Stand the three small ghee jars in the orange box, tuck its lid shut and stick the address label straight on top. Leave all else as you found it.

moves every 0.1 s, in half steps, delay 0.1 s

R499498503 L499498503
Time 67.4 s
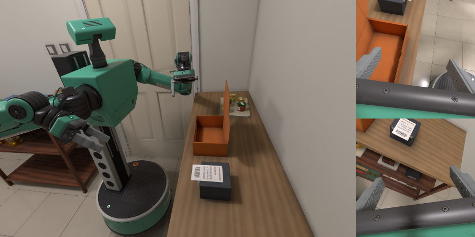C531 R442579349578563496528460413110e309567350 L503589453495565424401507513110e505621558

B499496500
B498485500
B495470500
B493456501
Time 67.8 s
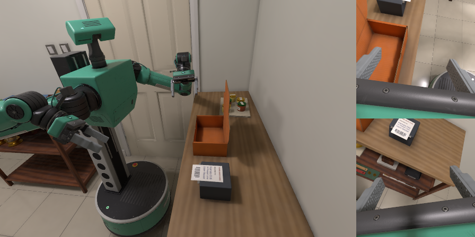C531 R440579345577563495528459413110e306567344 L501589449495564424401507513110e502621553

B491447501
B491443501
B491444500
B492448500
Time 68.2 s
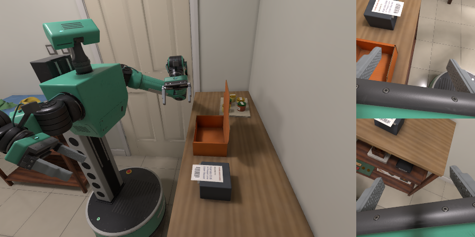C531 R429579322578563496528460413110e296567322 L490589425495565424401507512110e492621531

L500500504 B493458501
B495470501
B497485500
hold
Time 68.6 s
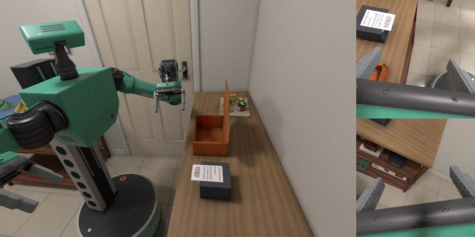C531 R424580309578563496528460413110e291567309 L484589413495565424401507512110e486621519

hold
hold
hold
hold
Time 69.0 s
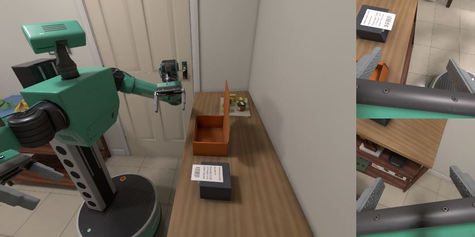C531 R424579310577563496528460413110e291567310 L485589414495565424401507512110e486621519

hold
hold
hold
R499504503e502506499 L499504503e500506500
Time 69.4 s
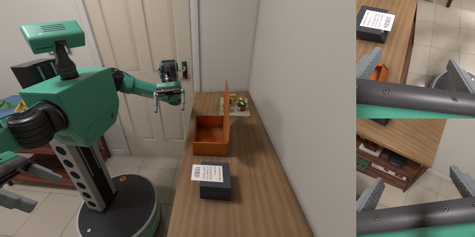C531 R424579310578563496528460413110e291567310 L485589414495565424401507512110e486621519

R498518501e502520499 L498518501e500520500
R496534502e502534499 L498536501e498536501
R499546503e498538501 L499548503e496546502
R499550503e498540501 L499550503e496550502
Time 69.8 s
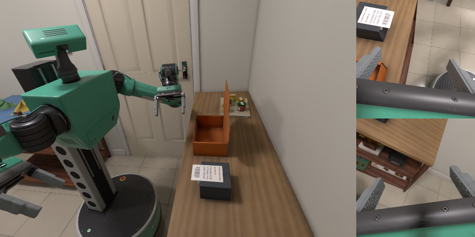C531 R424586310578563496528460413110e290573310 L485597413495565424401507512110e486627519

R497546504e502542499 L497544504e498546501
R497540504e501542497 L497540504e500542500
R499534503e504542496 L499534503e502538499
R499522503e505538493 L499524503e506530495
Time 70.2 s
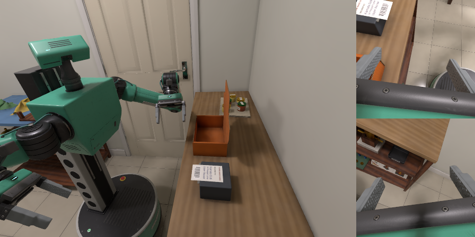C531 R424596310578563496528460413110e290582310 L485606414495565424401507512110e486637520

L498508501
hold
hold
hold
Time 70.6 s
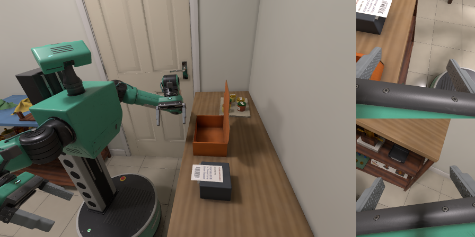C531 R424597310578563496528460413110e291585310 L485607413495565424401507512110e486638519

hold
L511502513500492500464
L523504524500482500500
L534506537499472503500
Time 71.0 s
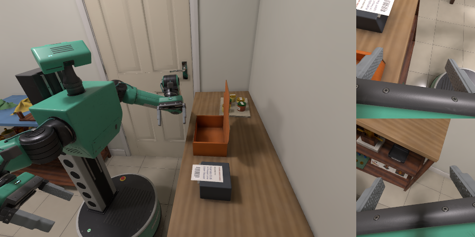C531 R424597310578563496528460413110e291585310 L487608416500565424400507506083e485639522

L542508544499468503500
L548510547499464503500
L548512547501462502500
L548512547501462502500
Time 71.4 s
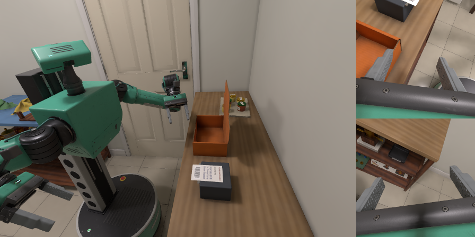C531 R424597310578563496528460413110e291585310 L497610425518565426402504480074e481639531

L549510549499462503500
L550510551499462503500
L547510550501462502500
L547510550501464502500
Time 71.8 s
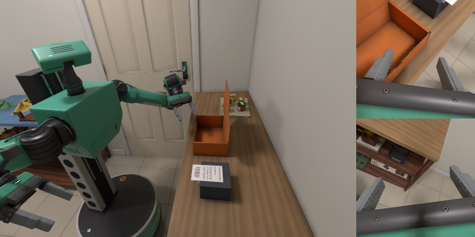C531 R424597310578563496528460413110e291585310 L508613435536566434411502454074e478639539

L546510551501464502500e484504521
L546512551499462503500
L546510551499462503500
L546510551501462502500
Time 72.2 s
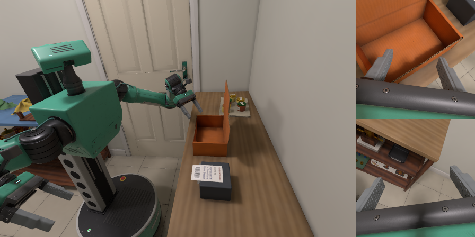C531 R424597310578563496528460413110e291584310 L518615446551567446427500431074e474639544

L546510551501462502500
L546512551501462502500
L545510554501462502500
L544510552501462502500
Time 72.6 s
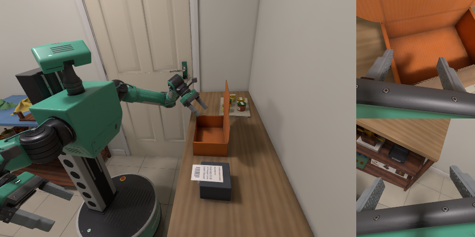C531 R424597310578563496528460413110e291584310 L528618457563568463449500414074e473638546

L544510552501464502500
L544510552501464502500
L542510553499462503500
L541510551499462503500
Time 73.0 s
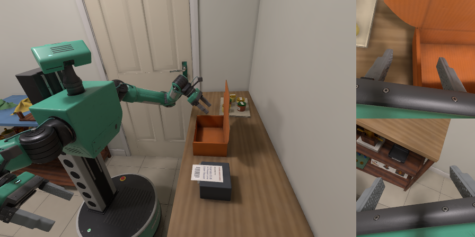C531 R424597310578563496528460413110e291584310 L538620468569569481475499403074e473638547

L541510551501462502500e507474514
L540510554501462502500e509452527
L541510555501462502500e508446530
R498498501 L540510554501464502500e509450522
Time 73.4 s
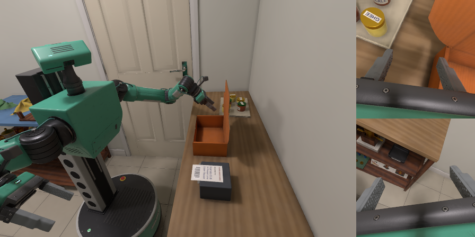C531 R424597310578563496528460413110e291585310 L548623479570571501503499400074e474630551

L539510552501464502500e512452514
L538510553499462503500e513452509
L538510553499462503500e513454507
L537510551501464502500e514456502
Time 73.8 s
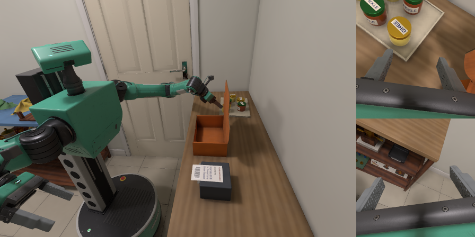C531 R424597310578563496528460413110e291585310 L556626490566572521531499405074e477619553

L535508547501468502500e513460500
L526506538500474500500e512472496
L517504530500480500500e509482496
L507500514500490500500
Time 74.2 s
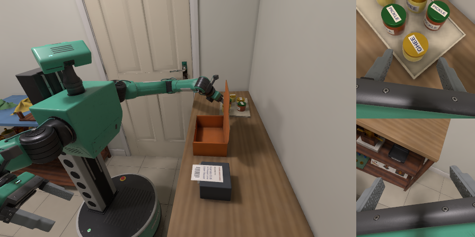C531 R424597310577563496528460413110e291585310 L563628498560573534549500413074e479613553

hold
L498498501500500500500
hold
L501502502
L512516505
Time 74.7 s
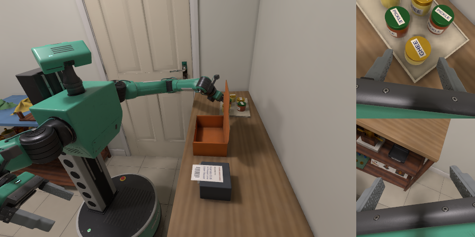C531 R424597310578563496528460413110e291585310 L563628498559573535551500414074e480613553

L523532511
L529538513
L526538512
L521536512
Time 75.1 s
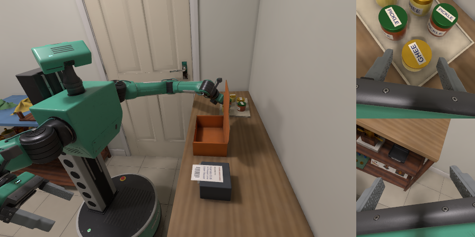C531 R424597310577563496528460413110e291585310 L569636501559573535551500414074e479615552

L518534513
L515532513
L514530511
L509516504
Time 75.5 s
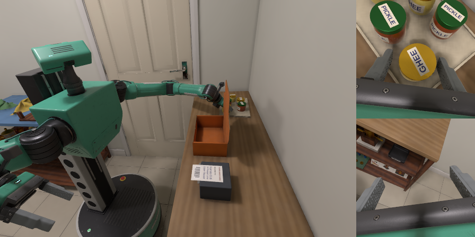C531 R424597310577563496528460413110e291585310 L573643503559573535551500414074e479618552

hold
L498498501
L498498501500500500460
L498498501500500500460
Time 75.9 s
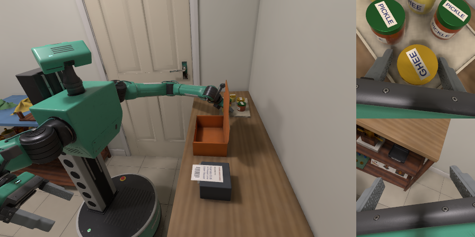C531 R424597310578563496528460413110e291585310 L573644503559573535551500414073e479618552

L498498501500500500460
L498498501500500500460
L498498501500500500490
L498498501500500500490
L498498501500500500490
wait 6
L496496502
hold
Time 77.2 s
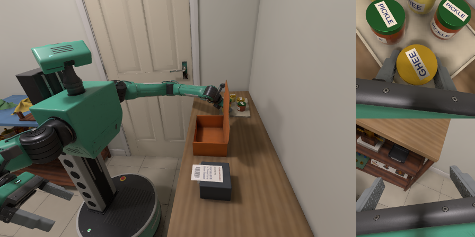C531 R424597310577563496528460413110e291585310 L573644503559573535551500414053e479618552

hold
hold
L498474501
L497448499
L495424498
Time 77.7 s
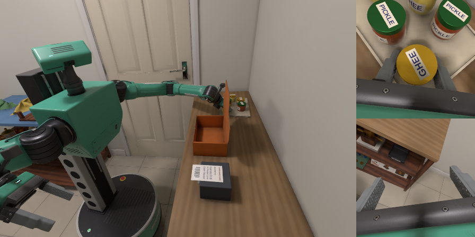C531 R424597310577563496528460413110e291585310 L573640503559573535551500414054e479616552

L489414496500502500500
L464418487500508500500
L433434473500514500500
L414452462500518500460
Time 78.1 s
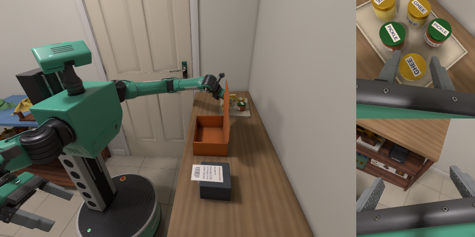C531 R424597310577563496528460413110e291585310 L568624501560573532547500412043e479611554

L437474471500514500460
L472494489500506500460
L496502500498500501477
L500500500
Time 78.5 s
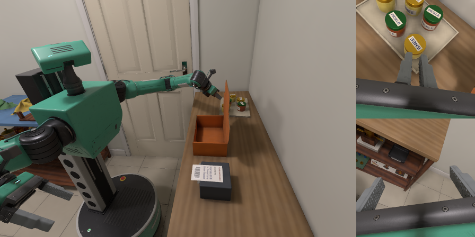C531 R424597310578563496528460413110e291585310 L558619496563573527540500408000e478610556

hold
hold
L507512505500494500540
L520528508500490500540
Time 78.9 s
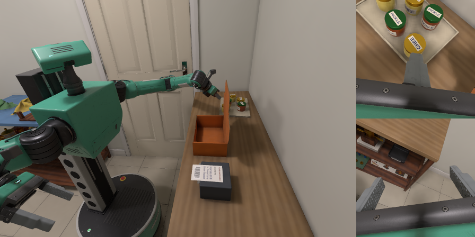C531 R424597310578563496528460413110e291585310 L558619496562573527541500409000e478611555

L524536508500488500540
L522536509500488500540
L524538513502490499534
L525542514502492499500
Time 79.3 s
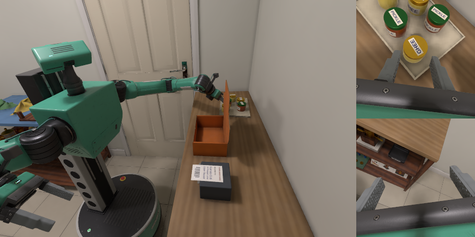C531 R424597310577563496528460413110e291585310 L563627498560573533548500413070e479614553

L526544516
L523544515
L521540514
L520536513
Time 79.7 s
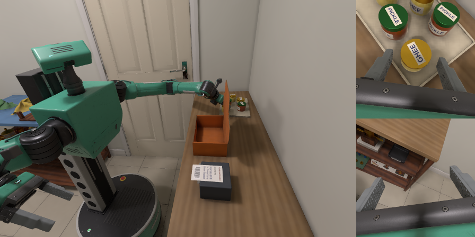C531 R424597310577563496528460413110e291585310 L569637501559573535551500414074e479617552

L518534513
L515530513
L508516507
hold
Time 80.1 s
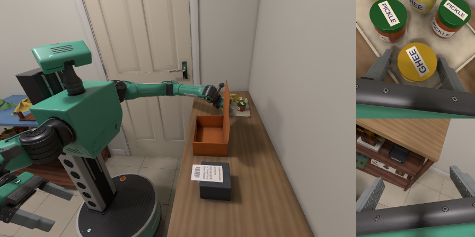C531 R424597310577563496528460413110e291585310 L573644504559573535551500414074e478619552

hold
L498498501500500500460
L498500501500500500460
L498498501500500500460
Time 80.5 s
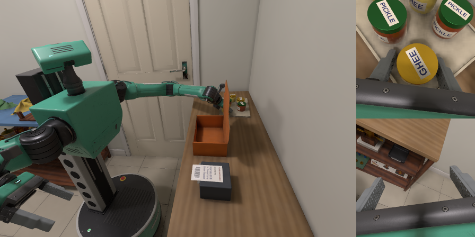C531 R424597310578563496528460413110e291585310 L573644504559573535551500414053e478619552

L498498501500500500490
L500498500500500500490
L500498500500500500490
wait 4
L498476501
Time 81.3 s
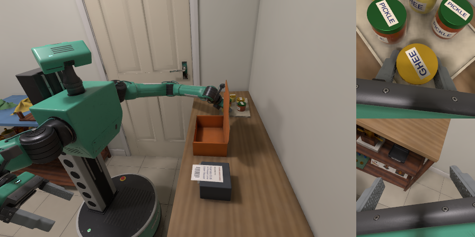C531 R424597310577563496528460413110e291585310 L573644504559573535551500414053e479619552

L497450499
L496424500
L487410497500502500500
L462416486500508500500
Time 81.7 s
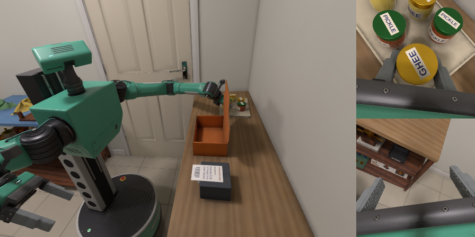C531 R424597310577563496528460413110e291585310 L573633503559573535551500414053e480614551

L434432470500514500500
L413450461500518500500
L409466452498520501500
L417478436498524501500
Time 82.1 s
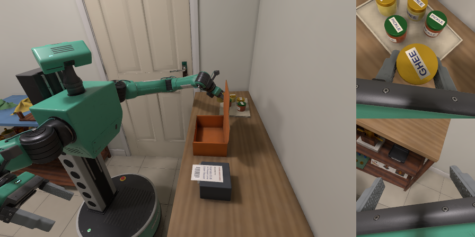C531 R424597310578563496528460413110e291585310 L558620497563573528541500409053e478611556

L430488419500524500500e510500488
L448496401500524500500e527486469
L464500393501524502500e537480457
L476504389499524503500
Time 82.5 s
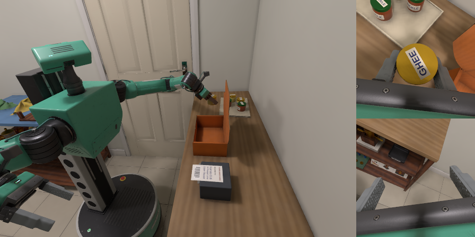C531 R424597310577563496528460413110e291585310 L545618478566573517524500403053e482609551

L484506387498524501500
L488508387499524498500
L488508387499522498500e537492430
L488508390500522500500e534478434
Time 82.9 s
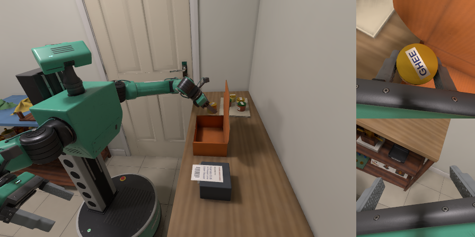C531 R424597310577563496528460413110e291585310 L542620454568573505507500400053e490609536

L488506390500522500500e531488428
L488506392500522500500e528500426
L489506398498522501500e522502428
L491504419497518499500
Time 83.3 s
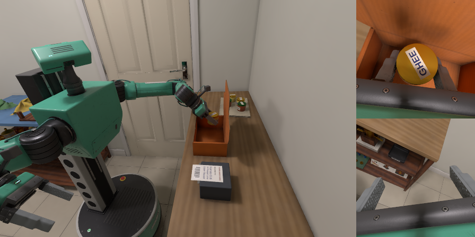C531 R424597310577563496528460413110e291585310 L540622430568573494491501400053e497608520

L492502444499512498500
L495500471
hold
hold
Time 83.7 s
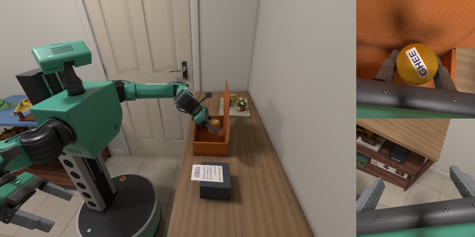C531 R424597310577563496528460413110e291585310 L538623419567573489484500401053e498608515

hold
hold
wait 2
L500498504
hold
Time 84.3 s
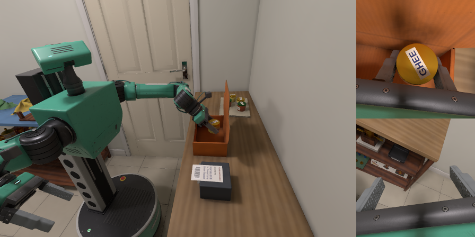C531 R424597310578563496528460413110e291585310 L539623420567573489484500401053e498608515

hold
hold
L507518501
L518542500
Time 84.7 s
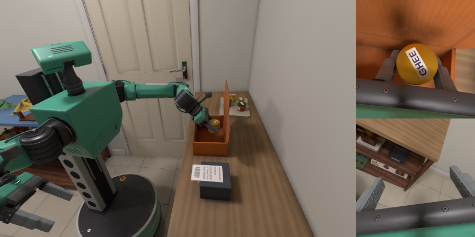C531 R424597310578563496528460413110e291585310 L539624420567573489484500401053e498609515

L521566501
L514574502
L505568502
L498554501
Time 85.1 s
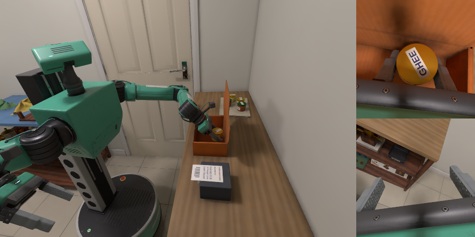C531 R424597310577563496528460413110e291585310 L543639419567573489484500401053e496616516

L496540502
L499528503500500500513
L499516503
L498504501
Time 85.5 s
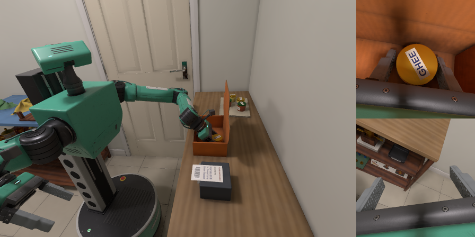C531 R424597310578563496528460413110e291585310 L543646419567573489484500401066e495620517

hold
hold
hold
L499474503
L496448502
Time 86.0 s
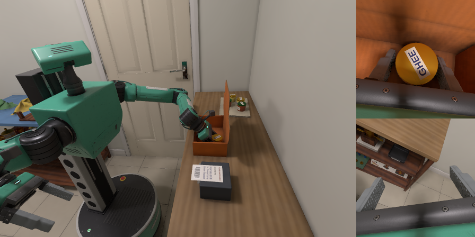C531 R424597310577563496528460413110e291585310 L543644419567573489484500401066e495619516

L495426503
L496416509498500501508e510458497
L499416530498498501500e505454515
L501430555499494503500
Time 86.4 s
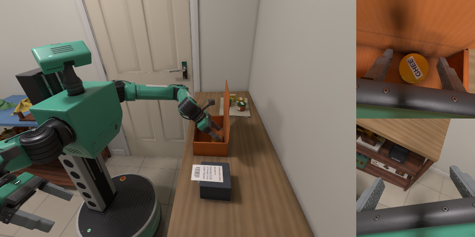C531 R424597310578563496528460413110e291585310 L542628422567573489484500401074e497611517

L505454582500490504500
L508478601500490504500
L511490611500488504500
L509492612501488506500
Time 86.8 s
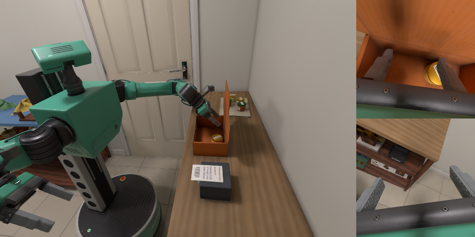C531 R424597310578563496528460413110e291585310 L544622442565575494492499400074e492607532

L508492610501488506500
L509490612500488504500
L511492611500488504500
L513494607500488504500
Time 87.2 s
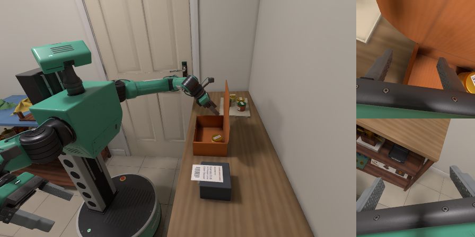C531 R424597310578563496528460413110e290585310 L546620465563578500500499400074e484606549

L521498608500490504500
L526500606500490504500e454484561
L535502606500490504500
L539502601500492504500
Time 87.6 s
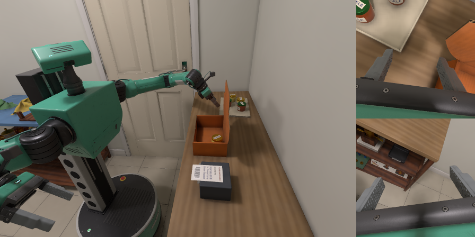C531 R424597310578563496528460413110e291585310 L552620488560580504508499400074e474603562

L546508596500494504500
L552510595501494502500
L555512591501494502500
L555512589501494502500
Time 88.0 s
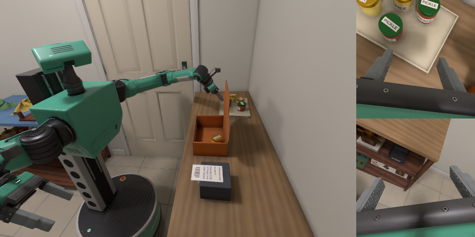C531 R424597310578563496528460413110e291585310 L564623508557582507512500401074e469603567

L560514589501494502500
L560514589501494502500
L556512586500494500500
L551510580500496500500
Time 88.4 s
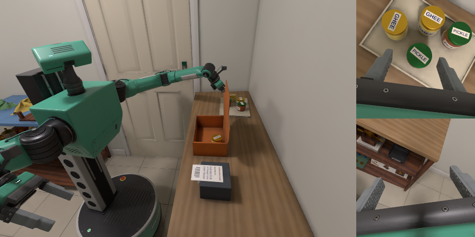C531 R424597310577563496528460413110e291585310 L577626527556583509516500401074e468603567

L540508563500496500500
L529504544
L513500522
hold
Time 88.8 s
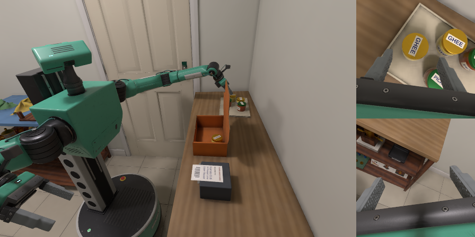C531 R424597310577563496528460413110e291585310 L584628537555583510518500402074e470603566

L500496500500500500500
hold
L497498499
L499502498500500500493
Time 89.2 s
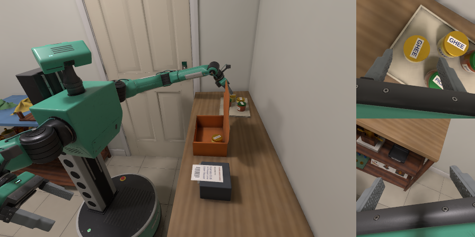C531 R424597310577563496528460413110e291585310 L584628537555583510518500402074e470603566

L510516502
L520532504
L522540504
L522540504
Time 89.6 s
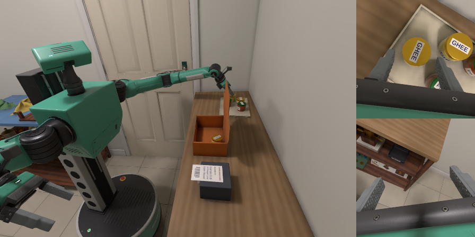C531 R424597310577563496528460413110e291585310 L587634537555583510518500402067e472605564

L518538504e512506487
L517536503
L515532504
L513530503
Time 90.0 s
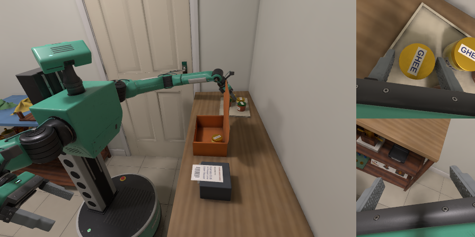C531 R424597310578563496528460413110e291585310 L592642538555583510518500402067e474607561

L507516501
L500504500
L497498499502500499500
L498498501502500499460
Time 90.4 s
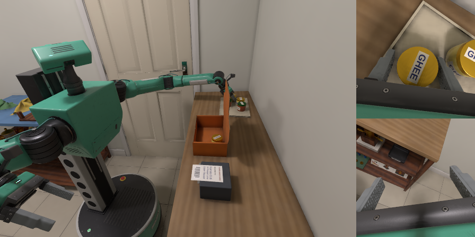C531 R424597310577563496528460413110e291585310 L593644539555583510518500402067e474608561

L498498501500500500460
L497498499500500500460
L497496499500500500490
L497498499500500500490
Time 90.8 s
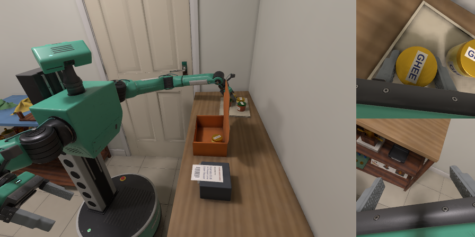C531 R424597310577563496528460413110e290585310 L593645539555583510518500402053e474608561

L498498501500500500490
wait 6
L499496498
hold
hold
L497496499
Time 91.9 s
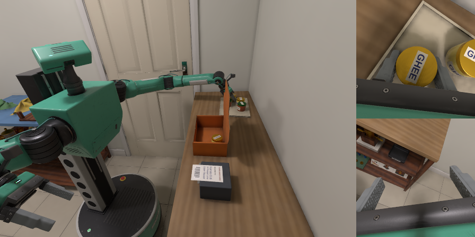C531 R424597310577563496528460413110e291585310 L593644538555583510518500402053e474608560

hold
L497494499
L497474499
L497450499
L495424498
L490410489
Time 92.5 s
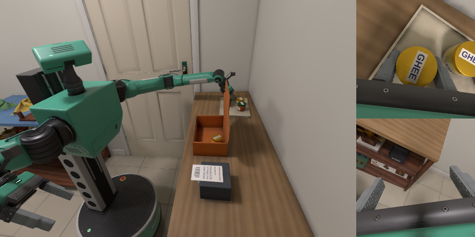C531 R424597310577563496528460413110e290585310 L593638538555583510518500402053e475605560

L471418465500504500500
L451442437500508500500
L437464422500510500500
L431478416498510501500
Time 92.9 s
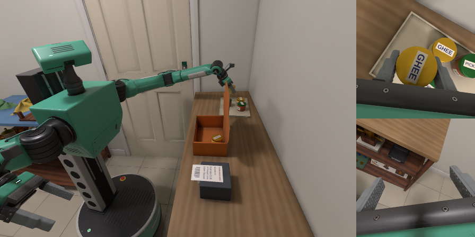C531 R424597310577563496528460413110e290585310 L585623529555583508514501401053e473602563

L431486411498512501500
L430488410500512500500
L428486411500510500500
L428484411498510501500e502496499
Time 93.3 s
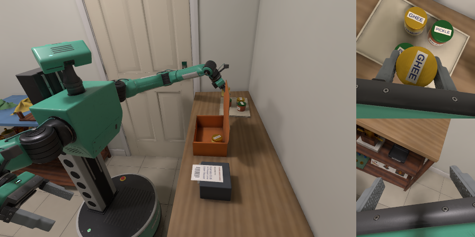C531 R424597310577563496528460413110e291585310 L571620510556583504506500400053e471602564

L433486411498512501500e511492490
L434488408500512500500
L438492403500510500500
L444496401498510501500
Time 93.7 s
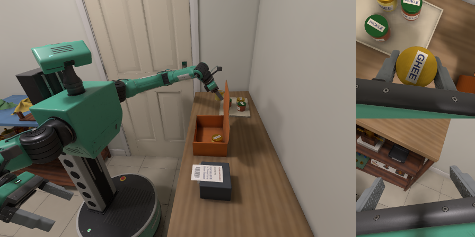C531 R424597310577563496528460413110e291585310 L556617491556583499498500400053e474602561

L452500399498510501500
L459504395500510500500
L467510394500510500500
L471514394500510500500
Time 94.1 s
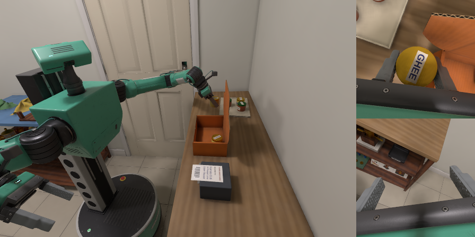C531 R424597310577563496528460413110e291585310 L547618469556583495491500400053e483604550

L477514395500508500500
L479512401500508500500e538506429
L483512421500506500500e530500443
L488508445500504500500
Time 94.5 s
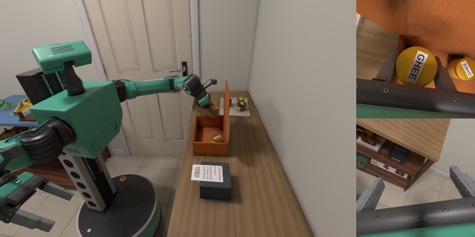C531 R424597310577563496528460413110e291585310 L542622447555583492485500401053e491605536

L493502472
L496498493497502499500
L499498503
hold
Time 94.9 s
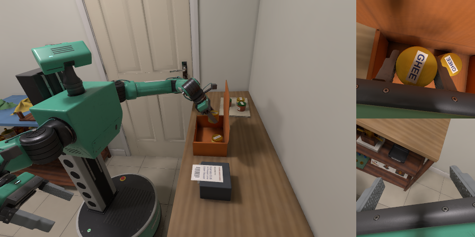C531 R424597310577563496528460413110e291585310 L541623442555583491484500401053e492606533

hold
hold
L506518499
L516542496
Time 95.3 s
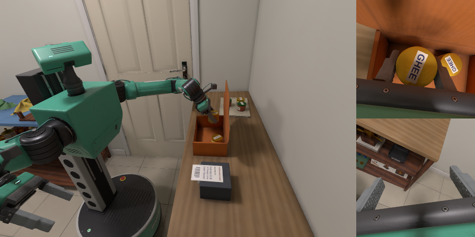C531 R424597310578563496528460413110e291585310 L542624441555583490484500401053e492607533

L518564496
L514576497
L506568499
L501554502
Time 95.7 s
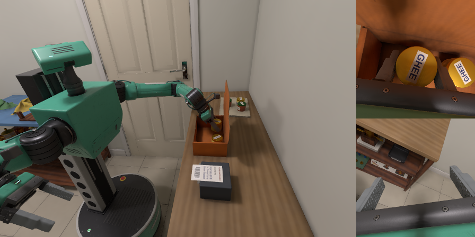C531 R424597310577563496528460413110e291585310 L545639440555583491484500401053e491614533

L497538504
L496530502502500499512
L498514501
hold
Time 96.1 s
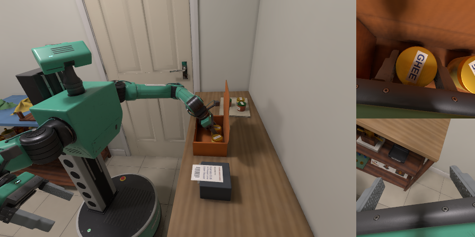C531 R424597310578563496528460413110e291585310 L545646440555583491484500401065e490617533

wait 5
L499500503
hold
hold
hold
L496476502
L496450502
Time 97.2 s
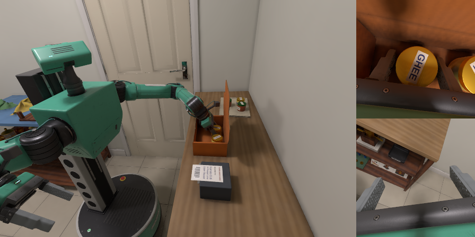C531 R424597310577563496528460413110e291585310 L545646440555583491484500401065e490616533

L495428503
L495418507498500501508
L494416523499494503500
L491422545498488505500
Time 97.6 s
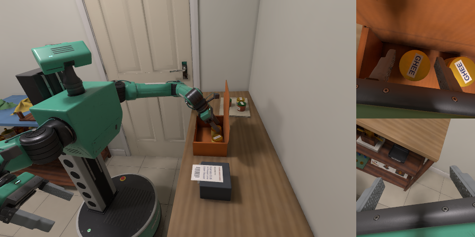C531 R424597310578563496528460413110e291585310 L545630442555583491484500401073e492609533

L487438569497482508500
L488448589496476511500e481470547
L489456599496472511500e475474553
L490460601496472511500e472478552
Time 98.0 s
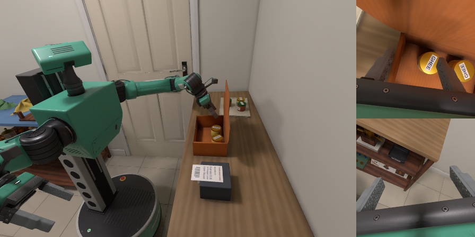C531 R424597310578563496528460413110e291585310 L543618457551586497499497400073e488603543

L496466600497470513500e474476547
L506470602497470513500e472462547
L524478597497470513500e474466542
L543488595496470511500
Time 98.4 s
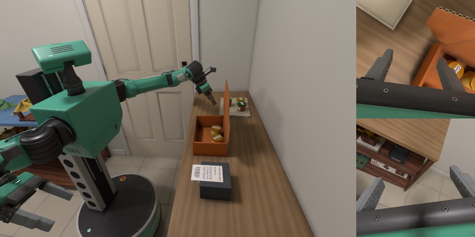C531 R424597310577563496528460413110e291585310 L543611478543590505521496402073e482596553

L560502580498474510500
L572512572498476510500
L579518559499480507500
L582522553499482507500
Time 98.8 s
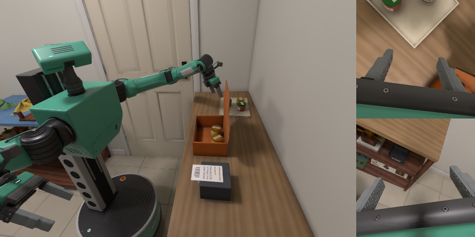C531 R424597310577563496528460413110e291585310 L557612495533594511540496408073e482596553

L584524547499482507500
L587524548498482505500
L587524548500482504500
L584524547500482504500
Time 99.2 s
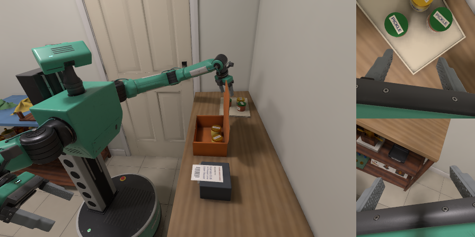C531 R424597310577563496528460413110e291585310 L576617506526596513552498414073e488595544

L583522546500482504500
L578520544500484504500
L562514534499488503500
L542510521501492502500
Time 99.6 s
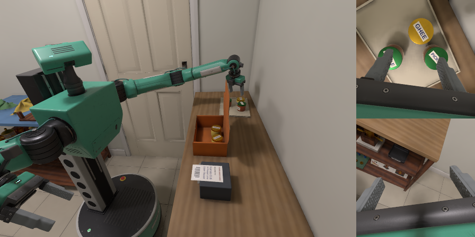C531 R424597310577563496528460413110e291585310 L593623515519597515562500422073e495591528

L521502512502496499500
hold
hold
hold
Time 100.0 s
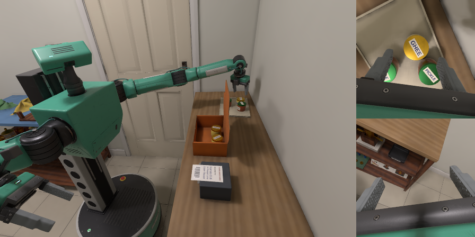C531 R424597310578563496528460413110e291585310 L597624518518597516565500424073e497589523

hold
hold
L497500499
L496500497
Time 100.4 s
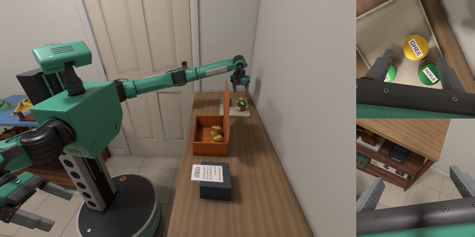C531 R424597310577563496528460413110e291585310 L597624517518597516565500424073e497589523

hold
hold
hold
L502520504
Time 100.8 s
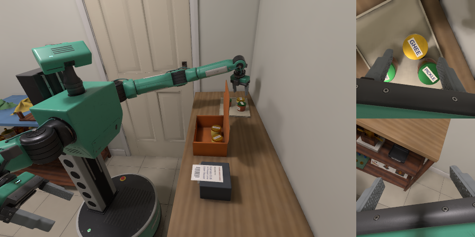C531 R424597310577563496528460413110e291585310 L597624517518597516565500424073e497589523

L505542506
L506552508
L506548508
L504544507
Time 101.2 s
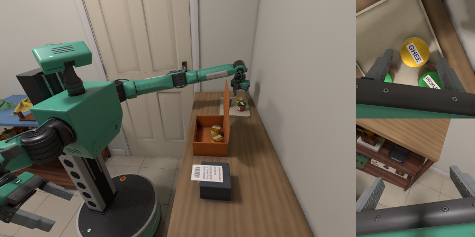C531 R424597310577563496528460413110e291585310 L599634518518597516565500424073e497593522

L503542505
L504538504
L502534504
L501520502
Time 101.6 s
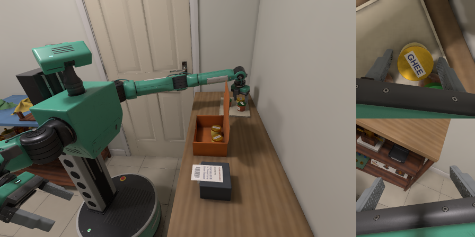C531 R424597310577563496528460413110e291585310 L600643519518597516565500424073e498597521

hold
hold
L496496502500500500460
L496498502500500500460
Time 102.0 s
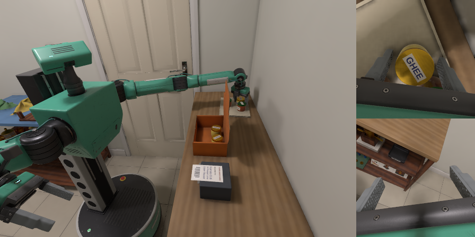C531 R424597310578563496528460413110e291585310 L600644519518597516565500424060e498597520

L496498502500500500460
L497498499500500500490
L497498499500500500490
L497498499500500500490
hold
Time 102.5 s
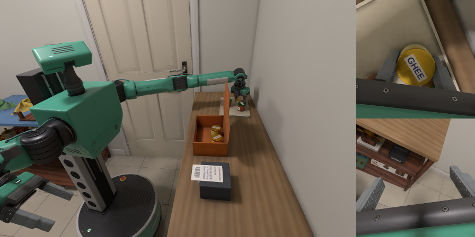C531 R424597310577563496528460413110e291585310 L600644519518597516565500424053e498597520

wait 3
L498476501
L496452502
L496424500
L488410499
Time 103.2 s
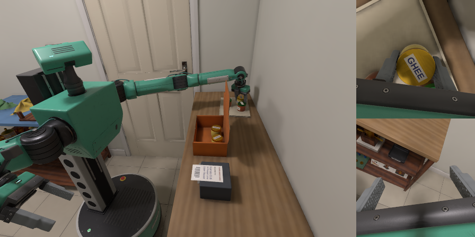C531 R424597310577563496528460413110e291585310 L600637520518597516565500424053e498593520

L468412489500506500500
L443424484500510500500
L423438480498514501500
L410448476498518501500
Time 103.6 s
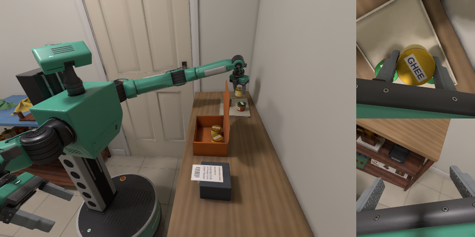C531 R424597310577563496528460413110e290585310 L592620517520597515561500420053e493590534

L405456471498518501500
L403456470499518503500
L403454470499518503500
L405452471498520501500e467482550
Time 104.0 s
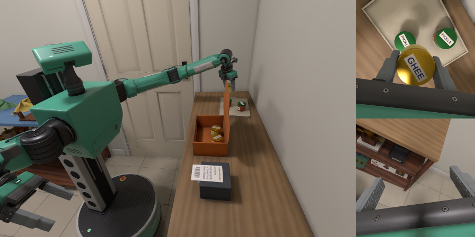C531 R424597310577563496528460413110e291585310 L572610511521597512549500413053e485592549

L405452471498520501500e460458554
L403454470498518501500e458448550
L404462461499520503500e470464533
L411470448499522503500e480474519
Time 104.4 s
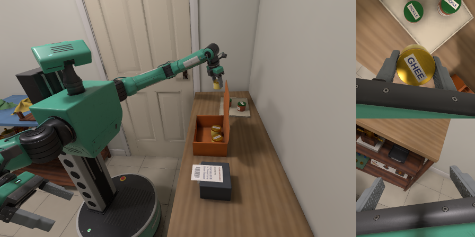C531 R424597310578563496528460413110e290585310 L552601505523597509537500407053e476583559

L424484428499522503500e495478503
L435500414500524500500e506484490
L452516403500524500500e522496473
L471528401498520501500
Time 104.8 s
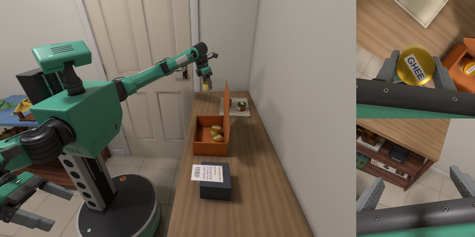C531 R424597310577563496528460413110e291585310 L537599490524597506520501402053e477580558

L483536399498520501500
L487538399500520500500
L487540399500518500500
L487540399500518500500
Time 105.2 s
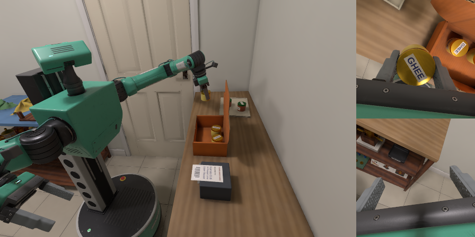C531 R424597310577563496528460413110e291585310 L533607468524597502506501400053e486582546

L488540401498518501500
L489540403497518499500
L489538407499518498500e530508436
L488536410500518500500e528508435
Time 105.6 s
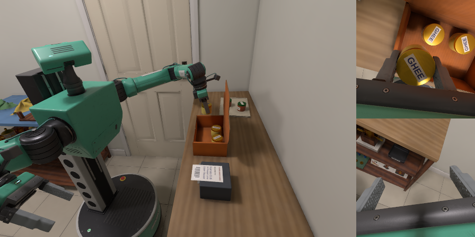C531 R424597310577563496528460413110e291585310 L531616446524597498493500400053e493585532

L490528427500514500500e521510445
L493520450499510498500e514508457
L496508475
L498500492
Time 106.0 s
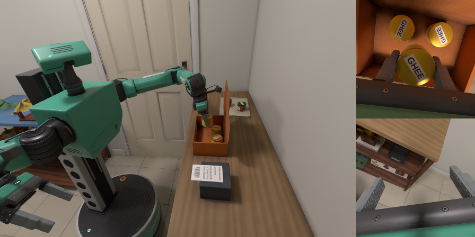C531 R424597310577563496528460413110e291585310 L529622432524597496483500401053e497586523

hold
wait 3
L497498504
L498498505
hold
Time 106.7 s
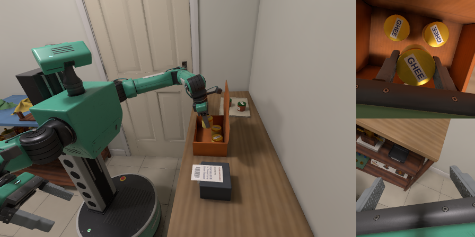C531 R424597310578563496528460413110e291585310 L529622432524597496483500401053e497586523

hold
hold
L497520504
L496544502
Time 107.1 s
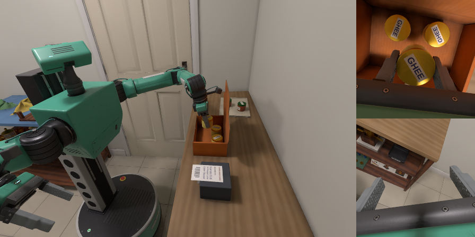C531 R424597310578563496528460413110e291585310 L529624432524597496483500401053e497587524

L499566503
L499574503
L496566502
L496552502
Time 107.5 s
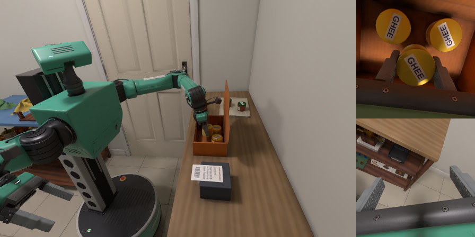C531 R424597310577563496528460413110e291585310 L529639432524597496484500401053e496595525

L496538502
L499528503500500500513
L499514503
hold
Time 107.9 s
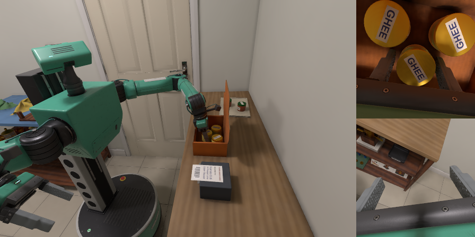C531 R424597310578563496528460413110e291585310 L529645432524597496484500401066e496598525

hold
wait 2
R521494510499496503460 L498474501
R545488518497492508460 L496448502
R570486528496486511460 L496428502500502500500
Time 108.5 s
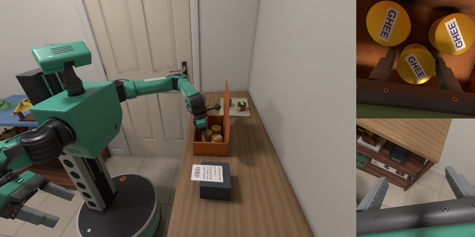C531 R429596312576565498532460414074e297583303 L529640432524597496484500401066e496596525

R583486541496484513460 L496420506500506500464
R583492559496482513467 L496418515501516502500
R576500572496482513500 L497430526501526502500e491466522
R574502572496482513500 L498448532501532502500e488476530
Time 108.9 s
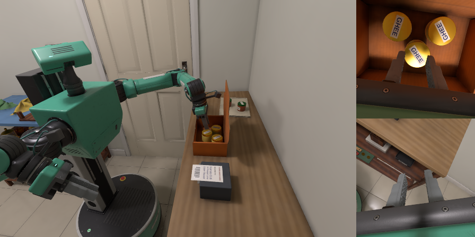C531 R446595322569573505547461420030e328585282 L529624435523597494472501404030e495588527

R576500572496482515500 L499460534501536502500e487482531
R581498569496480515500e717560465 L500470536501536502500
R586494564495480516500e703538490 L501470533501536502500
R585490563494480514500 L499468534501536502500
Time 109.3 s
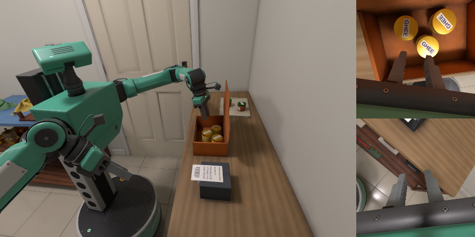C531 R464595336558580512562465429030e373595274 L529617441520597489448501415030e492585534

R582492562496482513500 L497468535503536501500
R584492561496482515500 L500468536503538501500
R586492560496480515500 L499470534501538502500
R586492560496480513500 L499470534501536502500
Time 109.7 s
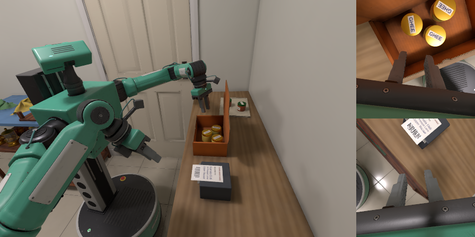C531 R483594349547587516575471440030e406596281 L529610449515598485426501433030e489584540

R583492559496482513500 L499468534501536502500
R582490557496482513500 L501468533501536502500
R583490559496480513500e595472564 L507468532503536501500e496500506
R583492559496480513500e581452564 L515470530503536501500e497494504
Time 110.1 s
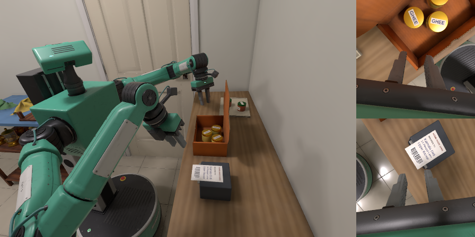C531 R501592362534592519585478453030e428592294 L530604456510598483411501455030e487583544

R584490556496482513500e578452571 L523470529501538502500
R583490555496482513500e579460581 L534468528503536501500
R584492556496482513500e572454587 L544468525503536501500
R584492556497482513500e566446592 L554470522503536501500
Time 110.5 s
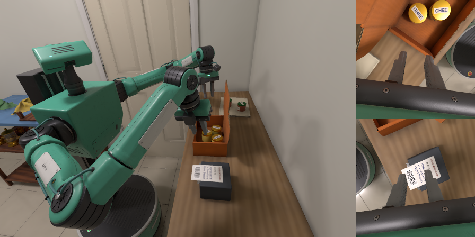C531 R520591375520596519593487466030e445581311 L538598462504598482402501481030e488581543

R583490555497482513500e563452603 L561468523503536501500e514474466
R582490553497482513500 L564470521503536501500e515466459
R578490548497482513500 L565470519500534500500e515456454
R562492538497486508500 L553476516500528500500e508460462
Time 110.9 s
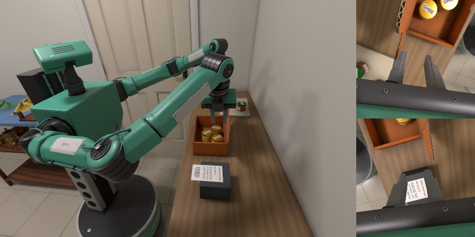C531 R538589386506598518598498479030e458571335 L552592466498598482400499508030e490574535

R540494527498490505500 L537480511502520499500
R519496511 L517488503
L504494498501502497500
hold
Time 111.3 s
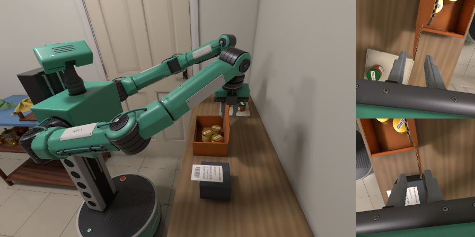C531 R543589390503599517599500483030e461568347 L558590468497598483401499517030e491570531

hold
hold
hold
R495498498 L496498497
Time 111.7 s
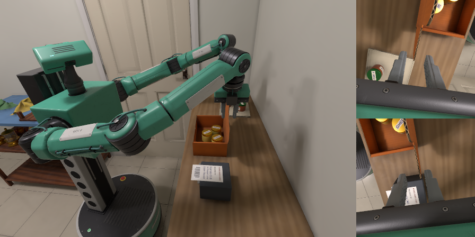C531 R543589390503598517599500483030e461568347 L558589468497598483401500516030e491570531

R494496496 L497498495
hold
hold
hold
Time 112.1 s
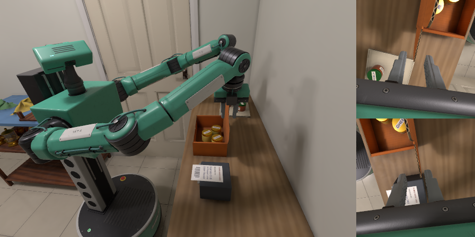C531 R543588390503598517599500483030e461568346 L558589467497598483401500516030e491570531

R499516503 L496514496
R503536505500498500500 L494532492
R505548506 L496544491
R504548509 L496548491
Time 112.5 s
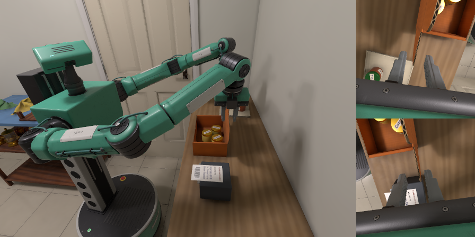C531 R544595391503599517599500484030e461572346 L557596466497598483401500516030e492573532

R500548509 L494546492
R497546508 L496544491
R498542505 L496538491
R497534504 L496534493
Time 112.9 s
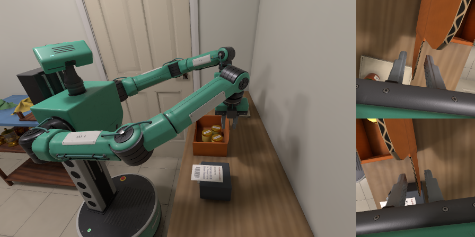C531 R545605393503598517599500484030e462578344 L557606465497598483401500516030e492578534

R498518501 L496518496
hold
hold
R496498500500500500492 L497496499500500500492
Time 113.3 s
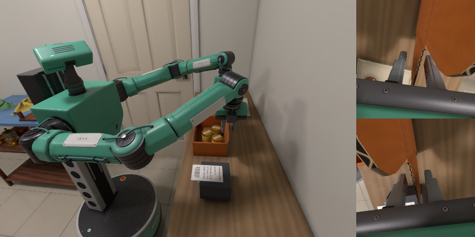C531 R545608394503598517599500484030e462579344 L557608464497598483401500516030e492579534

hold
R497498499500500500492 L499498498500500500492
L497498499500500500492
R496498497500500500494 L497498499500500500492
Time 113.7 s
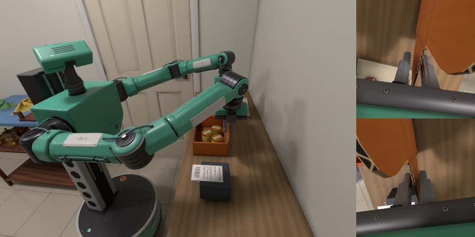C531 R545608394503599517599500484014e462579344 L557608464497598483401500516014e492579534

hold
R496498497500500500497 L496498497500500500497
hold
L497498499502500499497
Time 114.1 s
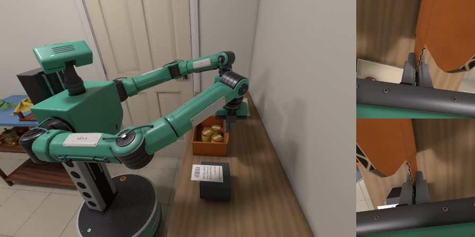C531 R545608394503599517599500484002e462579344 L557608464497598483401499516003e492579534

hold
R496498500500500500497
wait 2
R493498499500510500500 L495498498501490497500
R489498501501522497500 L490498498501480497500
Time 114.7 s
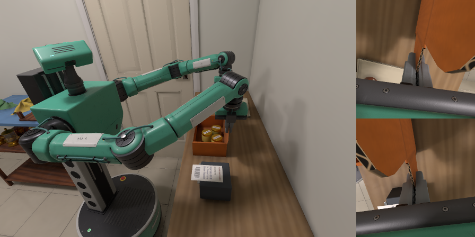C531 R545608394503599517599500483002e462580343 L557608464497598483401500516002e492579535

R486498503501530497500 L486498498500470496500
R486498503502534499500 L486498498498464496500
R486498503502536499500 L486498498499464498500
R485498505502538499500 L485498496498462496500
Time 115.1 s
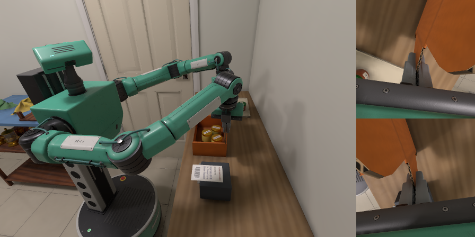C531 R543608394509598516592498461002e460580338 L554608464503598482400501493002e490579539

R485498505501538497500 L485498496498462496500e493494513
R485498505502538499500 L484498495498462496500
R487498506502538499500 L486498494498462496500
R487498506502538499500 L486498494498462496500
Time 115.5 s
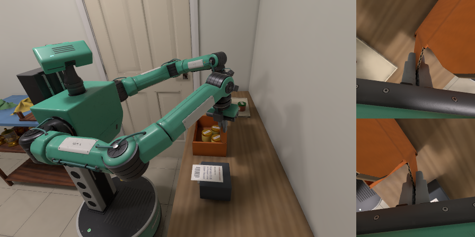C531 R540608396515598513578496437002e459581335 L551608464509598483406503465002e488578542

R487498506502538499500 L486498494498462496500
R488498508502538499500 L487498493498462496500
R488498508502538499500 L487498493497462495500
R488498508502538499500 L487498491497462495500
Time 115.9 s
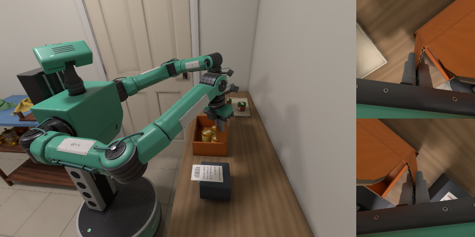C531 R538608397520597509557496418002e458581333 L549609463515598485420503440002e487578544

R489498510502538499500 L488498490497462495500
R491498509504540498500 L488498490497462495500
R491498509504540498500 L488498490497462495500
R491498509504538498500 L490498489497462495500
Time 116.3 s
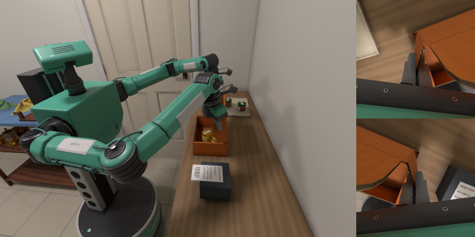C531 R537609400525597504532496405002e458580334 L547609461521597488440503420002e487578544

R493500508504538498500e506504513 L490498489496462496500
R494500510504538498500e508508516 L491498491496464496500
R494500510504538498500 L493498490497462495500
R494500510505538497500 L492498488496462493500e503490492
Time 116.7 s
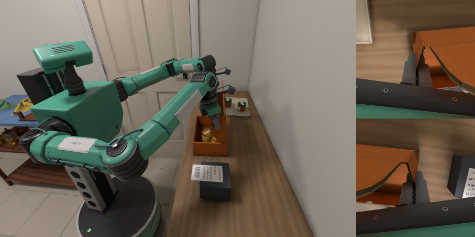C531 R536609402528596499504497400002e459580336 L545609459525597492464501407002e487577543

R491502509505536493500 L490500489495464489500
R488504508504534487500 L487502491494466483500
R483508506503524479500 L480508496492476475500
R478514504499514471500 L478512500492488466500
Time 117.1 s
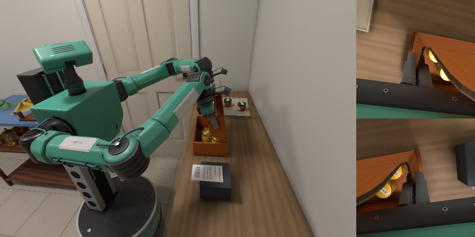C531 R534610405536593493479501402002e459581335 L543610457534594495488499401002e486577544

R474518502496506466500 L475516504494494461500
R473518500496502464500 L475518504495498462500
R475522499496502464500 L477520503495500462500
R478524500496502464500 L479522504495500462500
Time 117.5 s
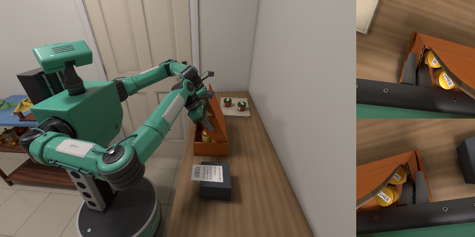C531 R530614406559580489477504403002e456584328 L538614458558581491491496401002e482581552

R479524499494500465500 L481524503495498462500
R481524498493500463500 L481526503495498462500
R486526498493502463500 L484526504495500462500e489528514
R487526497494502465500 L486526503494500465500
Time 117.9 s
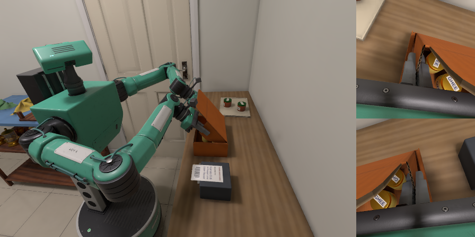C531 R526619406578560486478506403002e454589324 L535619458579561488490494401002e479587557

R490520498495502471500 L487522502495500471500
R492514497496502479500 L489516501496500479500
R494506496
R496502497 L496504500
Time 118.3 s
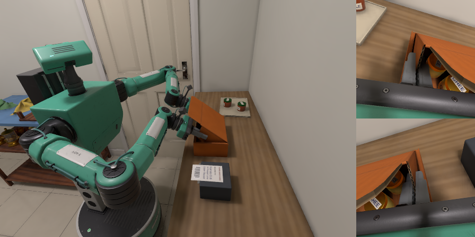C531 R524623407588544485480507402002e454592324 L533623459589544487489493401002e478592558

R498498496500502500500 L496502500500500500500
hold
hold
R498498496500502500514
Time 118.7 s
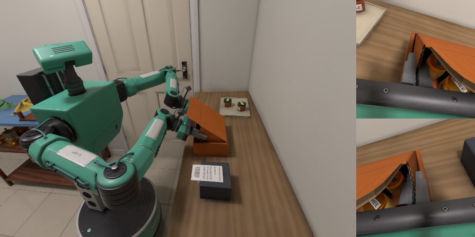C531 R524624407589544485480507402002e454593324 L533623459589544487489493401002e478592558

hold
hold
hold
R496498500
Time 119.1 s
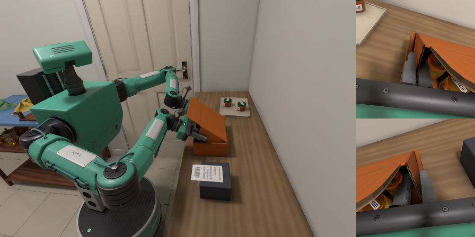C531 R524624406589544484479507402016e454593324 L533623459589543487489493401002e478592558

R477488503
R456478506
R438468511e500482500
R434464511503500501514e498464496
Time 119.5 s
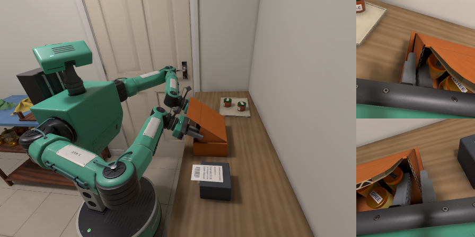C531 R516620408589544484479507403016e454591324 L533623459589543487489493401002e478592558

R449468501512496505500e487470478
R468476489520492513500
R484478481527490518500
R492482479531490518500
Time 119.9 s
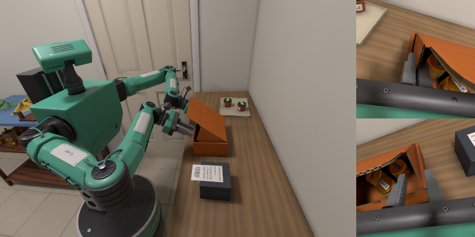C531 R509614406585552495483518403030e450587317 L533623459589543487489493401002e478592558

R496482478531490518500
R496482478531488518500
R495480480531488518500
R494482483531488518500
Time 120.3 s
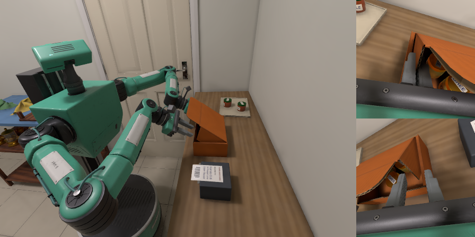C531 R508611402577563515486538409030e440591305 L533623459589543487489493401002e478592558

R496484487530490516500e463514462
R496486488530490516500
R496488491531488518500
R496490496531488518500
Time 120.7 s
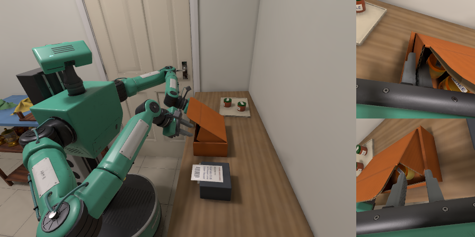C531 R507608400566566535487556419030e433595298 L533623459589543487489493401002e478592558

R497492499530490516500
R496494502531490518500
R497496504531490518500
R498496505530488516500
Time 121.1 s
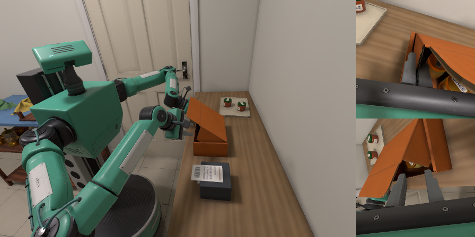C531 R507607400554564555484572432030e429601295 L533623459589543487489493401002e478592558

R496496506530488516500
R496494504531490518500
R497494504531490518500
R498494505530488516500
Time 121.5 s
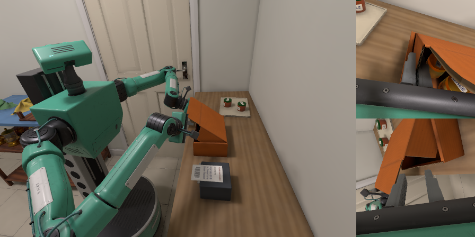C531 R507606401540556573478583449030e427608295 L533623459589543487489493401002e478592558

R498496505530488516500
R497494504531490518500
R497492504531490518500
R497492504531490518500
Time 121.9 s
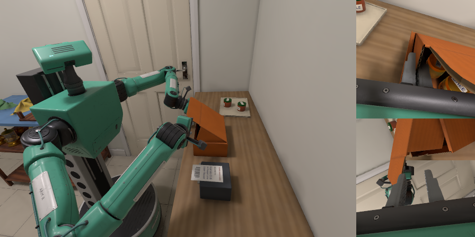C531 R507605402528542587470589466030e427617297 L533623459589543487489493401002e478592558

R497492504531488518500
R498492501530488516500
R498492501530490516500
R497492504531490518500
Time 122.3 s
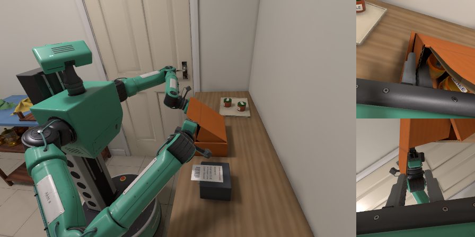C531 R507604402516524596460590484030e427626301 L533623459589543487489493401002e478592558

R498492501531490518500
R498492501531488518500
R497492499530488516500
R500492500528490515500
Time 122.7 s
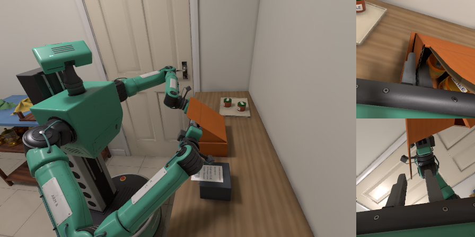C531 R507602403506502600449586501030e427636306 L533623459589543487489493401002e478592558

R499494498522492513500
R498494501518494509500
hold
R497498499503500501500
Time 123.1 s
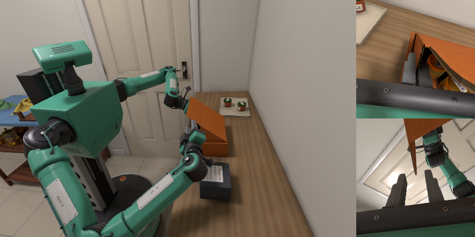C531 R507602403502490599442581509030e428641310 L533623459589543487489493401002e478592558

hold
R497498499
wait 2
R498498501
R499498503
hold
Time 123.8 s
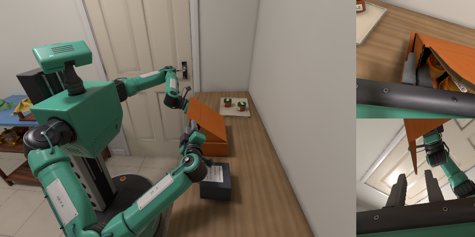C531 R507602403502490599442581510030e428641310 L533623459589543487489493401002e478592558

hold
hold
R497496517
R500494536
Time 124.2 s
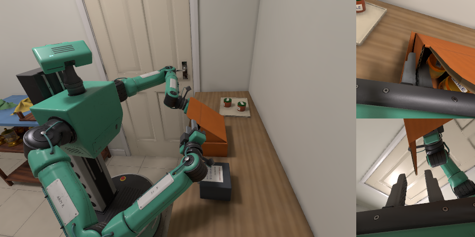C531 R507601404502490599442581510030e428641311 L533623459589543487489493401002e478592558

R499494547
R498494546
R499494543
R499494534
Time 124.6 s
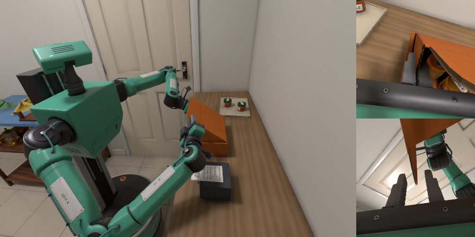C531 R508600414502490599442581509030e432641314 L533623459589543487489493401002e478592558

R499496521
hold
hold
R498498496500500500470
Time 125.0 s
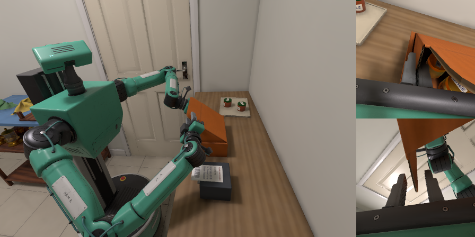C531 R508600417502490599442581509030e433641316 L533623459589543487489493401002e478592558

hold
hold
hold
hold
hold
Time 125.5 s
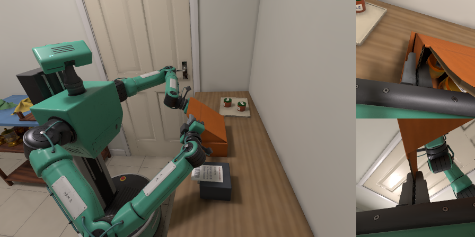C531 R508600417502490599442581509002e433640316 L533623459589543487489493401002e478592558

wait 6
L497500499501500502514
hold
hold
hold
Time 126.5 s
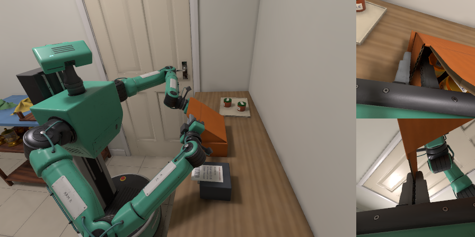C531 R508600417502490599442581509002e433640315 L533624459589544487489493401016e478592558

L487492502
L469482504
R497500499 L456470506
L455458509500504500500
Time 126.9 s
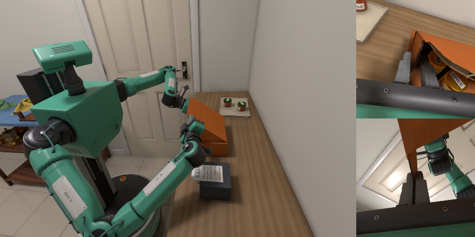C531 R508600417502490599442581509002e433640315 L528621460589544487489493401016e477591560

L467456528504510504500
L487464558511520508500
R497500499499500494500 L493470566514528511500
R496504500497500486500 L484472548515530513500
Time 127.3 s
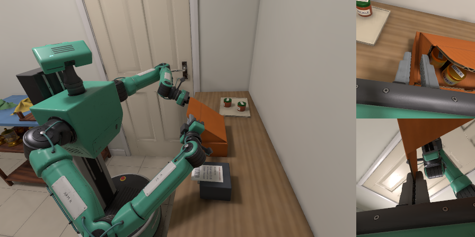C531 R508600417501490600444582509002e433640316 L523613470584550478475499403016e462588573

R495506498496500475500 L479470521517530512500
R495510498496500469500 L482470500517530512500e473482518
R495510498496502464500 L490470489515530513500
R495512498494502461500 L496468487515532513500
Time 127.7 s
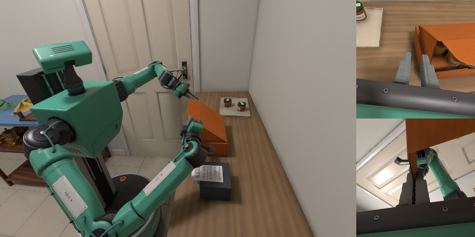C531 R507602417499493600462592506002e433642317 L520607472573560467454507411016e455585578

R496512500494502461500 L498466487517532512500
R497510499494502461500 L498466487517530512500
R497510499494500461500 L496470484517530512540
R499510498493500459500 L496474479517532512540
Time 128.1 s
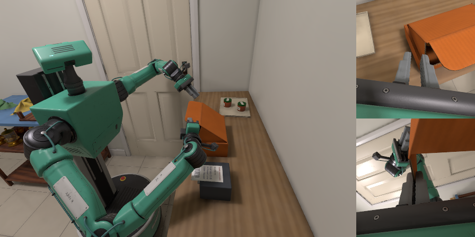C531 R506605417498498600488599502002e433643318 L520600469559570460434512426028e457582576

R499512498493502459500 L497480472515532513540
R499510498494502461500 L501486466515530513540
R502510499494500461500 L502492459517530512540e545472460
R504512498494500461500 L501498453517530512519
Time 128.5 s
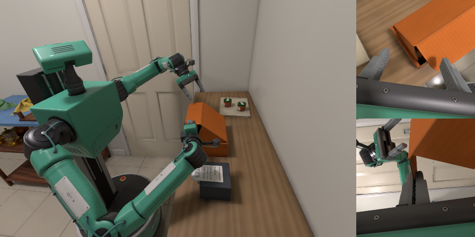C531 R507608417499503600517599497002e433645320 L521597462541580457418513445104e465577570

R504512498494500461500 L500500451517530512500
R504510498494502461500 L500502451517530512500
R505510497494502461500 L503502452514530511500
R507508496494500461500 L503500452514530511500
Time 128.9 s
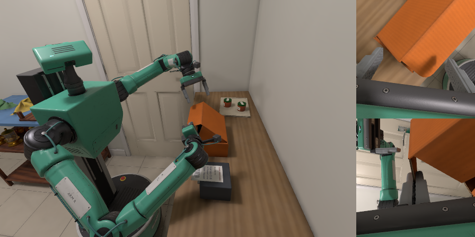C531 R508611416500508600543590493002e434646321 L521598452524588459406510466104e475572558

R510508497494500461500 L503500452517530512500
R508508498494500461500 L501500453517530512500
R508506498495502467500 L501500453517530512500
R505504497496502473500 L501500453516530510500
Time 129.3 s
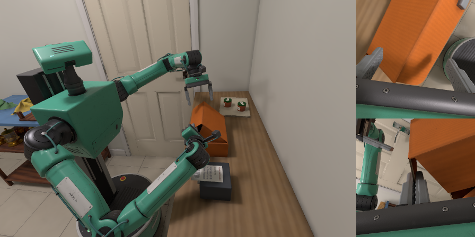C531 R511613416503511599565575490002e434647322 L522599442508594467401504490104e485569544

R504502498497500481500 L503500452516530510500
L503500456515530513500e532482421
L502500463513526509500e525488434
L502498472510518506500e519496448
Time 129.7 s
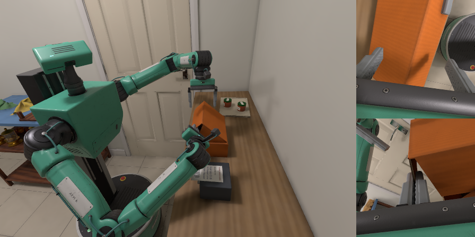C531 R512614416503512599571570489002e434647323 L523599432494597477401496512104e491566529

L500498482506510504500e513498462
L498498492503504501500
L497498499500502500500
hold
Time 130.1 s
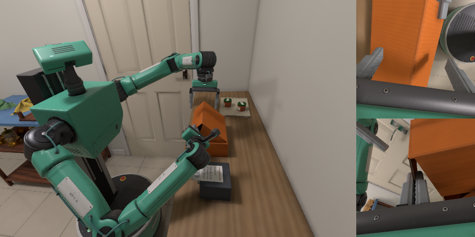C531 R512614416503512599571570489002e434647323 L524599430491598480402494517104e493565524

hold
hold
L496520497
L498540496500498500500
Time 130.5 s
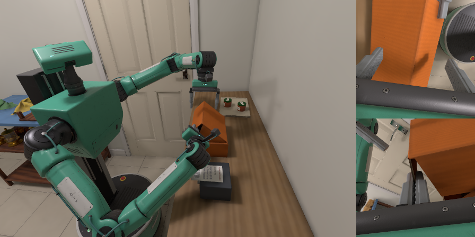C531 R512614416504512599570570489002e434647323 L523600430491598480402494517104e493566525

L500548496
L499546498
R497498499499500498500 L497544499
R497498499499500498523 L497536499
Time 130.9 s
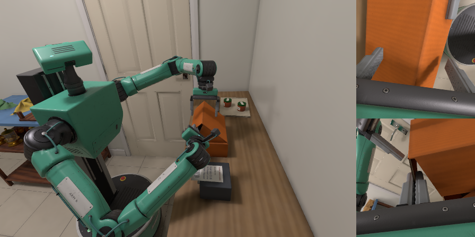C531 R512614416504512599571570489002e434647323 L524611429491598480401494516104e494571526

L497520499
hold
hold
L500500500
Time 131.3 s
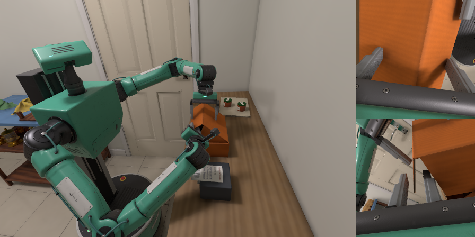C531 R511613416504512599571569489025e434647323 L524614429490598480401493516105e494572526

R494494501
R489490501
hold
R496496496
R495498476
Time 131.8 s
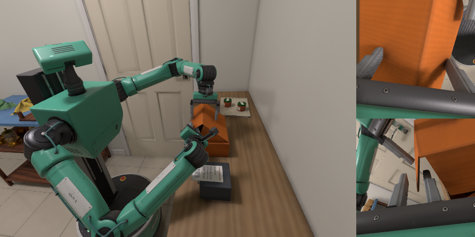C531 R510612416504512599571569489025e434647322 L524614429490598480401493516105e494572526

R492496453
R501486435494504501500
R517472431487506504500
R542460454477510507500
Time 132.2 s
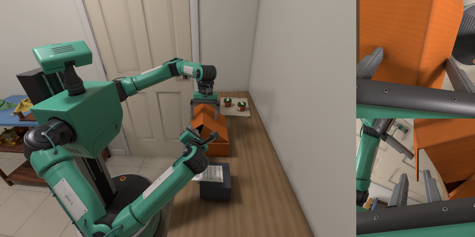C531 R511611405506516599570570485025e432642315 L524614429490598480401493516105e494572526

R563458487471514510500
R569472508468514512500
R568496515465516511500
R565516519467516510500
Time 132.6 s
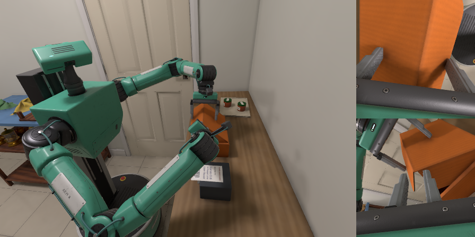C531 R524605402512537592563569464025e443624316 L524614429490598480401493516105e494572526

R564528521467516510500
R565536523467516510500
R565540523467516510500
R563542524468516512500
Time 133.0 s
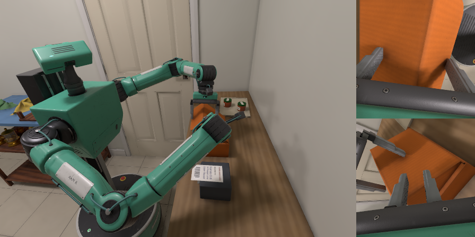C531 R539611407518559578552562441025e452612325 L524614429490598480401493516105e494572526

R562542525467516510500
R562542525467516510500
R561544523467516510500
R554550527471514510500
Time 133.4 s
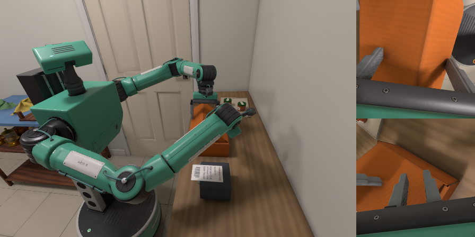C531 R553620411521578559540549422025e461601340 L524614429490598480401493516105e494572526

R540556531479510506500
R518552531487504506500
R496542527497498508500
R478526518501494511500
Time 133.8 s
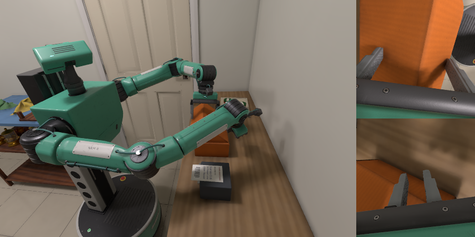C531 R560631418519586547533540414025e465600353 L524614429490597480401493516105e494572526

R471510510504492512500 L497500499501500497495
R478500504502494508500 L499502498500500496500
L500504500499500494490
L502508499500500491492
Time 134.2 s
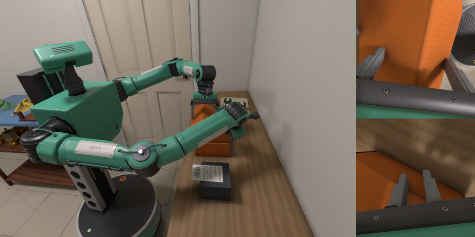C531 R556634420511587549533543416025e465600354 L524614429492598480401495516093e494572526

L499510498499500489492
L502510499498500487500
L504508498499500489488
L504510498498500487500
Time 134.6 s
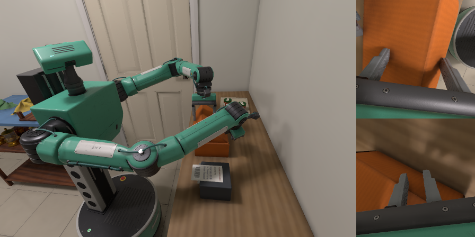C531 R556634420511587549533543416025e465601354 L524616429499598479401503515079e493573528

L503510496498500487492
L505508497498500487500e498500505
L505506497497500490492e497494504
L505506497497500490500
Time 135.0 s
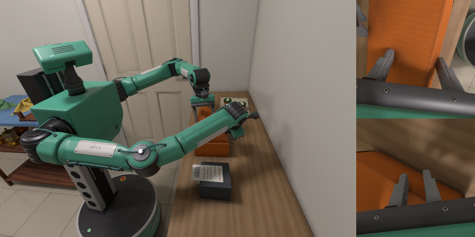C531 R556634420511587549534543416025e465600354 L526617429507597478402511515066e492572530

L504506498500500491494
L505504497500500491500
R497498499 L503504496
hold
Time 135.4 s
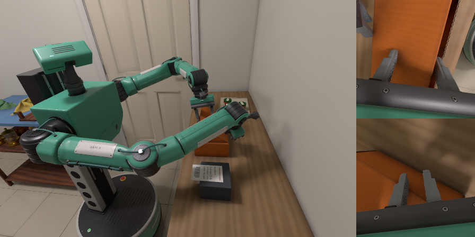C531 R556634420511587549534543416025e465601354 L527618429513596477403517515059e492572530

hold
hold
L497508499498500492500
L496514500496500484500
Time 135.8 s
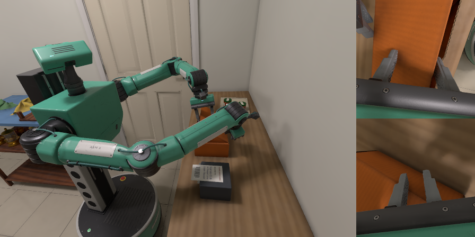C531 R556634420511587549534543416025e465600354 L527619429515596477403519515059e492572531

L494516501497500481500
L493516499498502483500
L495516498498500483500
L493516499499500485512
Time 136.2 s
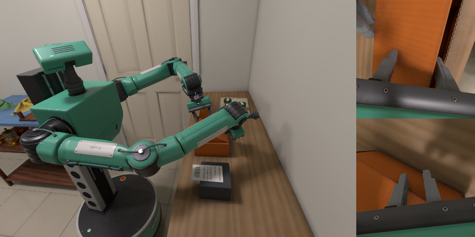C531 R556634420511587549534543416025e465600354 L526622429527593475406532514059e491573534

L488512499501500502500
R497496499 L482508500504500521523
R501490493 L480504501504500530500
R504480487 L479502502504502531506
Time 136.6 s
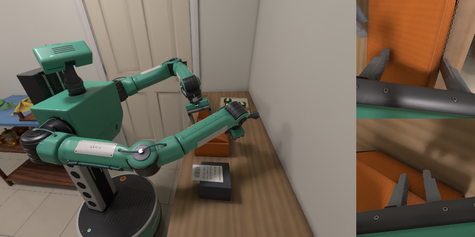C531 R556633419511587549534543416025e465600355 L523624430519595476404523515085e491574533

R502468481 L479506502504502527500
R498462479502500499500 L482510500504500521500
R490464480511498495500 L484514499504500516500
R479472486519496488500 L488514499503500514500
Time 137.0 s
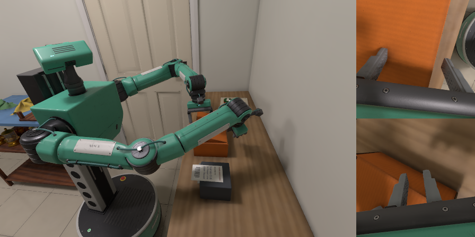C531 R556626416512585552535545418025e465598351 L520625430504598478402507516091e492575531

R471476487522496487500 L493514499502500513500
R468472489526496485500 L493514499501500511500
R468468489528496484500 L495514498
R466468486530496485500 L495514498502500504500
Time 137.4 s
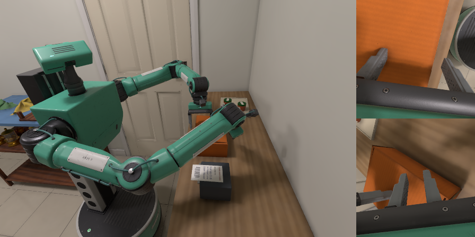C531 R550621414519572567543555428025e459607336 L520628430498598479401501516090e493577531

R463466485532496484500e468560453 L495512498
R461466484534498483500 L495510498
R461464484534500483500 L496508500
R460464482534500483500
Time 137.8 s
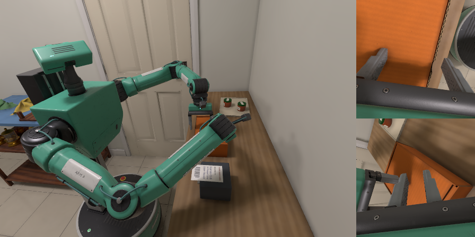C531 R543614411525551582551565444025e451619325 L520629430498598479401501515091e493578531

R460464482535500485500
R459466480535502485500
R459466480536504487500
R458468479536504487500
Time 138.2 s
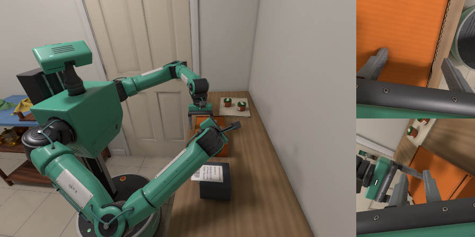C531 R534606406531525592558571460025e441633319 L520629430498598479401502516091e493578531

R457468477536506487500
R456470475537508488500
R458472474536510491500
R457474472536510491500
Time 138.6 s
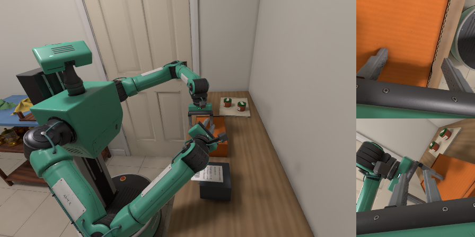C531 R525600401538498592562575476025e430646317 L520629430498598479401502516091e493578531

R458478470535512494500
R459482467536514496500
R459486467535516498500
R460490464534518501500
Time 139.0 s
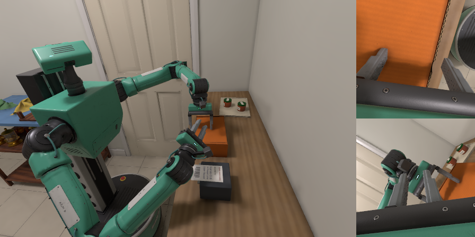C531 R516596394547473584563577489025e417660318 L520629430498598479401502516091e493578531

R462496463533520504500
R463502462530522507500e433546513
R464506460529522508500e433534500
R468510458526524512500e432512476
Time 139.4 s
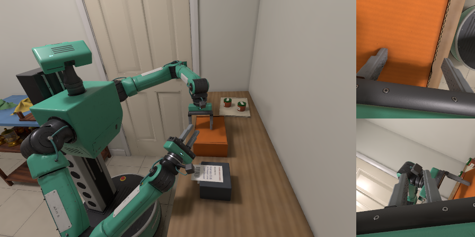C531 R509596385561458567558581498025e402669319 L520629430498598479401502516091e493578531

R473516460521524516500e437480442
R476516465519522515500e448426396
R476520465518522518500e462374365
R477526458515524521500e468366382
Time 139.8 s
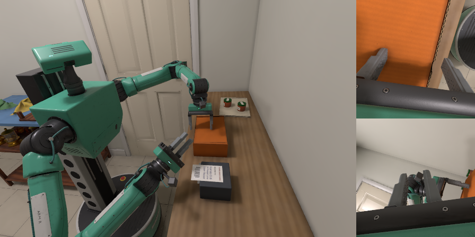C531 R503600377576458549547588502025e390653298 L520629430498598479401502515091e493578531

R478532455513526525500
R481534458512526528500
R483536462507524528500
R482536464505520529500
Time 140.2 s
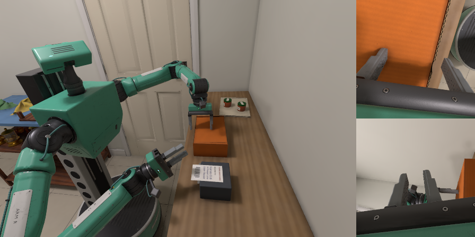C531 R499608368591471531530596502025e384635285 L520629430498598479401502515091e493578531

R481534467504518527500
R483532470502518526500
R486532476499516525500
R488528477498514523500
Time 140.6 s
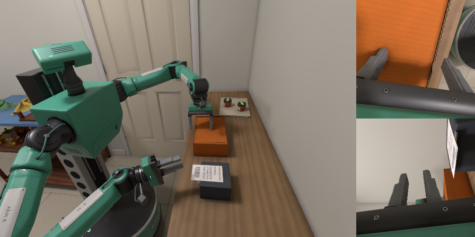C531 R495616361598490518510599501025e380627281 L520629430498598479401502515091e493578531

R487524479499512521500
R489520483498510519500
R493512490498508514500
hold
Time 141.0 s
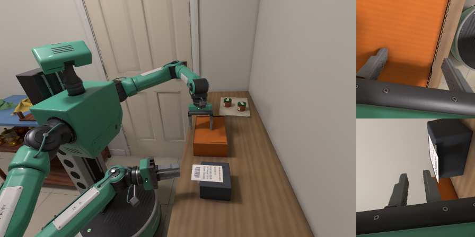C531 R493620357599503510497600500025e380623279 L520629430498598479401502515091e493578530

R498500501500500500500
hold
hold
R500498500
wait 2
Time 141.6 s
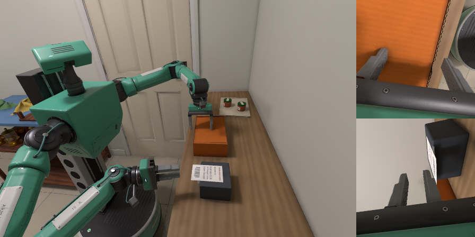C531 R493620357599503510497600500025e379623279 L520629430498598479401502515091e493578530

R501498502
hold
hold
hold
R505520506 L496482500
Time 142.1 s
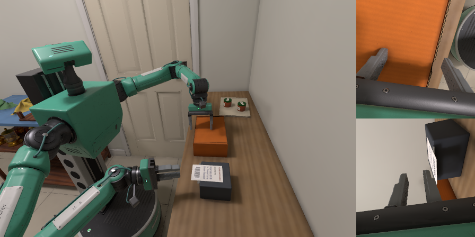C531 R494620357599503510497600500025e380623279 L520629430498598479401502515091e493578530

R514542511 L498460501497498504460
R522548513 L506452508489488501460
R528536511 L513460516481480498460
R532520511e531518513 L518468522478476496460e479500548
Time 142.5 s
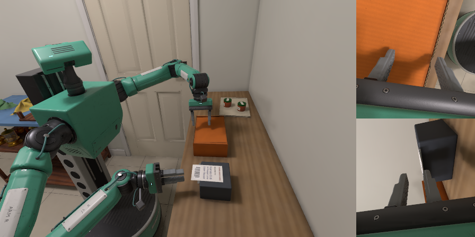C531 R498629359599503510497600500025e383630282 L521621431500596472400502507049e491576535

R538508508 L523474524475472495460
R538502505 L523476524475470495471
R533500504500500500475 L523478524475472495500
R519498502 L522476522475472495500
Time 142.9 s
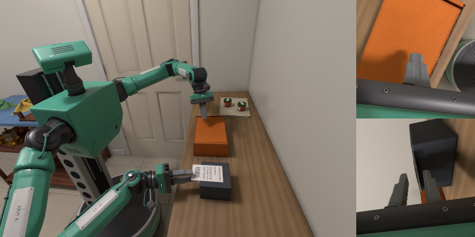C531 R507631360599503510497600499020e390633285 L527616436511589457401505486000e486578546

L523474524475472495500
L521474525475472495500
L523476524475472495500
L523476524475472495500
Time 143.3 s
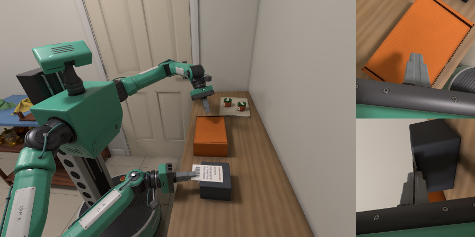C531 R507630360599503510497600500000e390633285 L532611442525580445407504464000e479581555

L521476523475474495500
L517480521480480496500
L512486514487486497500
L505492506493492499500
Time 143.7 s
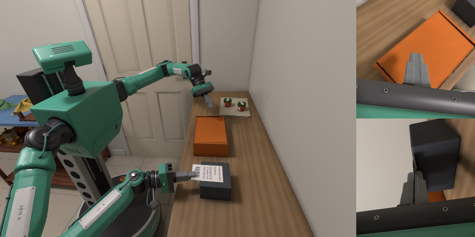C531 R507631360599503510497600500000e390633285 L536607446536570439414500450000e475583561

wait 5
R496498502
hold
hold
R494492501
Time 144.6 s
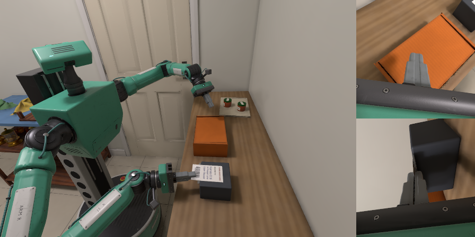C531 R507631360599503510497600500000e390633285 L537607446536570438414499449000e474583562

R492486502
R492482502
R494480501
R491470500
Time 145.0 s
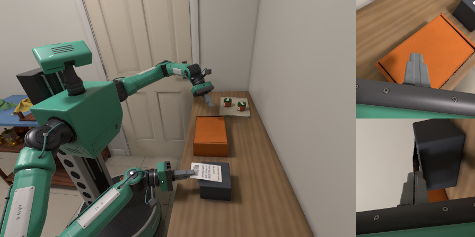C531 R506628361599503510497600500000e390631284 L537607446537570438414499449000e474583562

R487456504
R480434514
R480420528
R498438559e569490517
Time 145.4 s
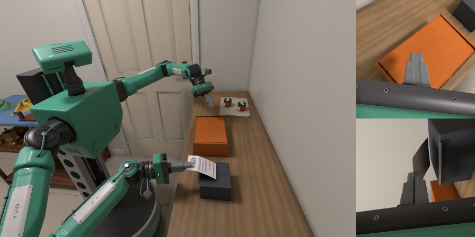C531 R503615363599503510497600499000e394626283 L537607446537570438414499449000e474583562

R519466587e603514545
R532488600e614530564
R536494603
R535498601
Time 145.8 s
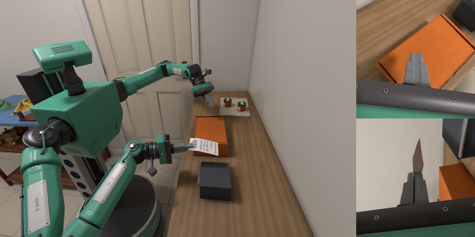C531 R509611383599503510497600499000e416631295 L537607446536570438414499449000e474583562

R534498599
R533500602501498502500e586518587
R535498601e579510586
R535498601e572508591
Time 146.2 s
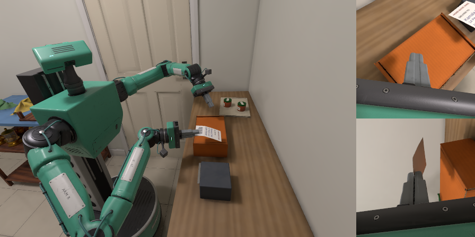C531 R517610405599504511496600500000e435635314 L537607446537570438414499449000e474583562

R532500600e563508591
R527506594e552508586
R519512582e538510572
R502522557
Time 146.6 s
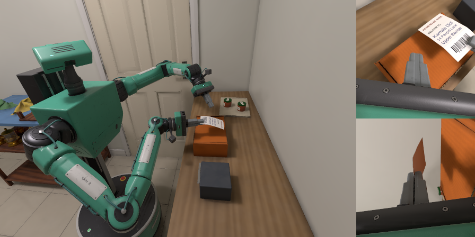C531 R523612426599504511496600499000e447637333 L537607446536570438414499449000e474583562

R486528530
R487518509
R494506501
hold
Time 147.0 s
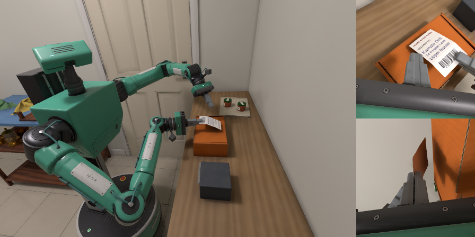C531 R521616430599504511496600500000e447640336 L537607446536570438414499449000e474583562

hold
hold
hold
R496496497
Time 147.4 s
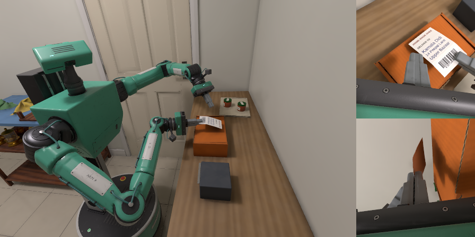C531 R522616430599504511496600500000e447640336 L537607446536570438414499449000e474583562

hold
R498498496
hold
hold
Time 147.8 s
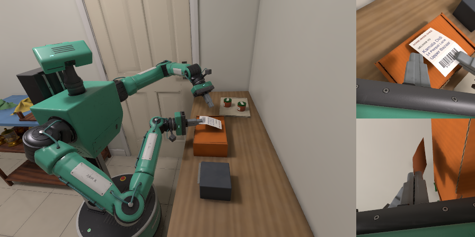C531 R522616430599504511496600500000e447640336 L537607446536570438414499449000e474583562

hold
R497510499501500502500 L504510480
R497522499500500504500 L512526461
R498528496499500507500 L518540442501500497500e537504457
R496528497499500507500 L521544434e541504448
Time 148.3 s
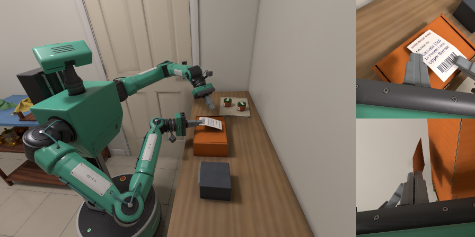C531 R522619430599506511494600499000e446641336 L539611441536570438414499449000e479584556

R497526499500500504500 L519544435e540508446
R497522499500500504500 L518542442
R497512499 L512540461
L504538480
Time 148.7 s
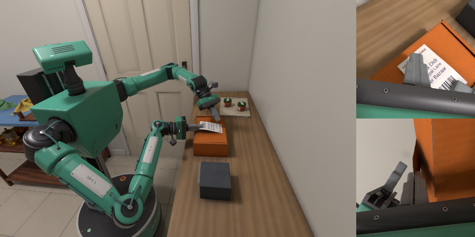C531 R522625430599510511490600499000e445643336 L543621428537570438414500449000e486586547

L497536495
L497530499
L497518499
L497508499
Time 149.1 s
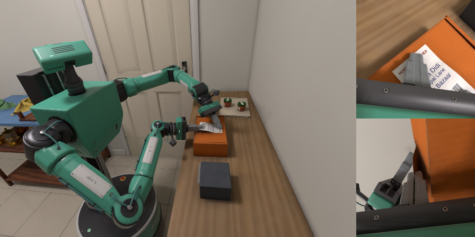C531 R522625430599510511490599499000e445643336 L544627427538569438414500449000e486589546

L493496499
L485486501
L472486503
L463494503
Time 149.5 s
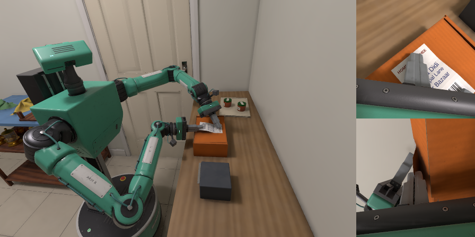C531 R522625430599510511490599499000e445643336 L542625427537569438414500448000e486588547

R497498499 L472512503e497500504
L489522501
R501500497 L497516499
L497510499
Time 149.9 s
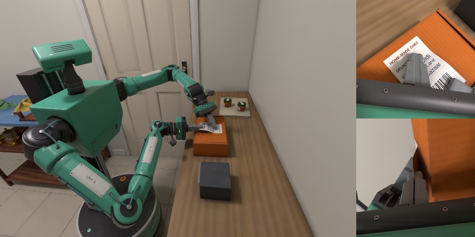C531 R521625430599510511490600499000e445642336 L538627427538569438414500448000e485588549

L491498500
L485484501
L472486503
L466498504
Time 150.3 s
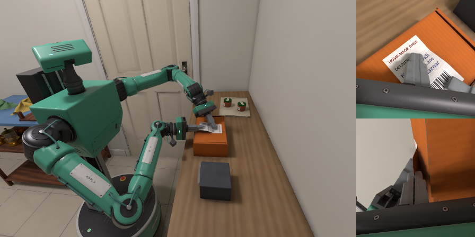C531 R522625429599510511490599499000e445643336 L536625428537569438414500448000e484587550

R498496501 L474514502
R502496499500500500500 L484524499
L493526499
hold
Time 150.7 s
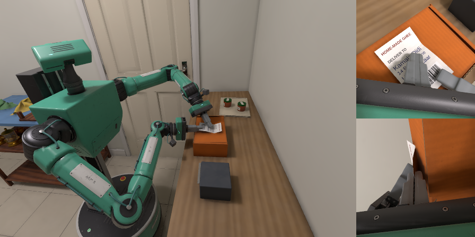C531 R521626430599512511488599499001e444643336 L532626428538568437414501448000e483588551

hold
hold
R504482498501500493511
R504476498
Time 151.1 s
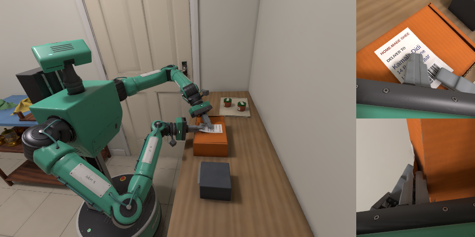C531 R521626430599513511487599499002e445642336 L532626428538568437414501448000e483589551

R502482499500500496500 L499512498
R496494497
R480496496
R462494495
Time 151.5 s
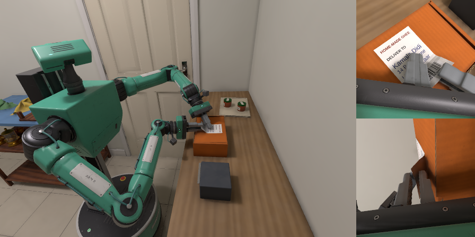C531 R521623429599511511489599499013e445642335 L532627428538568438414500448000e483589551

R453492495
R451490491
R456486484500496500500
R463478471500494500500 L499510498
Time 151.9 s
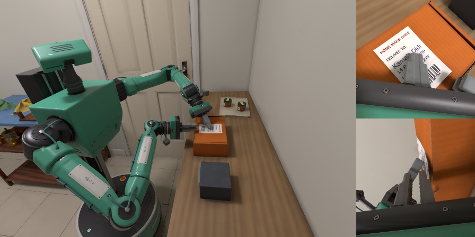C531 R512622428599510512490599499013e442643332 L532627428538568438414500449000e483589551

R475464445500488500500e475470428 L497496499
R486454427500482500500e462452398 L493482499
R491448415502480499500e448442387 L480474501
R487446417501482497500 L469476504
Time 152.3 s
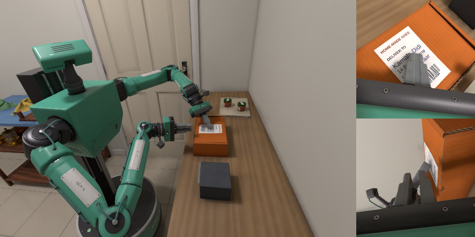C531 R508614416597511522489599498013e435635313 L531625428537569438414500448000e483587552

R489454434499484498500 L473496504
R493470454500488500500 L482518500
R499484476 L491528500
R498494492 L496524500
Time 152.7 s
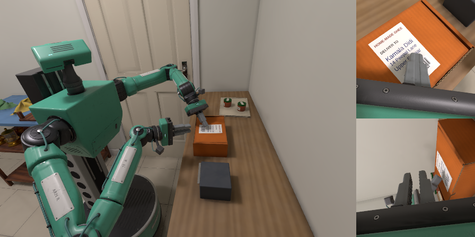C531 R506607403594510532490599497013e426627300 L526626429537569438414500448000e482589553

L494500501
L487488502
L477488503
L469498504
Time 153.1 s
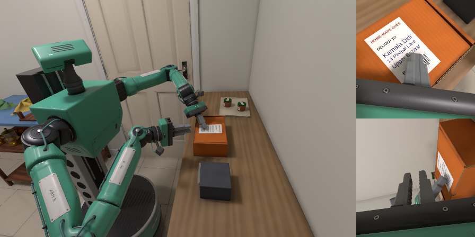C531 R506606403594510532490599497013e426627300 L525626429537569438414500448000e481589554

L478512504
L489520501
L497514499
hold
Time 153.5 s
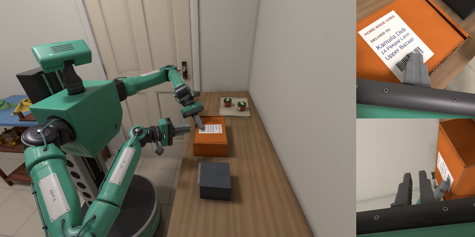C531 R506606403594510532490599497013e426627300 L521627430538569438414501448000e481590555

L497512499
hold
hold
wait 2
R503500501
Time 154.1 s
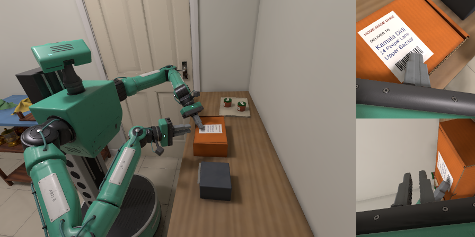C531 R506606403594510531490599497013e426627300 L521627430538568438414501448000e480590555

hold
hold
hold
R498498501500500500540e501500502 L496492502e501486497
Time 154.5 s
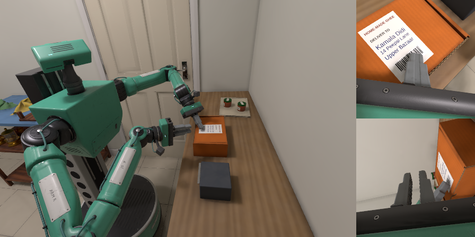C531 R506606403594510531490599497013e426627301 L521627430538568438414501448000e480590555

R498500501500500500540e499498498 L495468507502500504540
R497498499500500500540 L489442514501500502540
R496496500500500500524 L481430525500500500540
L474420538500500500540
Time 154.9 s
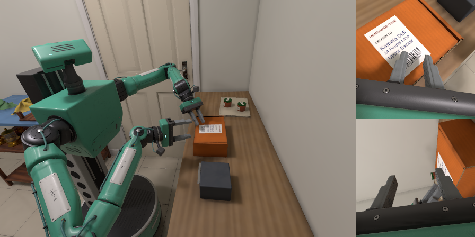C531 R507607403594511531490599497070e426626300 L519618433537569438414500448045e478585558

L470418547500500500524
L469418549
L471424546
L476436537
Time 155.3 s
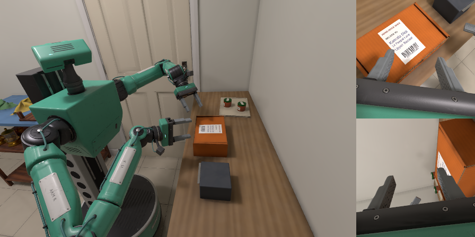C531 R506606403594511532490599497070e426626300 L513601443537569438414500448069e470581566

L481456525e480484514
L490478512
hold
hold
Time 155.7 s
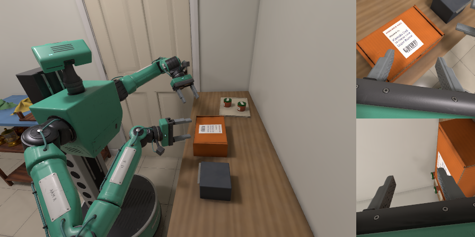C531 R507607403594511531490599497070e426626300 L511595447537569438414500449069e467578568

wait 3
R496498497 L497498499
R495498498
hold
hold
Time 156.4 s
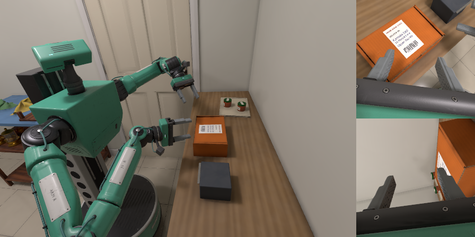C531 R506606403594511532490599497070e426626300 L511595447537569438414500449069e467578568

hold
hold
hold
hold
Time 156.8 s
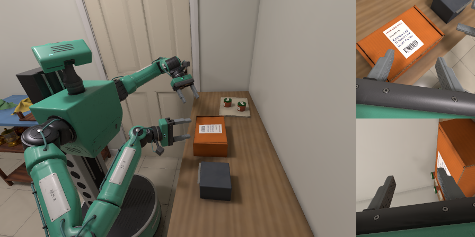C531 R506606403594511532490599497070e426626300 L511595447537569438414500449069e467578568

hold
hold
hold
hold
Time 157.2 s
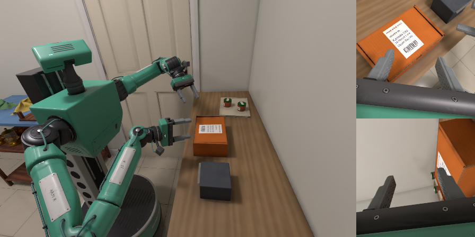C531 R506606403594511532490599497070e426626300 L511595447537569438414500449069e467578568

done
